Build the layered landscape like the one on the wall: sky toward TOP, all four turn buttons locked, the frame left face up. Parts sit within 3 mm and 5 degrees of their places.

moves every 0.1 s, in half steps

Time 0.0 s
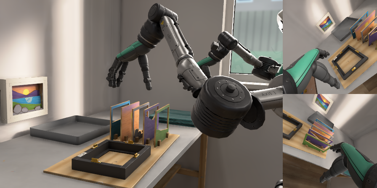C507 R562525540499600500416500554096t515488623i521606624m504606625r487607622l472604602e647505578 L496518460500600499585500447096t515512623i521394624m504394625r487393622l472396602e541519383

hold
B503500505
B510500517
R498500501 B519501532
B526501544
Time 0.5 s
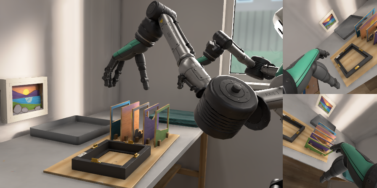C507 R553525537499600500412499548096t515488623i521606624m504606625r487607622l472604602e638505579 L492517453500600499588500452096t515512623i521394624m504394625r487393622l472396602e541519380

B530502549
B529502548
B524501541
B516500528
L508494499
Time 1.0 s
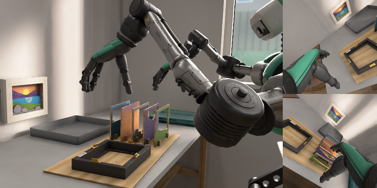C507 R529526528500600500407500536096t515488623i521606624m504606625r487607622l472604602e606505582 L481518437500600499594499465096t515512623i521394624m504394625r487393622l472396602e542519371

hold
hold
hold
hold
hold
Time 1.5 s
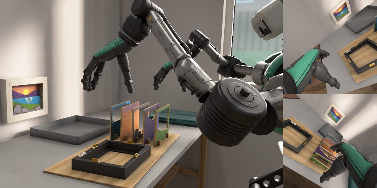C507 R531525528500600500407500536096t515488623i521606624m504606625r487607622l472604602e606505582 L482518437500600499594500465096t515512623i521394624m504394625r487393622l472396602e542519370

hold
Ri501500500r500489501l500498501
Ri502500500m501500500r500458494l502476507
Ri502500500m502500500r502437467l506446496
Rm502500500r503451448l507440468
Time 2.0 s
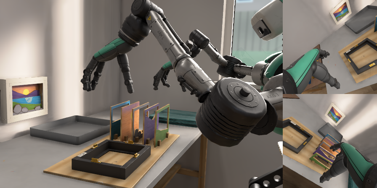C507 R531525528500600500407500536096t515488623i523605624m505606625r489549601l476560605e606505582 L482518437500600499594500465096t515512623i521394624m504394625r487393622l472396602e542519370

Rr502479458l505463455
Rl501490466
hold
Rr500500498l500502495 Lm500501500r500501500
Rr500500498l500501497 L498504505t500494501i500506501m500506500r500506500l500504502
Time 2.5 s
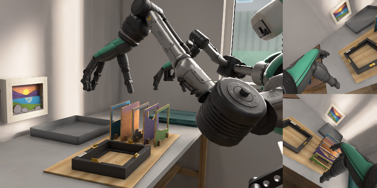C507 R531525528500600500407500536096t515488623i523606624m506606625r490539569l478539561e606505582 L482518437500600499594500465096t515512623i521395624m504394625r488394622l472396602e542519370

Rr500500498l501500498 L494512513t500489501i500511501m500512500r500512500l500509504
Rr500500498 L489530529t500488501i500512501m500512500r500512500
L483548547t500487500i500512500m500512500r500512500l500504502
L475564562t500488500i500511500m500512500r500512500l501506503
Rr500501499 L472570570t500488500i500510500m500512500r500512500l501511503
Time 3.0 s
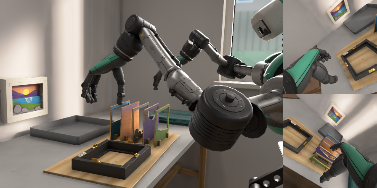C507 R531525528500600500407500536096t515488623i523606624m506606625r490539567l479539560e606505582 L477529448500600499593499465062t515492624i521415626m504414625r488414622l472407608e539523376

L471576574t500499500i500501500m500503500r500506500
L471576574t500487499i500506500m500502500r500504500l500509500
L471576574t500499500i500503500m500503500l500501500
L471574572503500501500t500497500i500505500m500505500r500504500l500504500
L471572572t500495500i500504500m500502500
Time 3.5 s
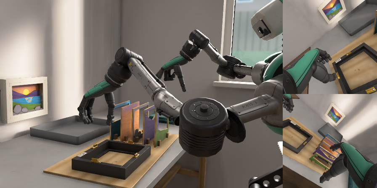C507 R531525528500600500407500536096t515488623i523606624m506606625r490540567l479539560e606505582 L470549467501600500593499464049t515485624i521421626m504421625r488421622l473419609e534531389

L472572571t501476495i500512498m500505499
L472568570500498500500t499500500i500501500m500502500
L473564567t500508501m500501500
L477554561e494508553
L481546549e497504544
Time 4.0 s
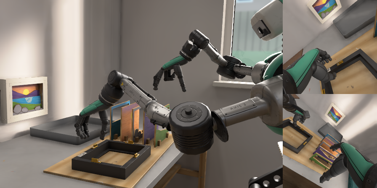C507 R531525529500600500407500536096t515488623i523606624m506606625r490540567l479539560e606505582 L463565484501600499594499465045t515483624i521423626m504423625r488422622l473420609e532536405

L486528533t500501500
L493514517
L498504505
hold
hold
hold
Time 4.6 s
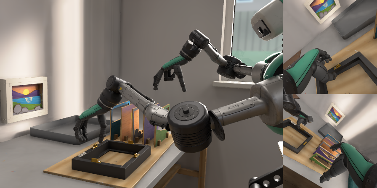C507 R531525528500600500407500536096t515488623i523606624m506606625r490540567l479539560e606505582 L461568488500600500594500465045t515484624i521423626m504423625r488422622l473420609e532536410

hold
hold
L502498499
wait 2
L500500500t500499500i500501500
L501508502t500495500i500506500m500505500r500505500l500505500
L501520502
L501536502t500495500i500506500m500505500r500505500l500505500
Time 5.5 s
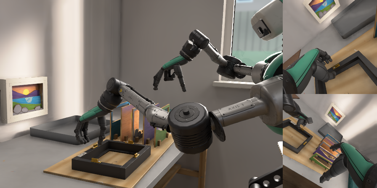C507 R531525528500600500407500536096t515488623i523606624m506606625r490540567l479539560e606505582 L462571488500600500594500465036t515479624i521429626m504427625r488427622l473425609e532537410

L501546502t500496500i500506500m500505500r500505500l500505500
L501540502t500496500i500506500m500505500r500505500l500505500
L500528500t500496500i500506500m500505500r500505500l500505500
L499514498t500495500i500506500m500505500r500505500l500505500
Lt500495500i500506500m500505500r500505500l500505500
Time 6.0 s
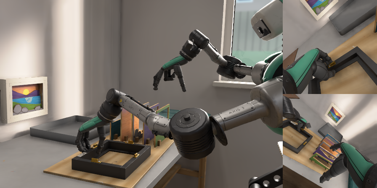C507 R531525528500600500407500536096t515488623i523606624m506606625r490540567l479539560e606505582 L461579488500600500594500465021t515473625i521438626m504435625r488435622l473433609e534540410

Lt500495500i500507500m500505500r500505500l500505500
Lt499495500m500505500r500505500l500505500
Lt499495500i500501499m500505500r500505500l500505500
L502500499500502500500t500500499m500505500r500505500l500505500
Lt500497499i500505499m500500499r500507500l500506500
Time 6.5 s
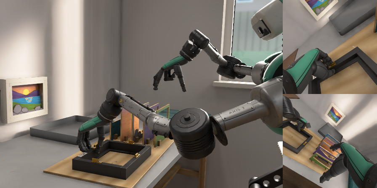C507 R531525528500600500407500536096t515488623i523606624m506606625r490540567l479539560e606505582 L462579488500600500593500464015t515471625i521441626m504441626r488442622l473441609e534540410

Lt502479493i499514496m500504497r500503499l500506500
Lt504462484i499521492m500508496r500505498
Lt506452474i498525488m500511495r501507497
Rt500505501i500491501m500494500 L501492502t506454474i497525487r501507497l501503499
Rt500511501i500486501m500489500 L501480502500502500500t506454474i495526487m501511495
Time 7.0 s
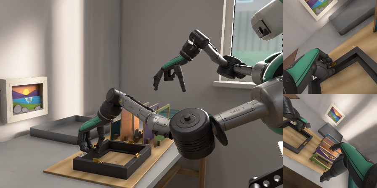C507 R531525528500600500407500536095t515491624i523599625m506603625r490540567l479539560e606505582 L462578488500600499593499464010t515468624i522443626m503442624r487443622l473446609e534540410

Rt500511501i501487500m500488500 L503474508502510499500
Rt500513500i501489500m500488500 L507476514500520500500i498527486
Rt500512500i500488500m500488500 L514482522500534500500i498528486l499499500
Rt500512500i500487500m500488500 L520486531500546500500t504454474r501504498l499500500
Rt500512500i500488500m500488500 L523492534500556500500
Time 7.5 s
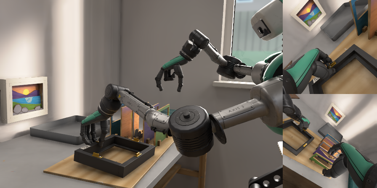C507 R531525528500600500407500536055t515511624i524578625m506583625r490540567l479539560e606505582 L465574494500600500579500439010t517469625i521442626m504444624r488446621l472447608e533539410

Rt500511500i500488500m500488500 L524494538500564500500
Rt500510500i500489500m500488500 L524496538502568499500m501509496r500502499l501501500
Rt500509500i500495500m500489500 L527498535500568500500
Rt500509500i500497500m500495500 L534496528500568500500
Rt500503500m500497500 L545496520500568500500
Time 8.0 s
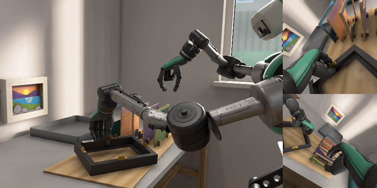C507 R530525529500600500407500536026t515526625i524567625m506567625r490540567l479539560e606505582 L472574502500600500531500405010t517468625i521442626m505444624r488445621l473449608e533537416

L557498510500568500500e498494511
Rt500506498i499496499m500495498r500500499l500501499 L568498501500568500500
Rt500502500i500499500m500499500l500501500 L572496493498570501500
Rt500505499i500497499m500498499l500500499 L570500488498570501500
Rt500499501i500502501m500502501l500500501 L559498487498568501500t502454474r500502500
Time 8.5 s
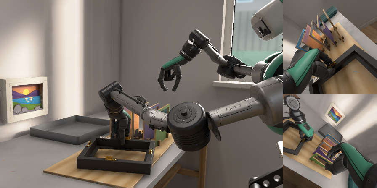C507 R531525528500600500407500536019t515530624i524563625m506564625r490540566l479539559e606505582 L489574502500600501469501405010t517468625i521442626m505444624r488445621l473449608e533538417

Ri500502500 L542500487498568501500
L529498485498570501500
L523500481497570499500r501503499
L522498477498570501500
L525498470498568501500
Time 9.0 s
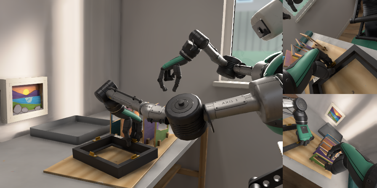C507 R530525529500600500407500536023t515528625i524566625m506566625r490540566l479539560e606505582 L496574497500600501420501441010t517468625i521442626m505444624r488445621l473449608e532534426

L530498464498568501500
L533498456499568503500e496488501
R497500503 L538498452499570503500e491484482
R491504510 L540498445499570503500e488478466
R480512520 L536498447499566503500e487474464
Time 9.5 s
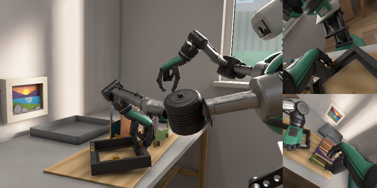C507 R529526530500600500407500536023t515528625i524566625m506566625r490540566l479539560e606505582 L506574485500600501400500498010t517468625i521442626m505444624r488445621l473449608e531530425

R466516536 L531498451499562503500e489472468
R452524549 L521498458498552501500e490472478
R441530560 L508498469498542501500e491470486
R435532562 L501498478498532501500t501454474i498528485m500509496e494472494
R437534561500500500500 L499500485499520503500e497480497
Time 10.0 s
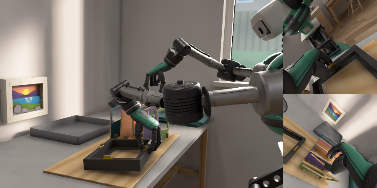C507 R515533544500600499407501536023t515528625i524566625m506566625r490540566l479539560e606509582 L509574477501600500407501537010t516469625i521443626m505444624r488445622l473449608e529523419

R444530556 L499500492499510503500e499486498
R451530552 L501504497e499488498
R458530543 L502508499501502502500e498494501
R463524534 L500514500e499496498
R475516524 L500516500e500496500
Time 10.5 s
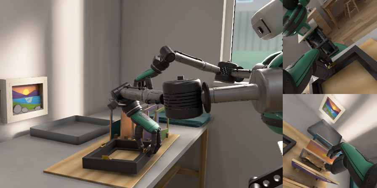C507 R503541556501600499407501536023t515528625i524566625m506566625r490540566l479539560e603511580 L509577476500600500408500540010t515468625i521443626m505443625r488444622l473449608e528521419

R487510511 L500516500e499496503
R497502503 L500510500e498496501
hold
hold
hold
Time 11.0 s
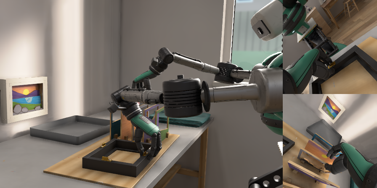C507 R502542557500600500407500536023t515528625i524566625m506566625r490540566l479539560e602512580 L509579476500600500408500540010t515468624i521443626m505443625r488444622l473448609e528520420

L502498499
hold
R500500500
R500504500t500506500i500496500m500495500 Lt500475491i499515494m500505498r500503499
R503510501 L500496500t500501500i500501500m500501500r500501500
R504518501t500506500i500496501m500495500 L500494500i500499500m500499500r500499500l500499500e499486503
R503524501t500505500i500496500m500495500 L500488500t500501500i500499500m500498500r500498500l500498500e499480503
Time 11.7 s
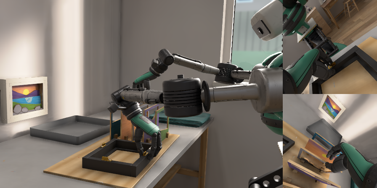C507 R502544557500600500407500536013t515534625i524562625m506561625r490540566l479539560e603513580 L509578476500600500408500540014t515471625i521441626m504442625r488443622l473448609e528519420

R502522499t500505500i500495500m500495500 L500480500t500500499i500498499m500498499r500497500l500497500e498480501
R502518499t500505500i500494500m500494500 L502472499t500501499i500498499m500497499r500497500l500496500e497480499
R500510500t500505500i500495500m500494500 L502464499t500506499i500491499m500492500r500491500l499491500e497470497
R500504500t500500499i500494500m500499500 L500456500t500510500i500487500m500487501r500491499l499483501e497466499
Rt500506498i500497499m500497498l500500499 L500464500t500509500i500488500m500488501r500487499l499482501e499476498
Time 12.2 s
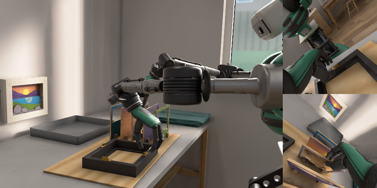C507 R502548557500600500407500536003t515537625i524555626m506555626r490540566l479539560e603514581 L509571476500600500408500540029t515477624i521432625m504433625r488434622l472437609e528512419

Rt501516494i499495497m500493496r500500498l500500498 L500480500t500505500
Rt502524491i498492496m499490495r500500497l501500497 Lt500501500l500494500
Rt503526489i497489495m499489494r500500497
Rt503524490r500500497l501501497
Rm499488494r500500497
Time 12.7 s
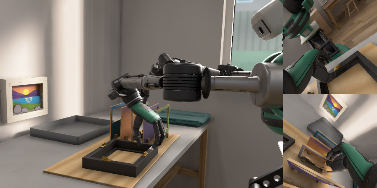C507 R502548557500600500407500536000t515539624i524555625m506555625r490540562l479540556e604514581 L509568476500600500408500540040t515481624i521425625m504425626r488425621l472424610e528511419

Rr500500497l500500498
R502498499r500500497l500500498
hold
Rr500501498l500501498
hold
hold
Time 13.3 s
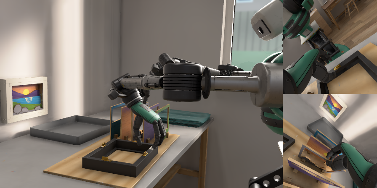C507 R503548557500600500407500536000t515539624i524555625m505555625r490541558l478541553e604514581 L509568476500600500408500540040t515481624i521425625m504425626r488425621l472424610e528511419

R500484500r500501499l500501498 L495498491500496500500
R500470500 L486496479500490500500
R499446498 L471492461500480500500
R497432491r499501499 L459490445500472500500
R487434464 L450488431500466500500
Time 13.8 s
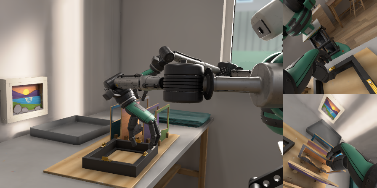C507 R502538556500600500407500536000t515539624i524555625m505555625r490542557l478542551e602511580 L503567469500600500404500527040t515481624i521425625m504425626r488425621l472424610e527511413

R477450436 L445488424500464500500e503492448
R468468412e445476458 L444486420500462500500e503490450
R464484400503500501500e443480453 L442486421500462500500e504492458
R470494394505502509500e447488453 L442486421500460500500
R480502390510504516500e454496455 L445486422498460501500
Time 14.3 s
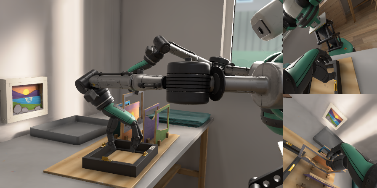C507 R495531534498600501407498536000t515539624i524555625m505555625r490542556l478542551e588506569 L489564449500600500400500493040t515481624i521425625m504425626r488425621l472424610e528510401

R491504391513506525500e462498458 L448482425498462501500
R498508394516506533500e467500461 L450482433500462500500
R503510397518506534500e466502457 L458480447500460500500
R506512398518508534500e460502446 L466476465498462501500
R504512399518508534500e458502436 L474470480498462501500
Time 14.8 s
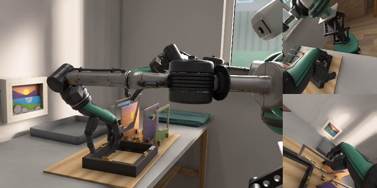C507 R493533507473595517414468539000t515539624i524555625m505555625r490542556l478542551e579506558 L477558434500600500409500458040t515481624i521425625m504425626r488425621l472424610e529509398

R505512401518508534500e459502428 L480466486500462500500
R505512402518508534500e460504417 L483464489500460500500
R505514407518508532500e462506412 L483466489500462500500
R502510423514506527500 L484468491500464500500
R501506442511504519500e482518438 L485472493500468500500
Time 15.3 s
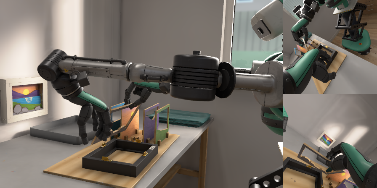C507 R493536483449579534430439537000t515539624i524555625m505555625r490542556l478542551e569507537 L472550430500600500429500430040t515481624i521425625m504425626r488425621l472424610e530506394

R501502468507502513500e492522465 L488478496501478502500
R503502486e496520484 L495486498501486502500
R501502497501500502500
L500498500500498500500
hold
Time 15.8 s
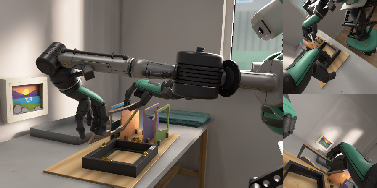C507 R493536479445575537434434536000t515539624i524555625m505555625r490542556l478542551e568511532 L470547430500600500438500422040t515481624i521425625m504425626r488425621l472424610e531505392

L500500500
hold
hold
R503508503502496489500 L500498500500496500500
R506518504505490477500 L500498500500490500500
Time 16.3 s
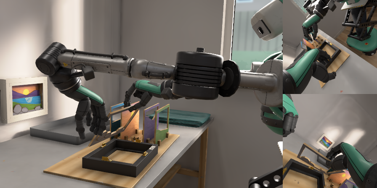C507 R493537479449578536430438534000t515539624i524555625m505555625r490542556l478542551e568511532 L470547430500600500439500420040t515481624i521425625m504425626r488425621l472424610e531505391

R506522504504492482500 L500498500500482500500
R501520502 L502498499500474500500
R497524499 L502498499500468500500
R493528498500500500500 L501498497500464500500
R489522500498498501500e501528497 L500498500500462500500
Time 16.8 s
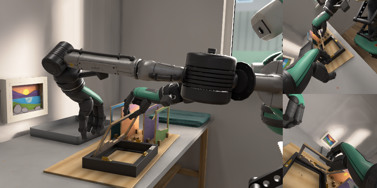C507 R492544480452580536425441531000t515539624i524555625m505555625r490542556l478542551e568514533 L470547430500600499462499407040t515481624i521425625m504425626r488425621l472424610e534505382

R487510500496498501500e503528503 L500498500500462500500
R492506507492496503500 L500498500502462499500
R498506511491496505500 L502498499502462499500
R500506513491496505500 L500498500500462500500
R501506510493494505500 L500498500500464500500
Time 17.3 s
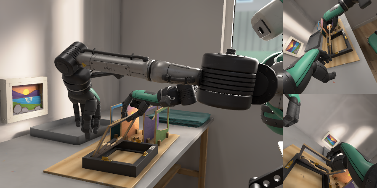C507 R491546481449581529426441533000t515539624i524555625m505555625r490542556l478542551e569518537 L470547430500600500496500400040t515481624i521425625m504425626r488425621l472424610e540506372

R500508513492494503500 L500498500500464500500
R500508513494494502500 L500498500501462502500e526492467
R498508513496492501500 L500498500501462502500
R496512512500490500500 L502498499502464499500
R493516511500490500500 L502500499500466500500
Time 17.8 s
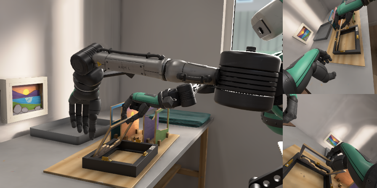C507 R490549484446581523424441529000t515539624i524555625m505555625r490542556l478542551e572520543 L470547430500600500529500404040t515481624i521425625m504425626r488425621l472424610e546505365

R491518512500490500500 L500500500500470500500
R495516510 L500498500500478500500
R498512507500496500500 L500498500500486500500
hold
R500504500i497488495r500501499
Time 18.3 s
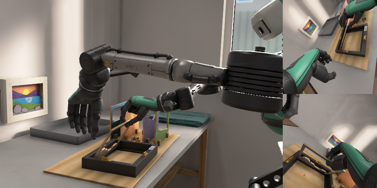C507 R489552486445581521423441525000t514539624i523555625m505555625r490542556l478542551e573521547 L470547430500600500543500410040t515481624i521425625m504425626r488425621l472424610e548505362

hold
hold
L500500500
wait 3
R504506499t502512496i499494498m500494497
R511512496t501500500i500499500m500499500
R516520496498500494500t500499500i500501500m500501500
R516526498495502491500t500499500i500502500m500502500
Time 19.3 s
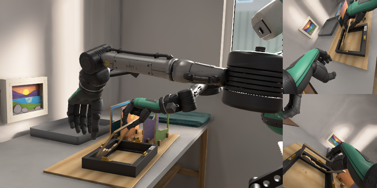C507 R491554485446582520422442525003t514537625i523556626m505556626r490543556l478542551e574523547 L470547430500600500543500410040t515481624i521425625m504425626r488425621l472424610e548505362

R515528501494502489500t500499500i500503500m500502500e503506503
R517532500494502489500t500498500i500503500m500503500
R517534500494502489500t500492500i500508500m500508500r500499504l500499503
R517536500494500489500t501487500i501513500m501513500r500499503
R515534499497500491500t501485500i501514500m501514500r500498506l501498506
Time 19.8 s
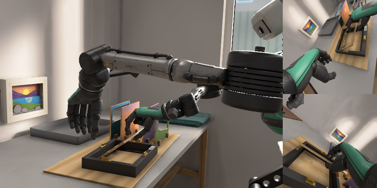C507 R496563485454587516418451530021t515529625i523565625m505565626r490542558l478541553e575526548 L470547430500600500543500410040t515481624i521425625m504425626r488425621l472424610e548505362

R511532496496500489500i501509500r500499504l500499503
R507526495496500489500r500500504l500500503
R506518498497500491500r500500503l500500502
R506512498498500494500
R506504498r500500502l501500501
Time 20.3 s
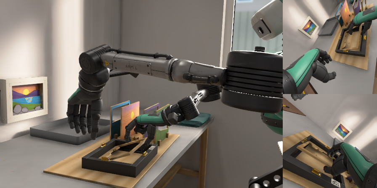C507 R498570485462591514414459531040t515519625i524574625m506574626r490541564l478540558e576529548 L470547430500600500543500410040t515481624i521425625m504425626r488425621l472424610e548505362

R509500497r500500502l501500501e498494501
R513498495
R516496496r500499501
R516496496l500499501
R511498496
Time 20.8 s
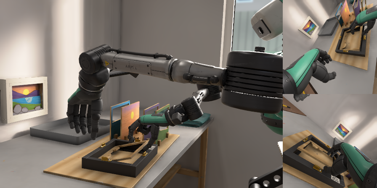C507 R501570484461591514414459531040t515519625i524574625m506574626r490540566l479539559e576529548 L470547430500600500543500410040t515481624i521425625m504425626r488425621l472424610e548505362

hold
hold
R500498500
hold
hold
R503486501t500504500i500497500m500496500
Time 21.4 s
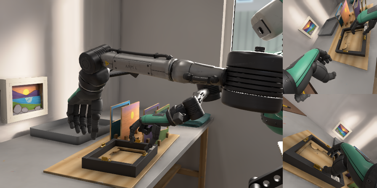C507 R502569483462591514414459531040t515519625i524574625m506574626r490540567l478539560e576529548 L470547430500600500543500410040t515481624i521425625m504425626r488425621l472424610e548505362

R503470503t500506500i500495500m500494500
R505442509t500506500i500495500m500494500
R507418514501500497500t500506500i500495500m500495500e500460517
R511404530499500496500t500504499i500498500m500498499r500500499e506450528
R518404545497500492500t501511497i499494499m500494498r500501498l501501498
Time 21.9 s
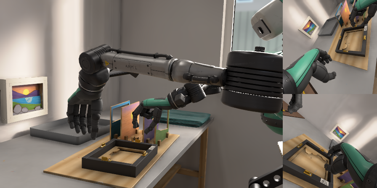C507 R504553486463592513414460531025t515527625i524568625m506566626r490540566l478539560e576521552 L470547430500600500543500410040t515481624i521425625m504425626r488425621l472424610e548505362

R524420568495500487500t500501500i500498500m501500500r500501500l501500500
R528438585494502483500
R532460601493502479500m500502501r500500501e556480573
R536476606494502477500e564484573
R536486606493502475500e569492567
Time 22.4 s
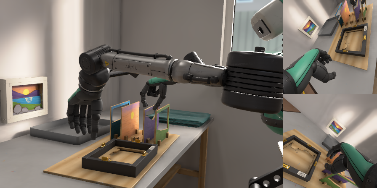C507 R512539509478597508409476534022t515528625i524565625m506566626r490540566l479539559e588515569 L470547430500600500543500410040t515481624i521425625m504425626r488425621l472424610e548505362

R534488607491500476500e572494559
R534490607492500477500e572494553
R533492605493502479500e569494545
R533500597494502483500e566498536
R528508585495500487500e564500530
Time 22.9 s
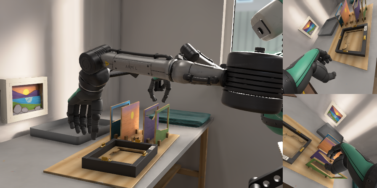C507 R521537536496600501407496535022t515528625i524565625m506566626r490540566l479539560e607514583 L470547430500600500543500410040t515481624i521425625m504425626r488425621l472424610e548505362

R525518570497500492500
R521522554
R511516532
R505508513501500497500
R501502504
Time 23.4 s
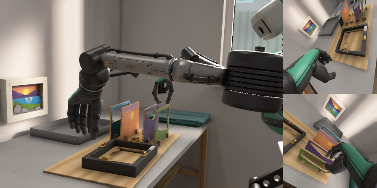C507 R526541548500600500406500535022t515528625i524565625m506566626r490540566l479539560e617515587 L470547430500600500543500410040t515481624i521425625m504425626r488425621l472424610e548505362

hold
hold
hold
R500510500t500506500i500495500m500495500
R500520500
R501526502t500506500i500494500m500494500
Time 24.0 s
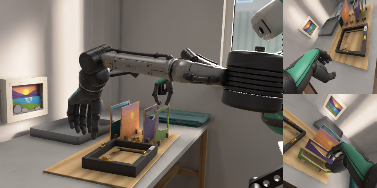C507 R526544548501600500406501535014t515532625i524562626m506562626r490540566l479539560e617516587 L470547430500600500543500410040t515481624i521425625m504425626r488425621l472424610e548505362

R501526502t500505500i500494500m500494500
R500520500t500505500i500494500m500494500
R499514498t500505500i500494500m500494500
Ri500494500m500494500
Rt500506498i499497499m500498499
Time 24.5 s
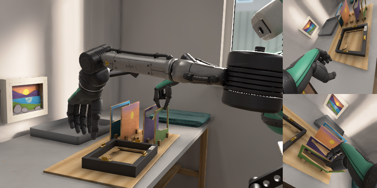C507 R526548548501600500406500535003t515536625i524555626m506554626r490540566l479539560e618518587 L470547430500600500543500410040t515481624i521425625m504425626r488425621l472424610e548505362

Rt501516494i498494497m500495496r500500497l500500498
Rt503524490i497491495m499492494l500500497
Rt503524490i497489495m499490494r500500497
R502500499i497487494m499488494r500500497l501501497
Ri498487495r500500497
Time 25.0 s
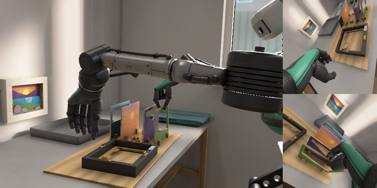C507 R526548548501600500406501535000t515539624i523555626m506555625r490540563l479539556e618518587 L470547430500600500543500410040t515481624i521425625m504425626r488425621l472424610e548505362

Rr500500497l501501498
R500492500i498488495r500500497l500500498
R500480500
R500460500r500501497l500500498
R499438498
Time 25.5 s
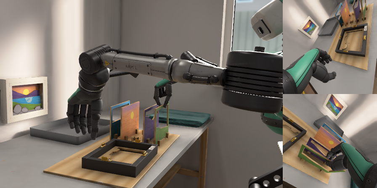C507 R526544548501600500406501535000t515539624i525554626m507554625r490540558l479540553e618517587 L470547430500600500543500410040t515481624i521425625m504425626r488425621l472424610e548505362

R491432482
R481442452m499489495r499501499l500501499e446476481
R470462423e428478471
R464478405e417484459
R461490397r500501499l500501499e414490450
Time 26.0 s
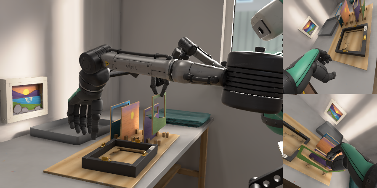C507 R521532534501600500406501535000t515539624i525554625m507555626r490542557l478541551e603511580 L470547430500600500543500410040t515481624i521425625m504425626r488425621l472424610e548505362

R460492395501500502500e418488442
R461498397502502506500e422490437
R461498397507504513500e430490434
R461504403512504521500e438492435
R463506415515506531500e451492441
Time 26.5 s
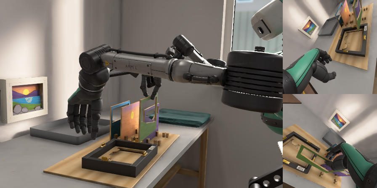C507 R510532507493600505408492537000t515539624i525554625m507555626r490542556l478542551e583508564 L470547430500600500543500410040t515481624i521425625m504425626r488425621l472424610e548505362

R466510429517508534500e458494443
R470510439518508534500
R473512442518508534500
R473512444519508536500
R472512444519508536500
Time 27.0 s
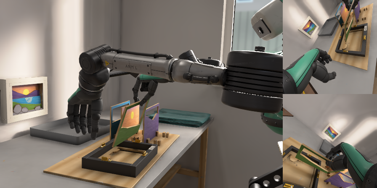C507 R500534491465591523418458540000t515539624i525554625m507555626r490542556l478542551e573508548 L470547430500600500543500410040t515481624i521425625m504425626r488425621l472424610e548505362

R472514446518508534500
R474512452516506528500t504523490m498488493r500501500e477498436
R480508462513504523500e483504447
R487504477508504516500e492516465
R495504487505502509500e496522482
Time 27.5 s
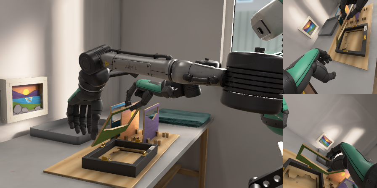C507 R493537481447577537433436537000t515539624i525554625m506555625r490543556l478542550e568510533 L470547430500600500543500410040t515481624i521425625m504425626r488425621l472424610e548505362

Re497514492
R500502500
hold
hold
hold
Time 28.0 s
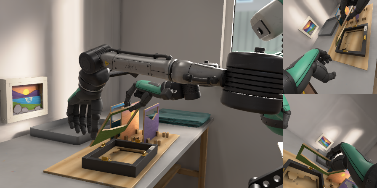C507 R493537480446575537433435536000t515539624i525554626m506555625r490543556l478542550e568511532 L470547430500600500543500410040t515481624i521425625m504425626r488425621l472424610e548505362

R502506499504496494500
R501512497507494489500
R501518497506496492500
R499520498e501522497
R496524499e501536497
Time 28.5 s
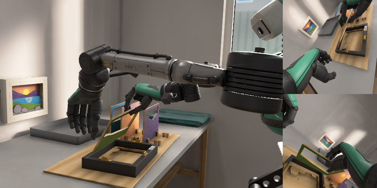C507 R493540480449577539429437532000t515539624i525554626m506555625r490543556l478542550e568513532 L470547430500600500543500410040t515481624i521425625m504425626r488425621l472424610e548505362

R494528500
R489522500498498501500
R487510500496496501500
R491506505492496503500
R498506511491496505500
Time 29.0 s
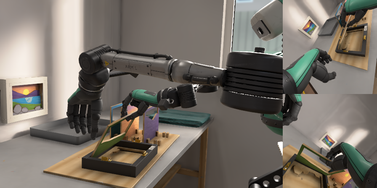C507 R490545480448578536429437532000t515539624i525554626m506555625r490543556l478542550e568518533 L470547430500600500543500410040t515481624i521425625m504425626r488425621l472424610e548505362

R500506513491496505500
R502508512492494503500i496487494m500489494
R501508510492494503500
R500508513495494504500
R497508514497492503500
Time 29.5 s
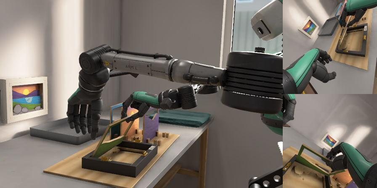C507 R490547483444578528430437533000t515539624i523555625m507555625r490543556l478542550e570520539 L470547430500600500543500410040t515481624i521425625m504425626r488425621l472424610e548505362

R494508513500490500500
R494510513500490500500
R493510511500490500500
R495510510
R498508505500496500500
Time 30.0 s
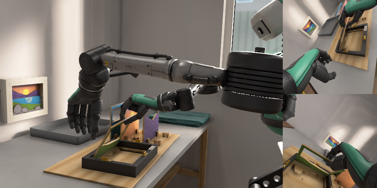C507 R489550486442578523427437527000t515539624i523555625m507555625r490543556l478542550e572521545 L470547430500600500543500410040t515481624i521425625m504425626r488425621l472424610e548505362

hold
hold
hold
R506506498t502511496i499493497m499494497
R513512495499500498500t501500500i500499500m500499500
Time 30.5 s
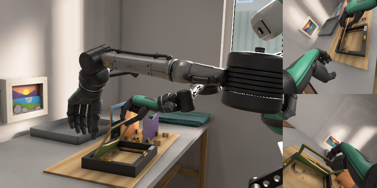C507 R489551486442578523427437527001t515539624i524555625m507555625r490543556l478542550e573521546 L470547430500600500543500410040t515481624i521425625m504425626r488425621l472424610e548505362

R518520496498500494500t500499500i500501500m500501500
R520524495496500489500t500499500i500502500m500502500e504504505
R518532498495498487500t500499500i500502500m500502500e505506507
R519534500493498487500t500498500i500503500m500503500e506510506
R519540500493498487500t500492500i500508500m500508500r500498503l500499503
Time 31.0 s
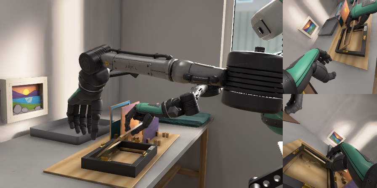C507 R495559485449584519421446528008t515535625i524559626m507559626r490543556l478542551e574524547 L470547430500600500543500410040t515481624i521425625m504425626r488425621l472424610e548505362

R516538498493500487500t500487500i500513500m500512500r500499503
R515540499495500485500t500485500i500514500m500514500r500498506l501498506
R512534498495500487500r500499504l500499503
R508530497495500487500
R504522499495500487500r500500502l500500502
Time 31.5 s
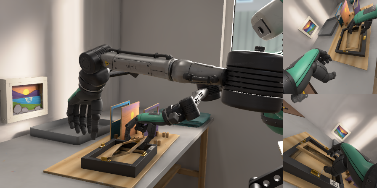C507 R498569484460590515415457531040t515519625i524574626m507574626r490541562l478540556e575528547 L470547430500600500543500410040t515481624i521425625m504425626r488425621l472424610e548505362

R504512499r500500502
R506504498r500500502
R509500497r500500502l501500502
R513498495e498494501
R517496494
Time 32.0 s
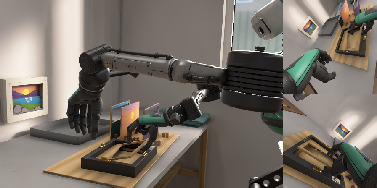C507 R500570483462591514414459531040t515519625i524574626m507574626r490541565l479540559e575529547 L470547430500600500543500410040t515481624i521425625m504425626r488425621l472424610e548505362

R515496495r500499501l500499501
R511498496
R506498498
hold
hold
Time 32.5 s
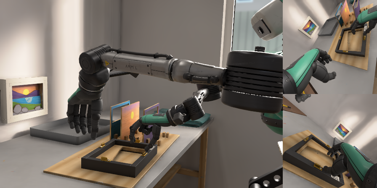C507 R502569483462591514414459531040t515519625i524574626m507574626r490540566l478539560e575528547 L470547430500600500543500410040t515481624i521425625m504425626r488425621l472424610e548505362

R501488502t500504500i500496500m499496500
R503472503t500506500i500494500m499494500
R505446507t500506500i500494500m500494500
R505426513t500505500i500495500m500495500e499464515
R501410525499500498500t500504499m500498499e502454525
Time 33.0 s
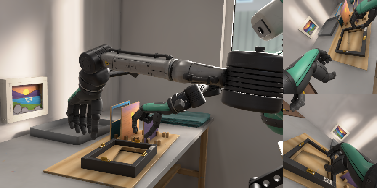C507 R503557485462591514414459531026t515526625i524566626m506567626r490540566l478539560e575524550 L470547430500600500543500410040t515481624i521425625m504425626r488425621l472424610e548505362

R496408542498500494500t501511497i499494498m500494498r500501498l501501498e510456533
R487420564497500491500t500501500i500500499m500499500r500501500l501500500e519464542
R478438582495500487500i500501500e528470549
R470460596495502485500m500502501r500500501
R468476601495502485500
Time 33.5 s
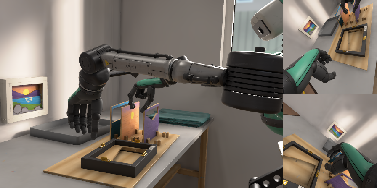C507 R498541504472595510411470533022t515528624i523565625m506565625r490541566l479539560e581515561 L470547430500600500543500410040t515481624i521425625m504425626r488425621l472424610e548505362

R467488603494500483500
R465492604494500483500
R465492604495502485500e524488525
R465492604495502485500e518484519
R465490604495500485500
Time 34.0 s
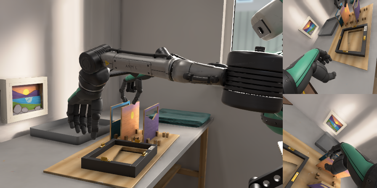C507 R490539531487599505407486535023t515528624i523565625m506566625r490541566l479539560e588513569 L470547430500600500543500410040t515481624i521425625m504425626r488425621l472424610e548505362

R465492604494500483500
R464490602495502485500
R467496597495502487500
R470504589497500491500
R476512581500500494500
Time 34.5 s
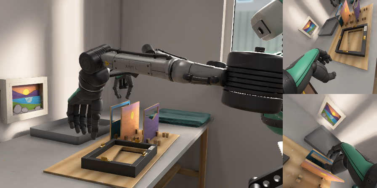C507 R482538556499600500406499535023t515528624i523565625m506566625r490541566l479539560e586511567 L470547430500600500543500410040t515481624i521425625m504425626r488425621l472424610e548505362

R481518566501500496500
R487520552
R492514531
R497506514
R499502503
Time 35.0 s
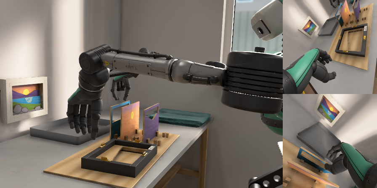C507 R479542566501600500406501535023t515528624i523565625m506566625r490541566l479539560e585512566 L470547430500600500543500410040t515481624i521425625m504425626r488425621l472424610e548505362

hold
hold
hold
R501506497t500504500i500498500m500497500
R502514495t500506500i500496500m500495500
R503522497t500506500i500496500m500495500
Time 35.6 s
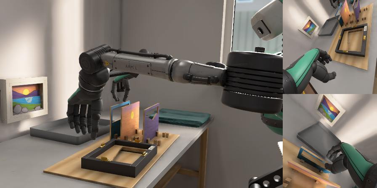C507 R479544565501600500406500535017t515531625i523564625m506563625r490541566l479539560e585513566 L470547430500600500543500410040t515481624i521425625m504425626r488425621l472424610e548505362

R502524499t500505500i500496500m500495500
R500520500t500505500i500496500m500495500e503502503
R500514500t500505500i500496500m500495500
R500506500t500505500i500496500m500495500
Rt500501500i500495500
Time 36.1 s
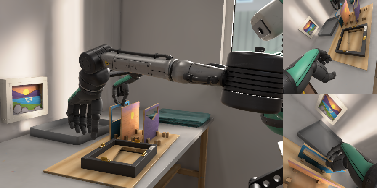C507 R479548565500600500406500535004t515538625i523557625m506556626r490541566l479539560e586514567 L470547430500600500543500410040t515481624i521425625m504425626r488425621l472424610e548505362

Rt500500499i500495500m500500499
Rt500500499
Rt501512497i499498499m500495498r500500499l500501499
Rt502522493i498494497m499490496r500500497l500500497
Rt503527490i498491496m499488495
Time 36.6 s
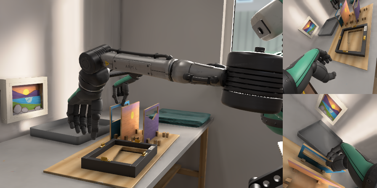C507 R479548565500600500406500535001t515539625i523555626m506555626r490541565l479539559e586514567 L470547430500600500543500410040t515481624i521425625m504425626r488425621l472424610e548505362

Rt502524490i498489495m499487494r500500497l501500497
R500492500r500500497
R500482500r500500497l501501497
R500462500m498487493r500500497
R499440498
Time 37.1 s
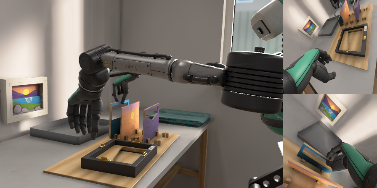C507 R479545565501600500406500535000t515540625i524555625m506555626r491540560l480540554e585512566 L470547430500600500543500410040t515481624i521425625m504425626r488425621l472424610e548505362

R494430483r500501497l500500498
R484438455
R474458428
R466478410r499501498l500501499
R462492401
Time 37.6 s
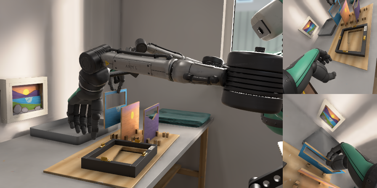C507 R474532552501600500406501535000t515540625i524555625m505555625r490541557l479540552e578506557 L470547430500600500543500410040t515481624i521425625m504425626r488425621l472424610e548505362

R461494397e463482426
R464494398r500501499l500501499e468478422
R465492398501502504500
R479498395503502508500
R500500394507504514500
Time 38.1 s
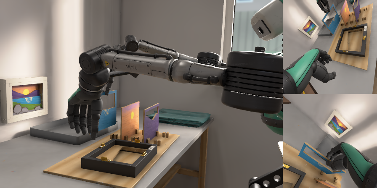C507 R465531525499600501407498536000t515540625i524555625m505555625r490543556l478542551e570502538 L470547430500600500543500410040t515481624i521425625m504425626r488425621l472424610e548505362

R526506399513506523500
R547508411517506530500
R561512421518506532500
R564512424518508532500e507506519
R562514425518508532500e500502500
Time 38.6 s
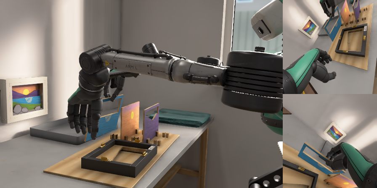C507 R476533502474595516413469539000t515540625i524555625m505555625r490543556l478542551e571506544 L470547430500600500543500410040t515481624i521425625m504425626r488425621l472424610e548505362

R562512425518508532500e495502485
R560512425518508532500e489504470
R559512428518508532500e484506457
R551512435516508526500t502522491m500487493e485506452
R541510449514506521500e487512458
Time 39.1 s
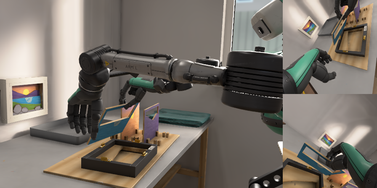C507 R490536484450580533429441538000t515540625i524555625m505555625r490543556l478542551e569507536 L470547430500600500543500410040t515481624i521425625m504425626r488425621l472424610e548505362

R526504467509504514500e492518471
R514504485505502507500e496522484
R504500494e500514494
hold
hold
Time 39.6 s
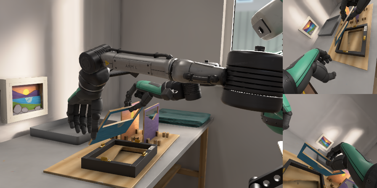C507 R493537479446575537434435536000t515540625i524555625m504554625r490543556l478542551e568511532 L470547430500600500543500410040t515481624i521425625m504425626r488425621l472424610e548505362

hold
R501506497509492490500t501522491i497488495m501486492
R502514495514484480500
R501518497511486483500
R499520498e501520504
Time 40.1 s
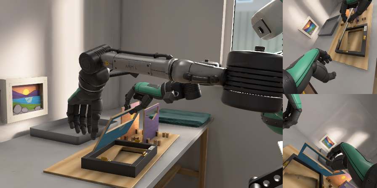C507 R493539479450578538425439526000t515540625i522556625m505554625r490543556l478542551e568510533 L470547430500600500543500410040t515481624i521425625m504425626r488425621l472424610e548505362

R497526497e499536498
R493528498
R489520500499498503500
R487508500495498504500
R491506505493496505500
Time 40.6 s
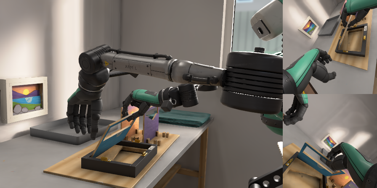C507 R491545479449578537425439526000t515540625i522556625m505554625r490543556l478542551e568516533 L470547430500600500543500410040t515481624i521425625m504425626r488425621l472424610e548505362

R497506510491496503500
R502506512491496503500
R502506512493494505500
R502508512493494505500
R501508515494494502500
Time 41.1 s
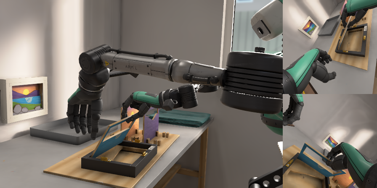C507 R491547481445578529426438527000t515540625i522556625m505554625r490543556l478542551e570518539 L470547430500600500543500410040t515481624i521425625m504425626r488425621l472424610e548505362

R497504514498492501500
R494502513500490500500
R494504513500490500500t500521491i499488495
R494506513500490500500
R496506508
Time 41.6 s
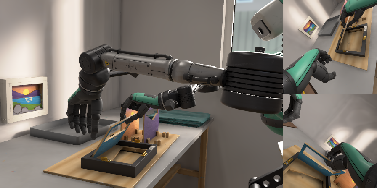C507 R489549484443579524424439521000t514539625i523555625m505554625r490543556l478542551e572519545 L470547430500600500543500410040t515481624i521425625m504425626r488425621l472424610e548505362

R498504505500496500500
hold
hold
hold
R506506498t500511496i499494498m500493496
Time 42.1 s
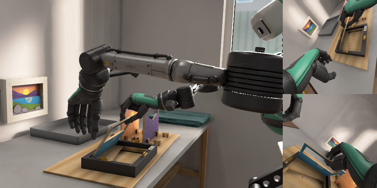C507 R489549485443579523424439520000t514539625i524555625m505554625r490543556l478542551e573519547 L470547430500600500543500410040t515481624i521425625m504425626r488425621l472424610e548505362

R511510496t500501500i500500501m500499500
R514516497497502497500t500499500i500501500m500501500
R515522499493504492500t500499500i500502500m500502500
R515528501492504490500t500499499i500502499m500502499e503508501
R515528501492504490500t500498500i500503500m500503500
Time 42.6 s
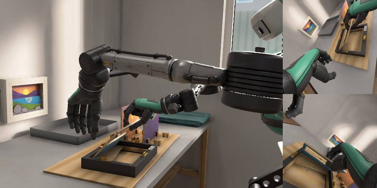C507 R493555485447582520421444524006t514536625i524558625m505557625r490543556l478542551e573521547 L470547430500600500543500410040t515481624i521425625m504425626r488425621l472424610e548505362

R518532502492504490500t500491500i500508500m500508500r500500503l500499503
R517536500490504491500t501487500i500513500m501513500r500499503
R515536499493504492500t501486500i500515500m501515500r500498507l501498506
R514534497497502491500i500509500r500499504l500499504
R511534496496500489500r500500504l500500503
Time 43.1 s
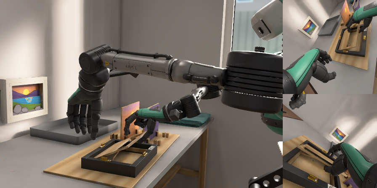C507 R497564484455588516417452530039t515520625i524574625m506574625r490541562l478540557e574526547 L470547430500600500543500410040t515481624i521425625m504425626r488425621l472424610e548505362

R509530497496500489500r500500502l500500502e502506499
R504524501496500489500r500500502
R502518499497500491500r500500502
R506512498498500494500l501500501
R509504497r500499501
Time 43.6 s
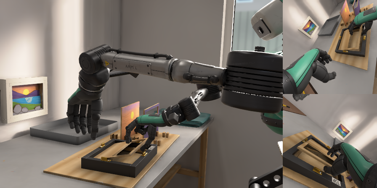C507 R499570483462591514414459531040t515519625i524574625m506574625r490541565l479539559e575528547 L470547430500600500543500410040t515481624i521425625m504425626r488425621l472424610e548505362

R513500495r500499501
R515500495
R515500495
R516498496
R511498496
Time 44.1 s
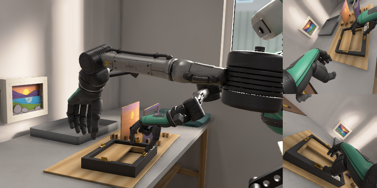C507 R503570482462591514414459531040t515519625i524574625m506574625r490540566l479540559e575529547 L470547430500600500543500410040t515481624i521425625m504425626r488425621l472424610e548505362

R506498498
R502498499
hold
hold
R501488502t500506500i500495500m500495500
R501474504
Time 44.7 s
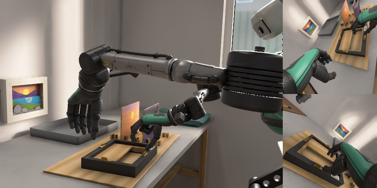C507 R503568482462591514414459531034t515522625i524571625m506572625r490540566l479540559e575528547 L470547430500600500543500410040t515481624i521425625m504425626r488425621l472424610e548505362

R504450505t500506500i500495500m500495500e497474510
R505430509t500504500i500496500m500495500e498464513
R507412521499500498500t500507498i500497499m500498499r500500499e504458524
R509408537498500494500t500502500i500498500m500499500r499500500e512460534
R512418557497500491500t500506499i500497500m500498500e521464548
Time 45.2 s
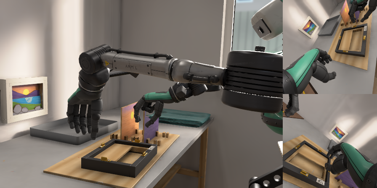C507 R505548488464592513413462531022t515529624i524566625m506567625r490540566l479540559e576520552 L470547430500600500543500410040t515481624i521425625m504425626r488425621l472424610e548505362

R512434576495500487500t501512497i499494499m500494499r500501498l500500498e534470560
R511454590494502483500t500498500i500501500m500499500r501500500l500500501e541478562
R512470598494502479500i500502500r500500501e550486563
R513484602494500479500e556492561
R512486604493500479500e559494558
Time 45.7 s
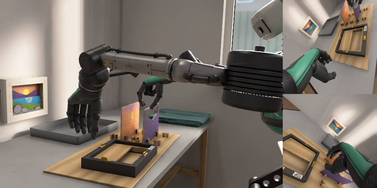C507 R509539512480598508408478533022t515529624i524565625m506565625r490540566l479540560e588515568 L470547430500600500543500410040t515481624i521425625m504425626r488425621l472424610e548504362

R512490604493502479500e556494550
R510490605493502479500
R511492602493502481500
R512496598494502483500
R511504590495500487500
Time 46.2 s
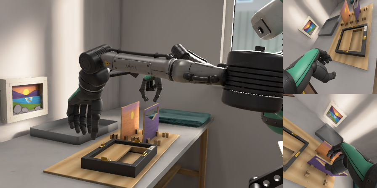C507 R512538539496600501407496535022t515528624i524565625m506565625r490540566l479540560e601514579 L470547430500600500543500410040t515481624i521425625m504425626r488425621l472424610e548505362

R511512579497500491500
R510518564498500494500
R507520549
R504514528
R503506514
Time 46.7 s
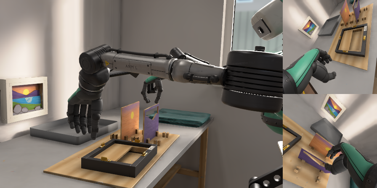C507 R514542552500600500406500535022t515528624i524565625m506565625r490540566l479540560e610516584 L470547430500600500543500410040t515481624i521425625m504425626r488425621l472424610e548505362

hold
hold
hold
R501508502t500505500i500497500m500496500e503494503
R500516506
R500524506i500496500m500496500
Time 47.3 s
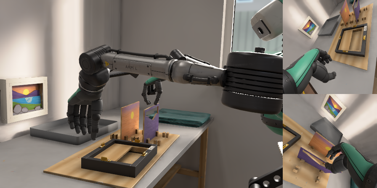C507 R514544553500600500406500535015t515532624i524563625m506562625r490540566l479540560e611515584 L470547430500600500543500410040t515481624i521425625m504425626r488425621l472424610e548505362

R501524502t500504500i500496500m500496500
R502522499t500504500i500496500m500496500
R502514499t500504500i500496500m500496500
R500506500t500504500i500496500m500496500
Rt500504500i500496500m500496500
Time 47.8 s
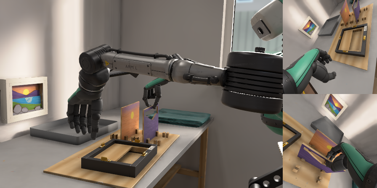C507 R514548553500600500406500535004t515537624i524557625m506556625r490540566l479540560e612517584 L470547430500600500543500410040t515481624i521425625m504425626r488425621l472424610e548505362

Rt499500500i500496500m500498500
Rt500501500i499500500
Rt501510497i499497499m500496498r500500499l500500499
Rt502519493i499494497m500493496r500500497l500500497
R500498500t502523490i498490496m499490495l501500497
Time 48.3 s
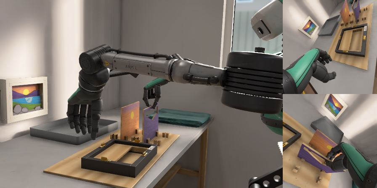C507 R514548553500600500406500535001t515539624i524555625m506555625r490540564l478540558e612517584 L470547430500600500543500410040t515481624i521425625m504425626r488425621l472424610e548505362

R500486500m499490495r500500497
R500470500t502521491i498489496m499489495r500500497l501501498
R499448498l501500498
R497432492r500500497l500500498
R488434466
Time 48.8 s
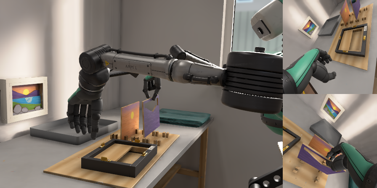C507 R514537552500600500406500535000t515540624i524555625m505555625r490540560l479540555e609514584 L470547430500600500543500410040t515481624i521425625m504425626r488425621l472424610e548505362

R478448438r500501497l500500498
R466470412e433478462
R462484401503502501500r500501498l500501498
R466494393505502509500
R470500394511504517500
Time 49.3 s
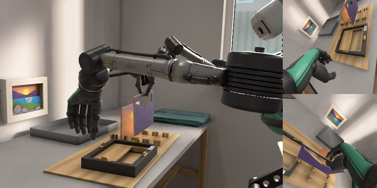C507 R505531528496600502407496536000t515540624i524555625m505555625r490541557l478541552e593510574 L470547430500600500543500410040t515481624i521425625m504425626r488425621l472424610e548505362

R476506396513506525500r500501499l500501499
R479508401515508531500e452496449
R483510404518506534500e453496447
R483512406519506536500m500489494r500501499l500500499e452498438
R484514408519508536500e451502428
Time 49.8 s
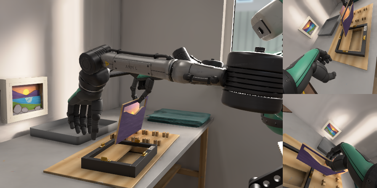C507 R499534503469593519415464539000t515540624i524555625m506555625r490542556l478542551e579509559 L470547430500600500543500410040t515481624i521425625m504425626r488425621l472424610e548505362

R482512409518508534500e452500419
R483514411518508534500e456504412
R485514416518508532500e461506410
R488510430514506527500e472504423
R492508448511504519500
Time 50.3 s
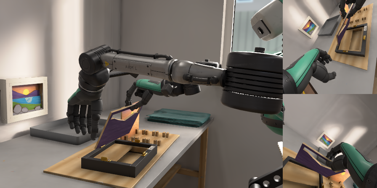C507 R494537482448578535431438537000t515540624i524555625m506555625r490542556l478542551e569510537 L470547430500600500543500410040t515481624i521425625m504425626r488425621l472424610e548505362

R494502470507502513500
R498502488e496514484
R501500497501500502500
hold
hold
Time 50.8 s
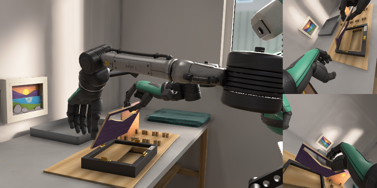C507 R493537480445575537434434536000t515540624i524555625m506555625r490542556l478542551e568512532 L470547430500600500543500410040t515481624i521425625m504425626r488425621l472424610e548505362

R503516501506492500500
R504532501513486500500
R501538502510488499500
R496532499
R489522500498498501500
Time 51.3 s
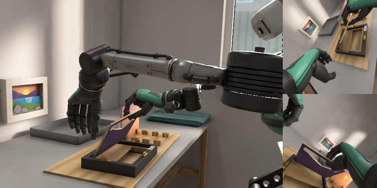C507 R492545480443573538431433527000t515540624i524555625m506555625r490542556l478542551e568514534 L470547430500600500543500410040t515481624i521425625m504425626r488425621l472424610e548505362

R487510500495498504500
R491506505493496505500
R497506510492496503500
R500506513491496503500
R500508513491496503500
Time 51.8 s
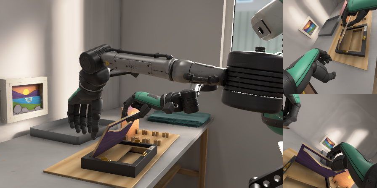C507 R491546482440574531433432530000t515540624i524555625m506555625r490542556l478542551e569517537 L470547430500600500543500410040t515481624i521425625m504425626r488425621l472424610e548505362

R500508511492494503500
R500508511495492504500
R497506514499490503500
R495506515500488500500t502520492i497488495r499501500e509492526
R496508512502488499500
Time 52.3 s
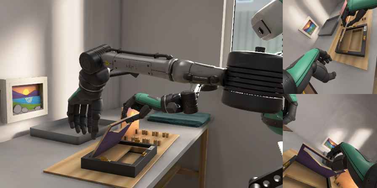C507 R490548485436573524431432525000t515540624i523555625m506555625r490543556l478542551e572517544 L470547430500600500543500410040t515481624i521425625m504425626r488425621l472424610e548505362

R501512508500490500500
R501510504
R501508502
R498504501500498500500
hold
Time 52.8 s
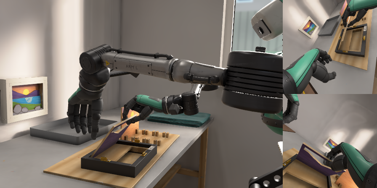C507 R491549486435573521431432523000t515540624i523555625m506555625r489543556l478542551e573517547 L470547430500600500543500410040t515481624i521425625m504425626r488425621l472424610e548505362

hold
hold
R504508499t501510497i499494498m500494498
R511514496499500498500t499500500i500499500m500499500
R515522495497502492500t500499500i500501500m500501500
R513528495495504487500t500499500i500502500m500502500
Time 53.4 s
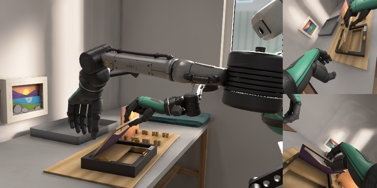C507 R493552485436574520429433523003t514537625i523556626m506555626r489543556l478542551e573518548 L470547430500600500543500410040t515481624i521425625m504425626r488425621l472424610e548505362

R514534497496504482500t500499500i500503500m500503500
R514536497496502482500t500498500i500503500m500503500e501508497
R516540496494502483500t500492500i500508500m500508500r500498503l501499503e501510497
R514542497494502483500t501487500i500513500m500513500r500499503e501514496
R511542496493502481500t501486500i501514500m500514500r500498506l501498506
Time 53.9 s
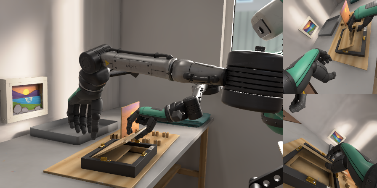C507 R497562484449584518421446528021t515529625i523565625m506565625r490542558l478541553e573522547 L470547430500600500543500410040t515481624i521425625m504425626r488425621l472424610e548505362

R508536497494502483500t500488499r500499504l500499504
R506532498494500483500t500491499l500500503
R502524499494500483500t500496499r500500502l500500502
R502512499
R506504498499500496500r500500502
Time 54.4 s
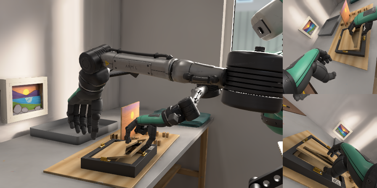C507 R498570483462591514414459531043t515516624i524574625m506574625r490541564l478539558e574525546 L470547430500600500543500410040t515481624i521425625m504425626r488425621l472424610e548505362

R509500497t500501501r500500502l501500501
R514498497t500502501
R516498496l501500501
R515498495t500503500r500499501
R511498496
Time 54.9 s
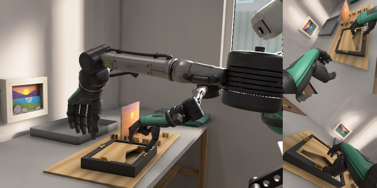C507 R502570482462591514414459531041t515518624i524574625m506574625r490541566l479539559e574525547 L470547430500600500543500410040t515481624i521425625m504425626r488425621l472424610e548505362

hold
R502498499
hold
hold
R501486502t500505500i500495500m500495500e499486503
R501470504e498478507
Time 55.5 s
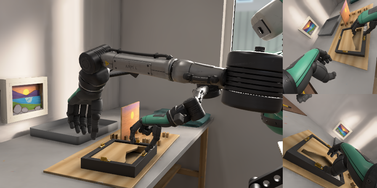C507 R502569482462591514414460531038t515520624i524573625m506573625r490540566l479539560e574524547 L470547430500600500543500410040t515481624i521425625m504425626r488425621l472424610e548505362

R505442507t500505500i500495500m500495500e500470513
R505420515t500504500i500495500m500495500e502466518
R502404529499500496500t500501500i500499500m500499500e511456530
R500406547497500492500t500506499i500497499m500497499r500500499e519456540
R493418570496500489500t500502500i500499500m500499500r500501500e529462551
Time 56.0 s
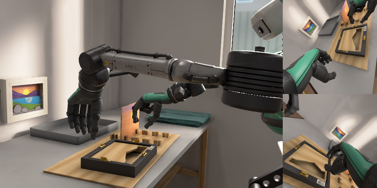C507 R503549488464592513413462531025t515526624i524567625m506567625r490540566l479539560e576515553 L470547430500600500543500410040t515481624i521425625m504425626r488425621l472424610e548504362

R487442589495500487500t500505499i500497500m500497499r500500499e535474557
R480464605494502483500t501513497i499493499m500493498r500500497l500500497e542484559
R476480611493502481500t500499500i500501500m500501500r500500501l500499500e542490553
R476486611493500481500i500502500m500503501r500500501l500500501e542494547
R478490610493500481500e538496540
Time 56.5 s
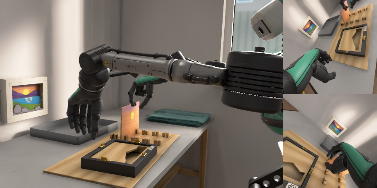C507 R499540514479597508408477533019t515531624i523565625m506565625r490540566l479539559e587511568 L470547430500600500543500410040t515481624i521425625m504425626r488425621l472424610e548505362

R477488612493502481500e532494531
R477490612493502481500e525494523
R476490611494500483500e518492515
R477494608494500483500e512494510
R480502598495500487500e509498507
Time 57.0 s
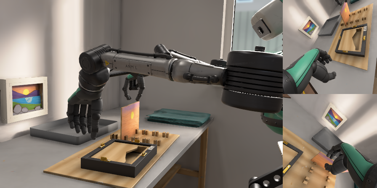C507 R493537543495600501406495535023t515528624i523565625m506566625r490540566l479539560e593509573 L470547430500600500543500410040t515481624i521425625m504425626r488425621l472424610e548505362

R483512589497502491500
R488518572
R492522556
R495516534502500499500
R497508516
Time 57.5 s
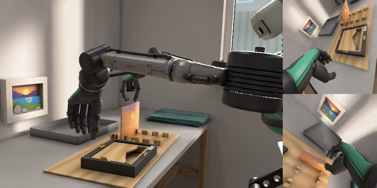C507 R491542560500600500406500535023t515528624i523565625m506566625r490540566l479539560e594511575 L470547430500600500543500410040t515481624i521425625m504425626r488425621l472424610e548505362

hold
hold
hold
hold
R501510497t500504500i500496500m500495500
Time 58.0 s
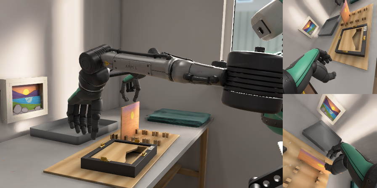C507 R490542561500600500406500535022t515528624i523565625m506566625r490540566l479539560e594511574 L470547430500600500543500410040t515481624i521425625m504425626r488425621l472424610e548505362

R500522494
R501530496t500504500i500496500m500495500
R501530497t500503500i500496500m500495500
R502526499t500503500i500496500m500495500
R500518500t500503500i500496500m500495500
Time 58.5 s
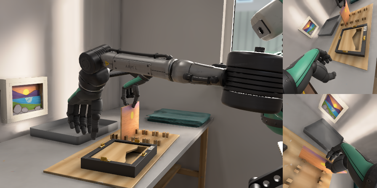C507 R490549560500600500406500535009t515534624i524558625m506557625r490540566l479539560e594514575 L470547430500600500543500410040t515481624i521425625m504425626r488425621l472424610e548505362

R500508500t500503500i500496500m500495500
Rt500504500i500496500m500495500
R500500500i500495500m500495500
Rt500499500i500495500m500500499
Rt500505498i500499499m500497498
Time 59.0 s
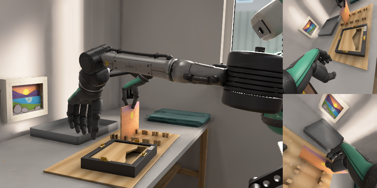C507 R490550560500600500406500535004t515534625i524553626m506553625r490540566l479539560e594514575 L470547430500600500543500410040t515481624i521425625m504425626r488425621l472424610e548505362

Rt501513496i499498498m499495497r500501498l500500498
R502498499t502519493i498495497m499492496r500500497l501500497
R502486499i498493497r500500497
R500470500t502516494m500491496r500500497l501501497
R499446498r500500497e497474497
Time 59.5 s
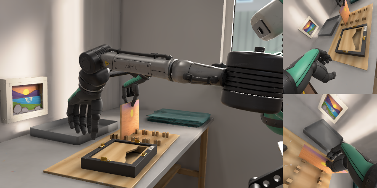C507 R490547560500600500406500535001t515537624i523553625m507553625r490540562l479540556e594513575 L470547430500600500543500410040t515481624i521425625m504425626r488425621l472424610e548505362

R497430492r500500497l500500498e491466493
R488434466500502500500r500500497l500500498e475468479
R475450437e462474465
R466468412t501516494r500501497l500501498
R466482400501500502500
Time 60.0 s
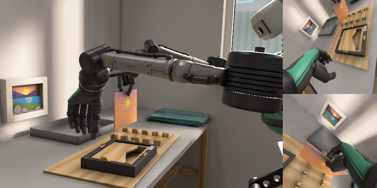C507 R485534546500600500407500536001t516537624i523554625m507552625r490541558l478541553e587506568 L470547430500600500543500410040t515481624i521425625m504425626r488425621l472424610e548505362

R475494390505502509500
R488498390511504517500r500501499l500501499
R504504388513504525500e480498475
R518508390517506530500e486498479
R525510391518506534500t500516494r499501499e482500474
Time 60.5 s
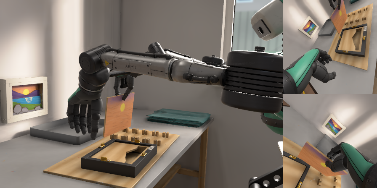C507 R484534517481597512410478539001t516537624i523554625m507552625r490542556l478542551e580505559 L470547430500600500543500410040t515481624i521425625m504425626r488425621l472424610e548505362

R525510393518508534500e476504462
R525512393518508534500e468504448
R525510393518508534500e464504434
R526512395518508532500e464506424
R524510400518506532500e465506415
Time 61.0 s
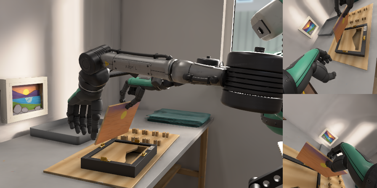C507 R489537490455584530425446538001t516537624i523554625m507553626r489542556l478542551e572507544 L470547430500600500543500410040t515481624i521425625m504425626r488425621l472424610e548505362

R519508417516506526500
R514508440511504519500e482520438
R507502466506502511500e492522465
R503502486504502505500e496520484
R501500497
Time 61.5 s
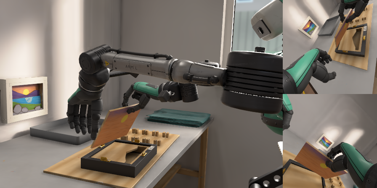C507 R491538479446575538434434536001t516537624i523554625m507553626r489542556l478542551e568511531 L470547430500600500543500410040t515481624i521425625m504425626r488425621l472424610e548505362

R502500499500500500500
hold
hold
R501508497513492500500e501510502
R501518496525486498500e501518504
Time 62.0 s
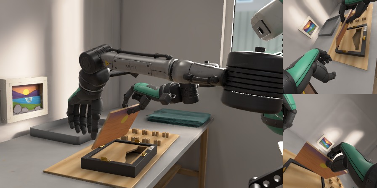C507 R491539479445573540432433529001t516537624i523554625m507553626r489542556l478542551e568512531 L470547430500600500543500410040t515481624i521425625m504425626r488425621l472424610e548505362

R501522497520488497500e502524506
R501522502506494500500e503526509
R499524503e504534505
R496526499t501515495i499493498m498490495r500501500e504540501
R492518496498498501500e504534501
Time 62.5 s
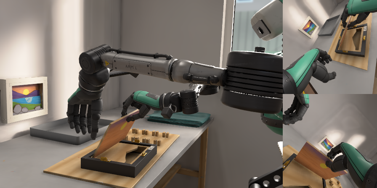C507 R490546479444571542430432523001t516537624i524554625m507553626r490543556l478542551e568520532 L470547430500600500543500410040t515481624i521425625m504425626r488425621l472424610e548505362

R493510498496496501500e506526504
R496504506493494505500
R502508512491492505500
R505512513489492504500
R505514513491492503500
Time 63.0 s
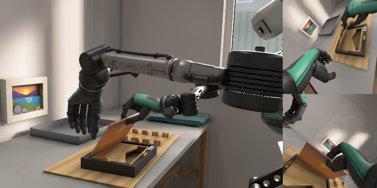C507 R490548481439572533431431524001t516537624i524554626m506552626r490543556l478542551e570524537 L470547430500600500543500410040t515481624i521425625m504425626r488425621l472424610e548505362

R506512511492492503500
R509512507496492501500
R506512506500494500500
R503510508500494500500
R498508507500494500500
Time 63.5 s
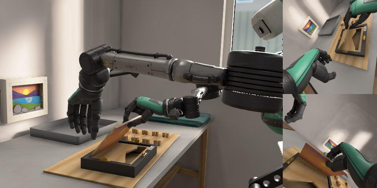C507 R492551483436572527431431521001t516537624i524553625m506552625r490543556l478542551e573526543 L470547430500600500543500410040t515481624i521425625m504425626r488425621l472424610e548505362

R494508508500494500500i498494497m499492495
hold
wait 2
R498500501
hold
R500502500t501512496i499495498m500494497
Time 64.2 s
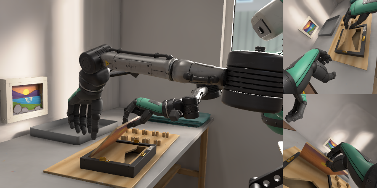C507 R491552483436572526430431519001t515537624i523553625m505552625r490543556l478542551e573526545 L470547430500600500543500410040t515481624i521425625m504425626r488425621l472424610e548505362

R504506499t500504499i500498499m500498499
R509512497499500498500t500499500i500501500m500501500
R512518498495502493500t500499500i500501500m500501500
R513522502492502488500t500499500i500502500m500502500
R516524503490502484500t500498500i500503500m500503500e505506507 L499502504499502498500
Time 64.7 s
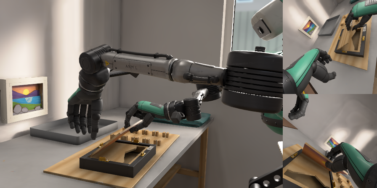C507 R493555483439576524427435522005t515534625i523555625m505554625r490543556l478542551e574528545 L470547430500600500543500410040t515481624i521425625m504425626r488425621l472424610e548505362

R517528505489502483500t500495499i500507500m500507500r500499501l500499501e505508507 L500506511497506499500
R516532503488504483500t500488499i500512500m500513500r500500503l500500503e506514504 L497510520494514500500
R516538503488504485500t500482499i500516500m501517500r500498506l500499504e508518504 L496516529491520499500
R511536500490502484500t500483499r500499503 L493520539490526497500
R506536500493500481500t500488499r500497504l501498504 L492524543490528497500
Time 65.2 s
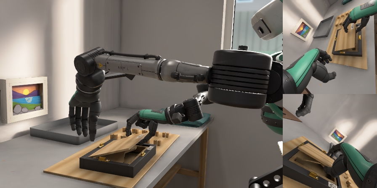C507 R498565483452586517419449529041t515516624i523572625m506572625r490541561l478541555e576532546 L469550435501600494530494405040t515481624i521425625m504425626r488425621l472424610e543504369

R503528501493500481500r500498504 L492522543489530498500
R500522500494500483500t500498500m500501500l501499503 L494524543489530498500
R502512499t500502501 L493520539489526498500
R504504499499500496500t500507501r500501501 L495518534491522499500
R509500497t500509501r500501501 L496512525494516500500
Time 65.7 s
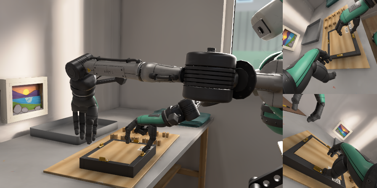C507 R499570483462591514414459531046t515513624i523574625m506574625r490539565l479539559e576534546 L467556445501599484505484401040t515481624i521425625m504425626r488425621l472424610e534505383

R513500495t500508501l500500501 L497508514496510499500
R517498494t500504500 L498502505
R517498494t500501500 L501500502500502500500
R511498496
R506498498
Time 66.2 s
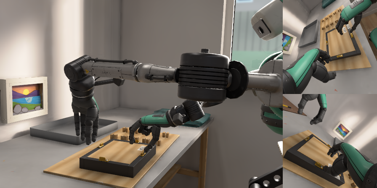C507 R502570482462591514414460531039t515520624i523574625m506574625r490540566l478539560e577534546 L466557447500598482500482402040t515481624i521425625m504425626r488425621l472424610e533505386

hold
hold
hold
R507492489497488491500e499488509 L511510530e497496510
R513486478496478482500 L520520561e494498519
R508484476496476482500 L525528576e490504527
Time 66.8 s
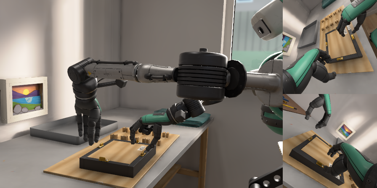C507 R504569479467594510410465525039t515520624i523574625m506574625r490540566l478539560e576532547 L468559453500598482501482402040t515481624i521425625m504425626r488425621l472424610e532505388

R498488477496478484500 L524532574e489508529
R491494476497478486500 L524540574
R491498474498480488500 L523540570
R491504476498480488500 L517530553
R492506477498480488500 L511522532
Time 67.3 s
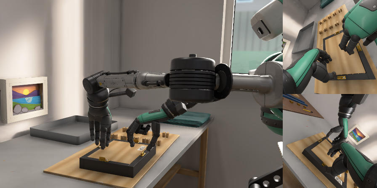C507 R502568472478598502403478508039t515520624i523574625m506574625r490540566l478539560e575531547 L474568471500598482500482402040t515481624i521425625m504425626r488425621l472424610e529508397

R494506483499486490500 L505526513
R498506488500492494500 L501534504
R498512494499496498500 L500534500
R496518501 L502528499
R486516507 L501530496
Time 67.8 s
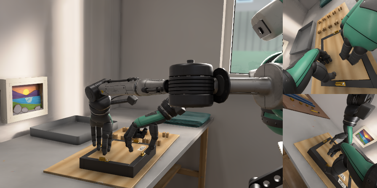C507 R502571470483599500401483500039t515520624i523574625m506574625r490540566l478539560e575531545 L475574473500599484501484401038t515481624i521428624m504427625r488425621l472424610e529511398

R475508507 L500534494
R467502510e496492495 L500534494i500496502m499496501
R466502512e497490497 Li500494502
R469504520i500500501 Li500493503m499494502
R472506529 Li500492503m500494502
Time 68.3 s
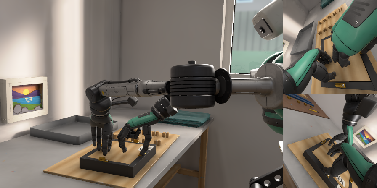C507 R496571472483599500401483500044t517515625i523574625m506574625r490540566l478539560e575530545 L475574474499599485501485401036t515481624i521430624m504428624r488425621l472424610e529512398

R480506539t497505499 Li500491503m500493502
R490506542t495507500 Li500490502
R495506534t492506499 Li500489502m500494502
R497504522t490504500 Li501488502
Rt489500500
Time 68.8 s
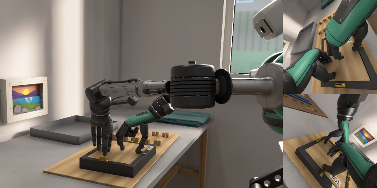C507 R494572478482598499402482500035t521524624i523574626m506574625r490540566l478539560e577531549 L475574474500599486501486401038t515481624i521429625m504426625r488425621l472424610e529512398

R494504508t488498500 Li501487502m500494502
R491496505t487497499 Li500487502
R491486503t486496499 Li500486502
R492478501t487495499
R493480505t489494499 Li500485502m499495502
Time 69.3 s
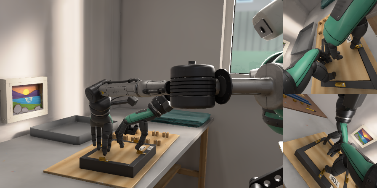C507 R494569478483598500402483501038t509521624i523574626m506574625r490540566l478539560e576530548 L475574474500599486501486401039t515481624i521429625m504426625r488425621l472424610e529512398

R496486536t503498501e510486528
R499494579t508500501 Li501483501
R501502604
R500506608 Li501482501
R502510606e550494563
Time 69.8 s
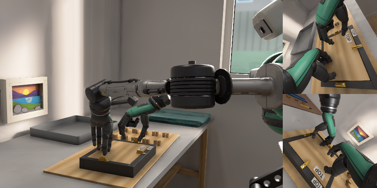C507 R495567497482598500402482500040t514519624i523574626m506574625r490540566l478539560e584528561 L475574474499599486501486401038t515481624i521429625m504426625r488425621l472424610e529512398

R502512599t501500500e548492557 Li501481501
R499512575 Li501480501
R497512546
R493516517 Li501480501
R494522500 Li501479501
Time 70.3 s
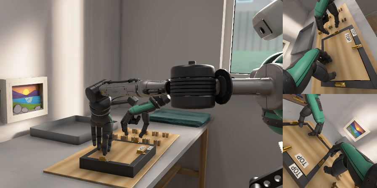C507 R496569513482598500402482500040t515519624i523574626m506574625r490540566l478539560e592528570 L475574473499599486501486401039t515481624i521428625m504425625r488425621l472424610e529512398

R491518486
R488508479 Li501479501
R484506474 Li501478500
R482506473
R475506473 Li501477500m500497502
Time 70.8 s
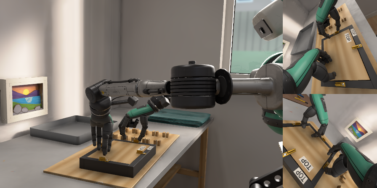C507 R494571508483598500402483500043t510516624i523574626m506574625r490540566l478539560e588529566 L475574473499599486501486401040t515481624i521427625m504425625r488425621l472424610e529512398

R467506474t506504500
R460508484t508506500
R458508496t509508500
R465508502t508510500
Rt506512500 Li501484501
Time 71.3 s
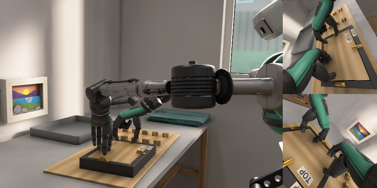C507 R487572505483599500401483500047t516512625i523574626m506574625r490540566l478539560e584530561 L475574474499599486501486401043t515481624i521421625m504425626r488425621l472424610e529512398

Rt504514499 Li501486501
Rt503515499 Li501487501
R494494502t502515499 Li501488501m499498500
R498484501t502515498e500486506 Li501489501
R500478500t501514498 Li501489501
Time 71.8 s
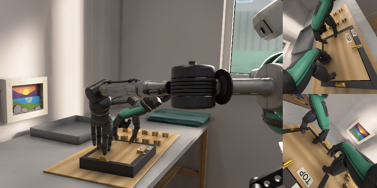C507 R487570504482598500402482500038t519521625i523574626m506574625r490540566l478539560e583529561 L475574474499599487501487401043t515481624i521422626m503424626r488425621l472424610e529512397

R504484499t498509498 Li501490501m500499500
R501490497t497496500
Rt497491501 Li500490501
Li500491501m501500500
Rt498495501 Lm501501500
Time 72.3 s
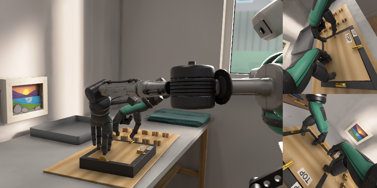C507 R488567504482598500402482500038t516521624i523574626m506574625r490540566l478539560e584527562 L475574474500599487501487401042t515481624i521423626m504424626r488425621l472424610e529512398

Li500492501
hold
R494506502 Li500493501
R492508501 Lm500501499
R490508501
Li500494502
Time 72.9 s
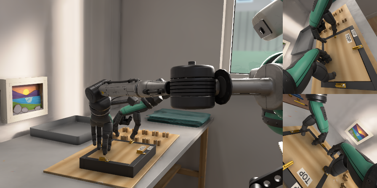C507 R488568504482598500402482500040t515519625i523574626m506574625r490540566l478539560e583527561 L475574474500599487501487401041t515481624i521424626m504426625r488425621l472424610e529512398

hold
hold
L499522490e501492504
R496504499501500497500 L499506490i501494500
R502500487500500487500 L499494492
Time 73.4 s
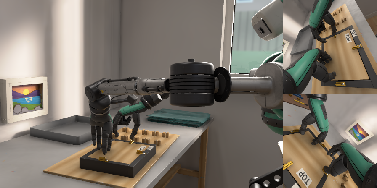C507 R487568504484599500401484500040t515519625i523574626m506574625r490540566l478539560e583527561 L475573473500599484501484401043t515481624i521420627m504426625r488425621l472424610e529510398

R512496474500500477500 L496482501496500499500i501498499
R518492466501500472500 L486476533509496501500i500501499
R518498466500500470500 L475480566520490503500i499505499
R516504467500500470500 L470492583527488503500i499506499
R516510469501500472500 L466498584529488503500
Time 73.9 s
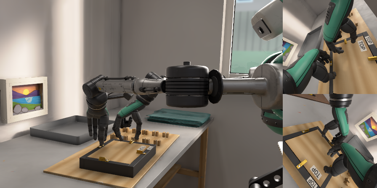C507 R492568495509600500400509500040t515519625i523574626m506574625r490540566l478539560e577524553 L469569487500600498507498400041t515481624i521425625m504426625r488425621l472424610e528512404

R513508476501500478500 L465504585529488503500i500502500
R507508485500500487500 L467506580529488503500e499526562
R504520494 L477506561522492503500
R504534499 L486508537513494502500
R502536499 L495518515
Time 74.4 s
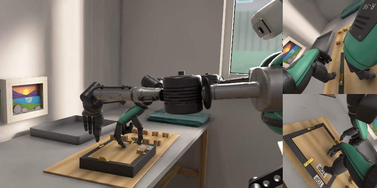C507 R494573493517599500401517500039t515519625i523573625m506574625r490540566l478539560e575525548 L463570504498599516514516402040t515481624i521426625m504426625r488425621l472424610e528518418

R499530498 L501526504
R502532499i501502500 L513522495
R504536501i501504501 L521512493
Ri501506501 L526510491489500498500
Ri501508502m501504502 L533514490477502495500
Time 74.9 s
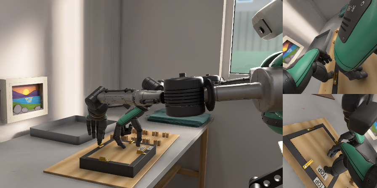C507 R493573492514599499401514501036t515519625i523569624m506571624r490540566l478539560e575526548 L467574502498599512514512402033t507474622i521426625m504426625r488425621l472424610e528519414

Ri502509502m501505502 L530512483480502497500t507507502
R507532502i502511503m501506503 L524512472490500497500t510509502
Ri502511503m500506503 L511510466t511511502
Ri502512503m500507503 L501510468t510512502e500494470
Ri502513503e499502496 L494510477t506513502
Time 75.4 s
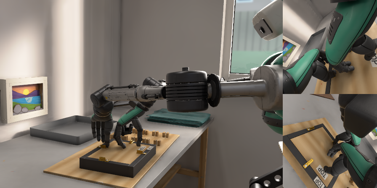C507 R493573492514599499401514501037t515519625i523570625m506572624r490540566l478539560e575526549 L472574496499600506514506401034t520475624i521426625m504426625r488425621l472424610e528516408

Ri502513502m500507503 L490510484t502513502
Ri502514502 L492510490t499515502
Ri502514502m500507503 L493506492t497517501
R503536501i502515502 L494494496t496518501
Ri503516502m501508503 L496482499t494519501
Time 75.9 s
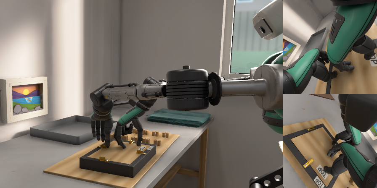C507 R493573492513599499401513500038t515519625i523571625m506573625r490540566l478539560e575525549 L472573495499600505515505401045t520485625i521426625m504426625r488425621l472424610e528515408

L497478503t493515500
Ri503517501 L496478501t496498500
Ri503518501 L492484465503494501500t499490500
Ri503519501m500509503 L486492420507486502500t500489500
Ri503519501 L485498393511482500500e522496395
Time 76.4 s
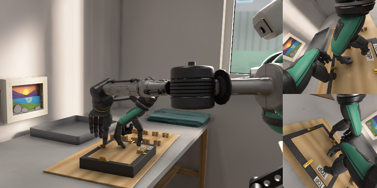C507 R494573492513599500401513500038t515519625i523571625m506573625r490540566l478539560e575525549 L471568485497600508521509403042t515483625i521426625m504426625r488425621l472424610e529512398

Ri503520501 L484504389511482500500e528498401
Ri504521501m501509503 L483508393509482501500e535502409
L485512399509484501500e537506419
Rm501510502 L488512424506488500500
L490514455504494499500
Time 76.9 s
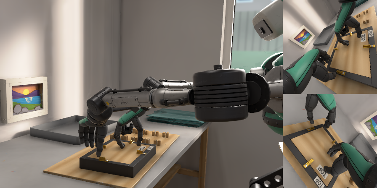C507 R494573492513599499401513501042t515519625i524577625m506575626r490540566l478539560e575526549 L469569462494599516533517407041t515482625i521426625m504426625r488425621l472424610e538513376

L492516484502498499500
Ri502514501 L496524499
Ri502513501m500508502 L498520513
L500512523
Ri502512501 L503506531
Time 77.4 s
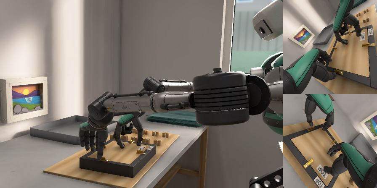C507 R493573492513599499401513500042t515519625i524577626m506576626r490540566l478539560e575526549 L470572463494598516534517407041t515482625i521426625m504426625r488425621l472424610e538514376

Rm501507502 L507506531
Ri502511501m501506501 L515506529
L524508525t504494499
Ri503511501 L530510519t508492499
L534510511t512492500
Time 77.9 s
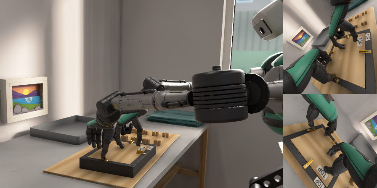C507 R493573492513599499401513500042t515519625i524576626m507576625r490540566l478539560e575526549 L475572468493598516534517407042t504482623i521426625m504426625r488425621l472424610e538513376

Ri503511501m500505502 L527512503t515493500
L518512502t519495501
Rm500504502 Lt522497502
L506508506t524499502
Ri502511501 L503500508t526500501
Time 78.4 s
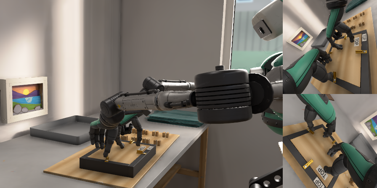C507 R493573492513599499401513500041t515519625i524575626m507575625r490540566l478539560e575525549 L477572468493598516533518407035t507476623i521426625m504426625r488425621l472424610e539513374

Rm499504501 L499492509t527501501e499488503
L494486506t521504500
L484480504t497504501
Rm500502501 L488492502t488503501
Ri502509501 Lt486503501
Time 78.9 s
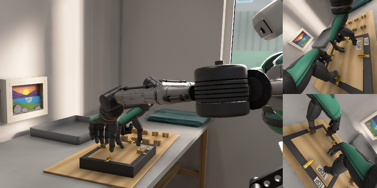C507 R493573492513599499401513500042t515519625i524576626m506576625r490540566l478539560e575525549 L476568469494599516534517407039t521480625i521426625m504426625r488425621l472424610e538511375

Rm500501501 Lt491501500
hold
Ri502509501
Rm500501501
Ri502508501 L494504500
Rm500500501 L490508501
hold
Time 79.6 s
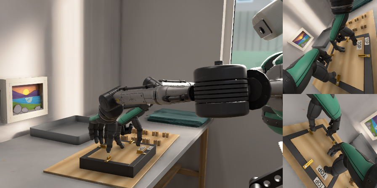C507 R493573492513599499401513500041t515519625i524575625m506575625r490540566l478539560e575525549 L476568469494598516534517408040t515480625i521426625m504426625r488425621l472424610e538511375

hold
hold
L495496498500496500500
R507536502m500500501 L496490495501492497500
R507526502 L500492487504486494500
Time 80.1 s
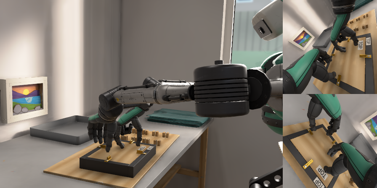C507 R493573492513599499401513500041t515519625i524575625m506575625r490540566l478539560e575525549 L476567469494598516537518409040t515480625i521426625m504426625r488425621l472424610e538511375

R507512502 L502498482506478494500
R505490502 L503500473507468491500
R504468505500502494500i502506501 L508500468511460490500
R510456516496512501500i500501500m500499500 L509502461513454489500
R521464529491522510500i498494499m500499499 L512502457512452487500
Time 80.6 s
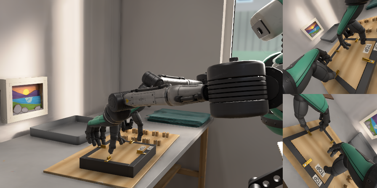C507 R494567493515599498401515504044t515519625i526582627m506575626r490540566l478539560e575523551 L477567461495597523564521426040t515480625i521426625m504426625r488425621l472424610e544509366

R529484545487532517500i498492499 L515504459512450485500
R532498552485540522500e550514567 L515504459514448485500
R535504556483544523500e555516565 L512504457514448486500
R537504555483544523500 L510504456514448486500
R537504555483544523500 L510504458512448487500
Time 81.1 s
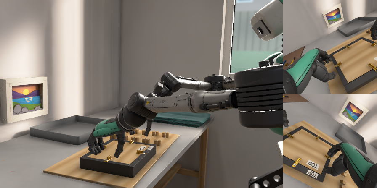C507 R502565506492598483407499537040t515519625i524575626m506574625r490540566l478539560e588527567 L480567451494594533592518465040t515480625i521426625m504426625r488425621l472424610e553510357

R534508554483544523500 L513506459512450487500
R530516547484540521500 L511512464510456488500
R526528537487534517500 L509526471509464488500
R516544522491522512500 L507546483506476494500
R508558510496512506500e518522502 L506560492505486496500e492504507
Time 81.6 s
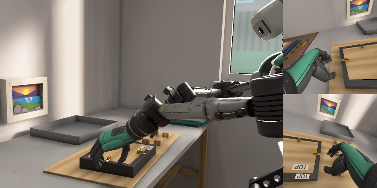C507 R508571517469592477424490565040t515519625i524574626m506574625r490540566l478539560e601535574 L483573443490592538599511501040t515480625i521426625m504426625r488425621l472424610e558512354

R503552503 L504552499501494497500
R500534500 L501532502
R500518500 L501518502
hold
hold
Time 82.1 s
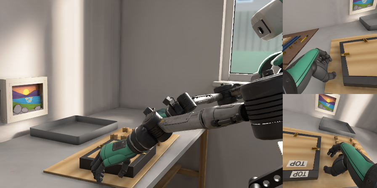C507 R508579517467592477426490566040t515519625i524574626m506574625r490540566l478539560e602537574 L483581442490592538599510503040t515480625i521426625m504426625r488425621l472424610e556513355

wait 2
R502500499 L502500499
R504498499 L504496499
R504496499 L504496501
L503496501
hold
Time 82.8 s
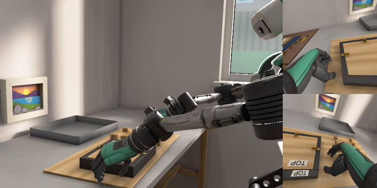C507 R509578517467592477426490566040t515519625i524574626m506574625r490540566l478539560e602537574 L484580443490592538599510503040t515480625i521426625m504426625r488425621l472424610e556513355

hold
R495502487 L508500516
R490504472 L516502533500498500500
R487504464 L516502539
R489500468 L512500534
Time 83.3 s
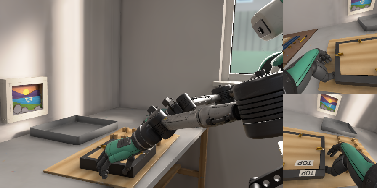C507 R507579512468592478426490566039t511521624i524574626m506574625r490540566l478539560e599539571 L486580448489592538599510504039t512479624i521426625m504426625r488425621l472424610e553513357

R494486479498500501500 L510488522
R497470486t507498501 L507472513t506503501
R503440490t510496501e488474502 L506440506t509505501
R509414488t513495501e485464505 L513414502t511506501
R517394488t514494501e485460505 L523394500t513506501
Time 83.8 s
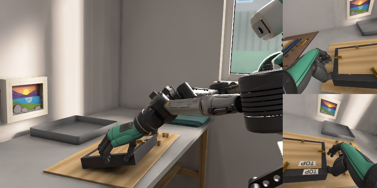C507 R507566511467592477426490566037t507522623i524574626m506574625r490540566l478539560e596535571 L487567449489592537599510504038t507478623i521426625m504426625r488425621l472424610e554511356

R522388486t516494501e484460502 L527388499t515506501
R518394485t517494501e480458499 L522394503t516505501
R507408489t518494501 L511408507t518505501
R480430499t519494501 L485430516t519506501
R451450507t520494501 L458450526t520506501
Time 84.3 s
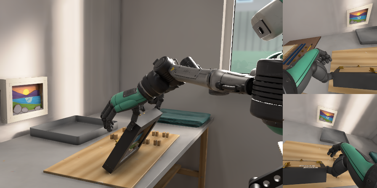C507 R508543511468592478426490566038t509521623i524574626m506574625r490540566l478539560e593525571 L487545449489592537599510504038t509479623i521426625m504426625r488425621l472424610e557507354

R425472516t521493501 L434472536504500499500t521506501e453478540
R410486522t522493501 L417486542t522507501e443478554
R404496522t523493500 L409496548t523507501e441480561
R402504522t524492500 L407504548t524507500
R405508519t524492500 L412512546t524507500
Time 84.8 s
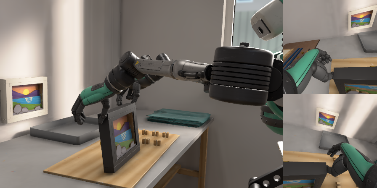C507 R484542520469592478426491566037t511522624i524574626m506574625r490540566l478539560e586522565 L464544456490592537600509504037t512478624i521426625m504426625r488425621l472424610e544503367

R412524516t524491500 L421526545t524508500
R423540511t524490500e469504460 L430542542
R436556504t524490500e474510463 L444558539t522511500
R456570495t523488500e483522470 L467574531t522513500
R478582487499500503500t522485500e493534479 L488584526t521516500
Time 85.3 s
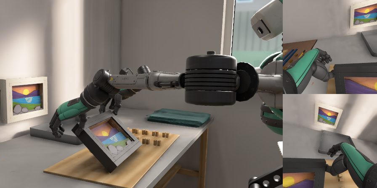C507 R468556526469592478426491566035t515525623i524574626m506574625r490540566l478539560e580525557 L448558461490592537599509504034t515475623i521426625m504426625r488425621l472424610e535506380

R499580479t521484500e503536490 L509582518t521517500
R515574471t520484500 L524572515t522517500
R523560469t520484500 L532560512t522516500
R525550468t520484500 L534550511t522514500e506514492
R521538469 L530540513t522513500
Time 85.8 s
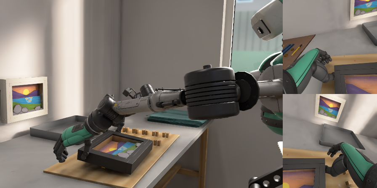C507 R473574525468593479426490566039t514520624i524574626m506574625r490540566l478539560e583533558 L452575460489592537599510504042t513483624i521426625m504426625r488425621l472424610e536513380

R515532471t520485501 L522530515
R509522478t519485501 L515522514t523510500
R504514482 L512516509t522510500
R501508485t520488500 Lt521510500
Lt519510500
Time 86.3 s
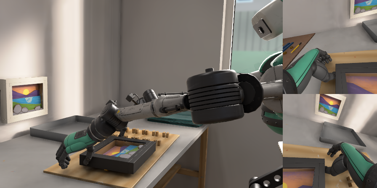C507 R475577525468592479426489566041t515518625i524574626m506574625r490540566l478539560e585535559 L454579458489592537599510504041t517481624i521426625m504426625r488425621l472424610e536514378

R498506482t518488500 Lt517510500
Rt517488500 Lt516510500
R499506485t516486499i500503500m500503500 L503504514t516513500i500497500m500497500r500497500l500497500
R504506505t516485499 L495504493t515514500
R512504528t515485499 L485502471t514514500
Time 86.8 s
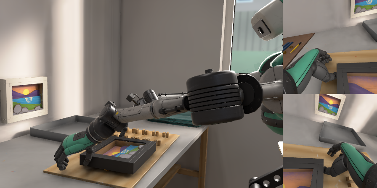C507 R476578527468592478425490566049t520513625i524577626m506577625r490540566l478539560e586536560 L453580457490592538599510503048t522487625i521423625m504423625r488423621l472421610e537515378

R517498543e524494532 L482496455t510512500
R521484546t507494499 L484482450t503505499
R527458541t492506501 L497458450t491493500
R537434527t488511501 L510434456t488490500e526470461
R548418510t488511500 L530416459t489491500
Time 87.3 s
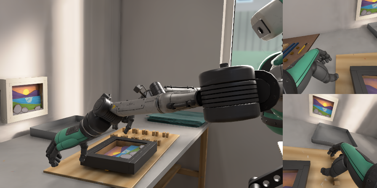C507 R483568536467592477426490566050t520512625i524577626m506577625r490540566l478539560e593533569 L452570445489592539599510504049t519487625i521423625m504423625r488422621l472421610e541511370

R559412498t493507500 L547410464
R566416489 L560414466
R566422483t499501500e528470530 L562422471
R557442482 L555440476
R546460486 L545460484
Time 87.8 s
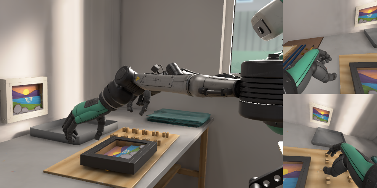C507 R498549533467592478426490566046t515516625i524577626m506577625r490540566l478539560e600526577 L466551438489592539599510505047t515484625i521423625m504423625r488422621l472421610e553508357

R528476490 L528478490
R515486495 L515488495
R506496498
hold
hold
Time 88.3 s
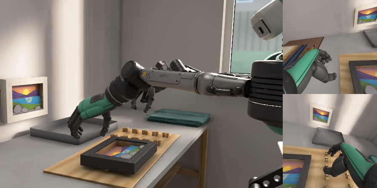C507 R501547532467592477426490566046t515516625i524577626m506577625r490540566l478539560e602525578 L469548437490592539599509504047t515484625i521423625m504423625r488422621l472421610e556508355

hold
hold
hold
hold
hold
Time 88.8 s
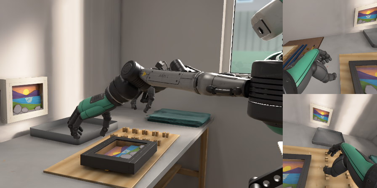C507 R501547532467592477426490566046t515516625i524577626m506577625r490540566l478539560e602525578 L469548437490592539599509504047t515484625i521423625m504423625r488422621l472421610e556508355

done
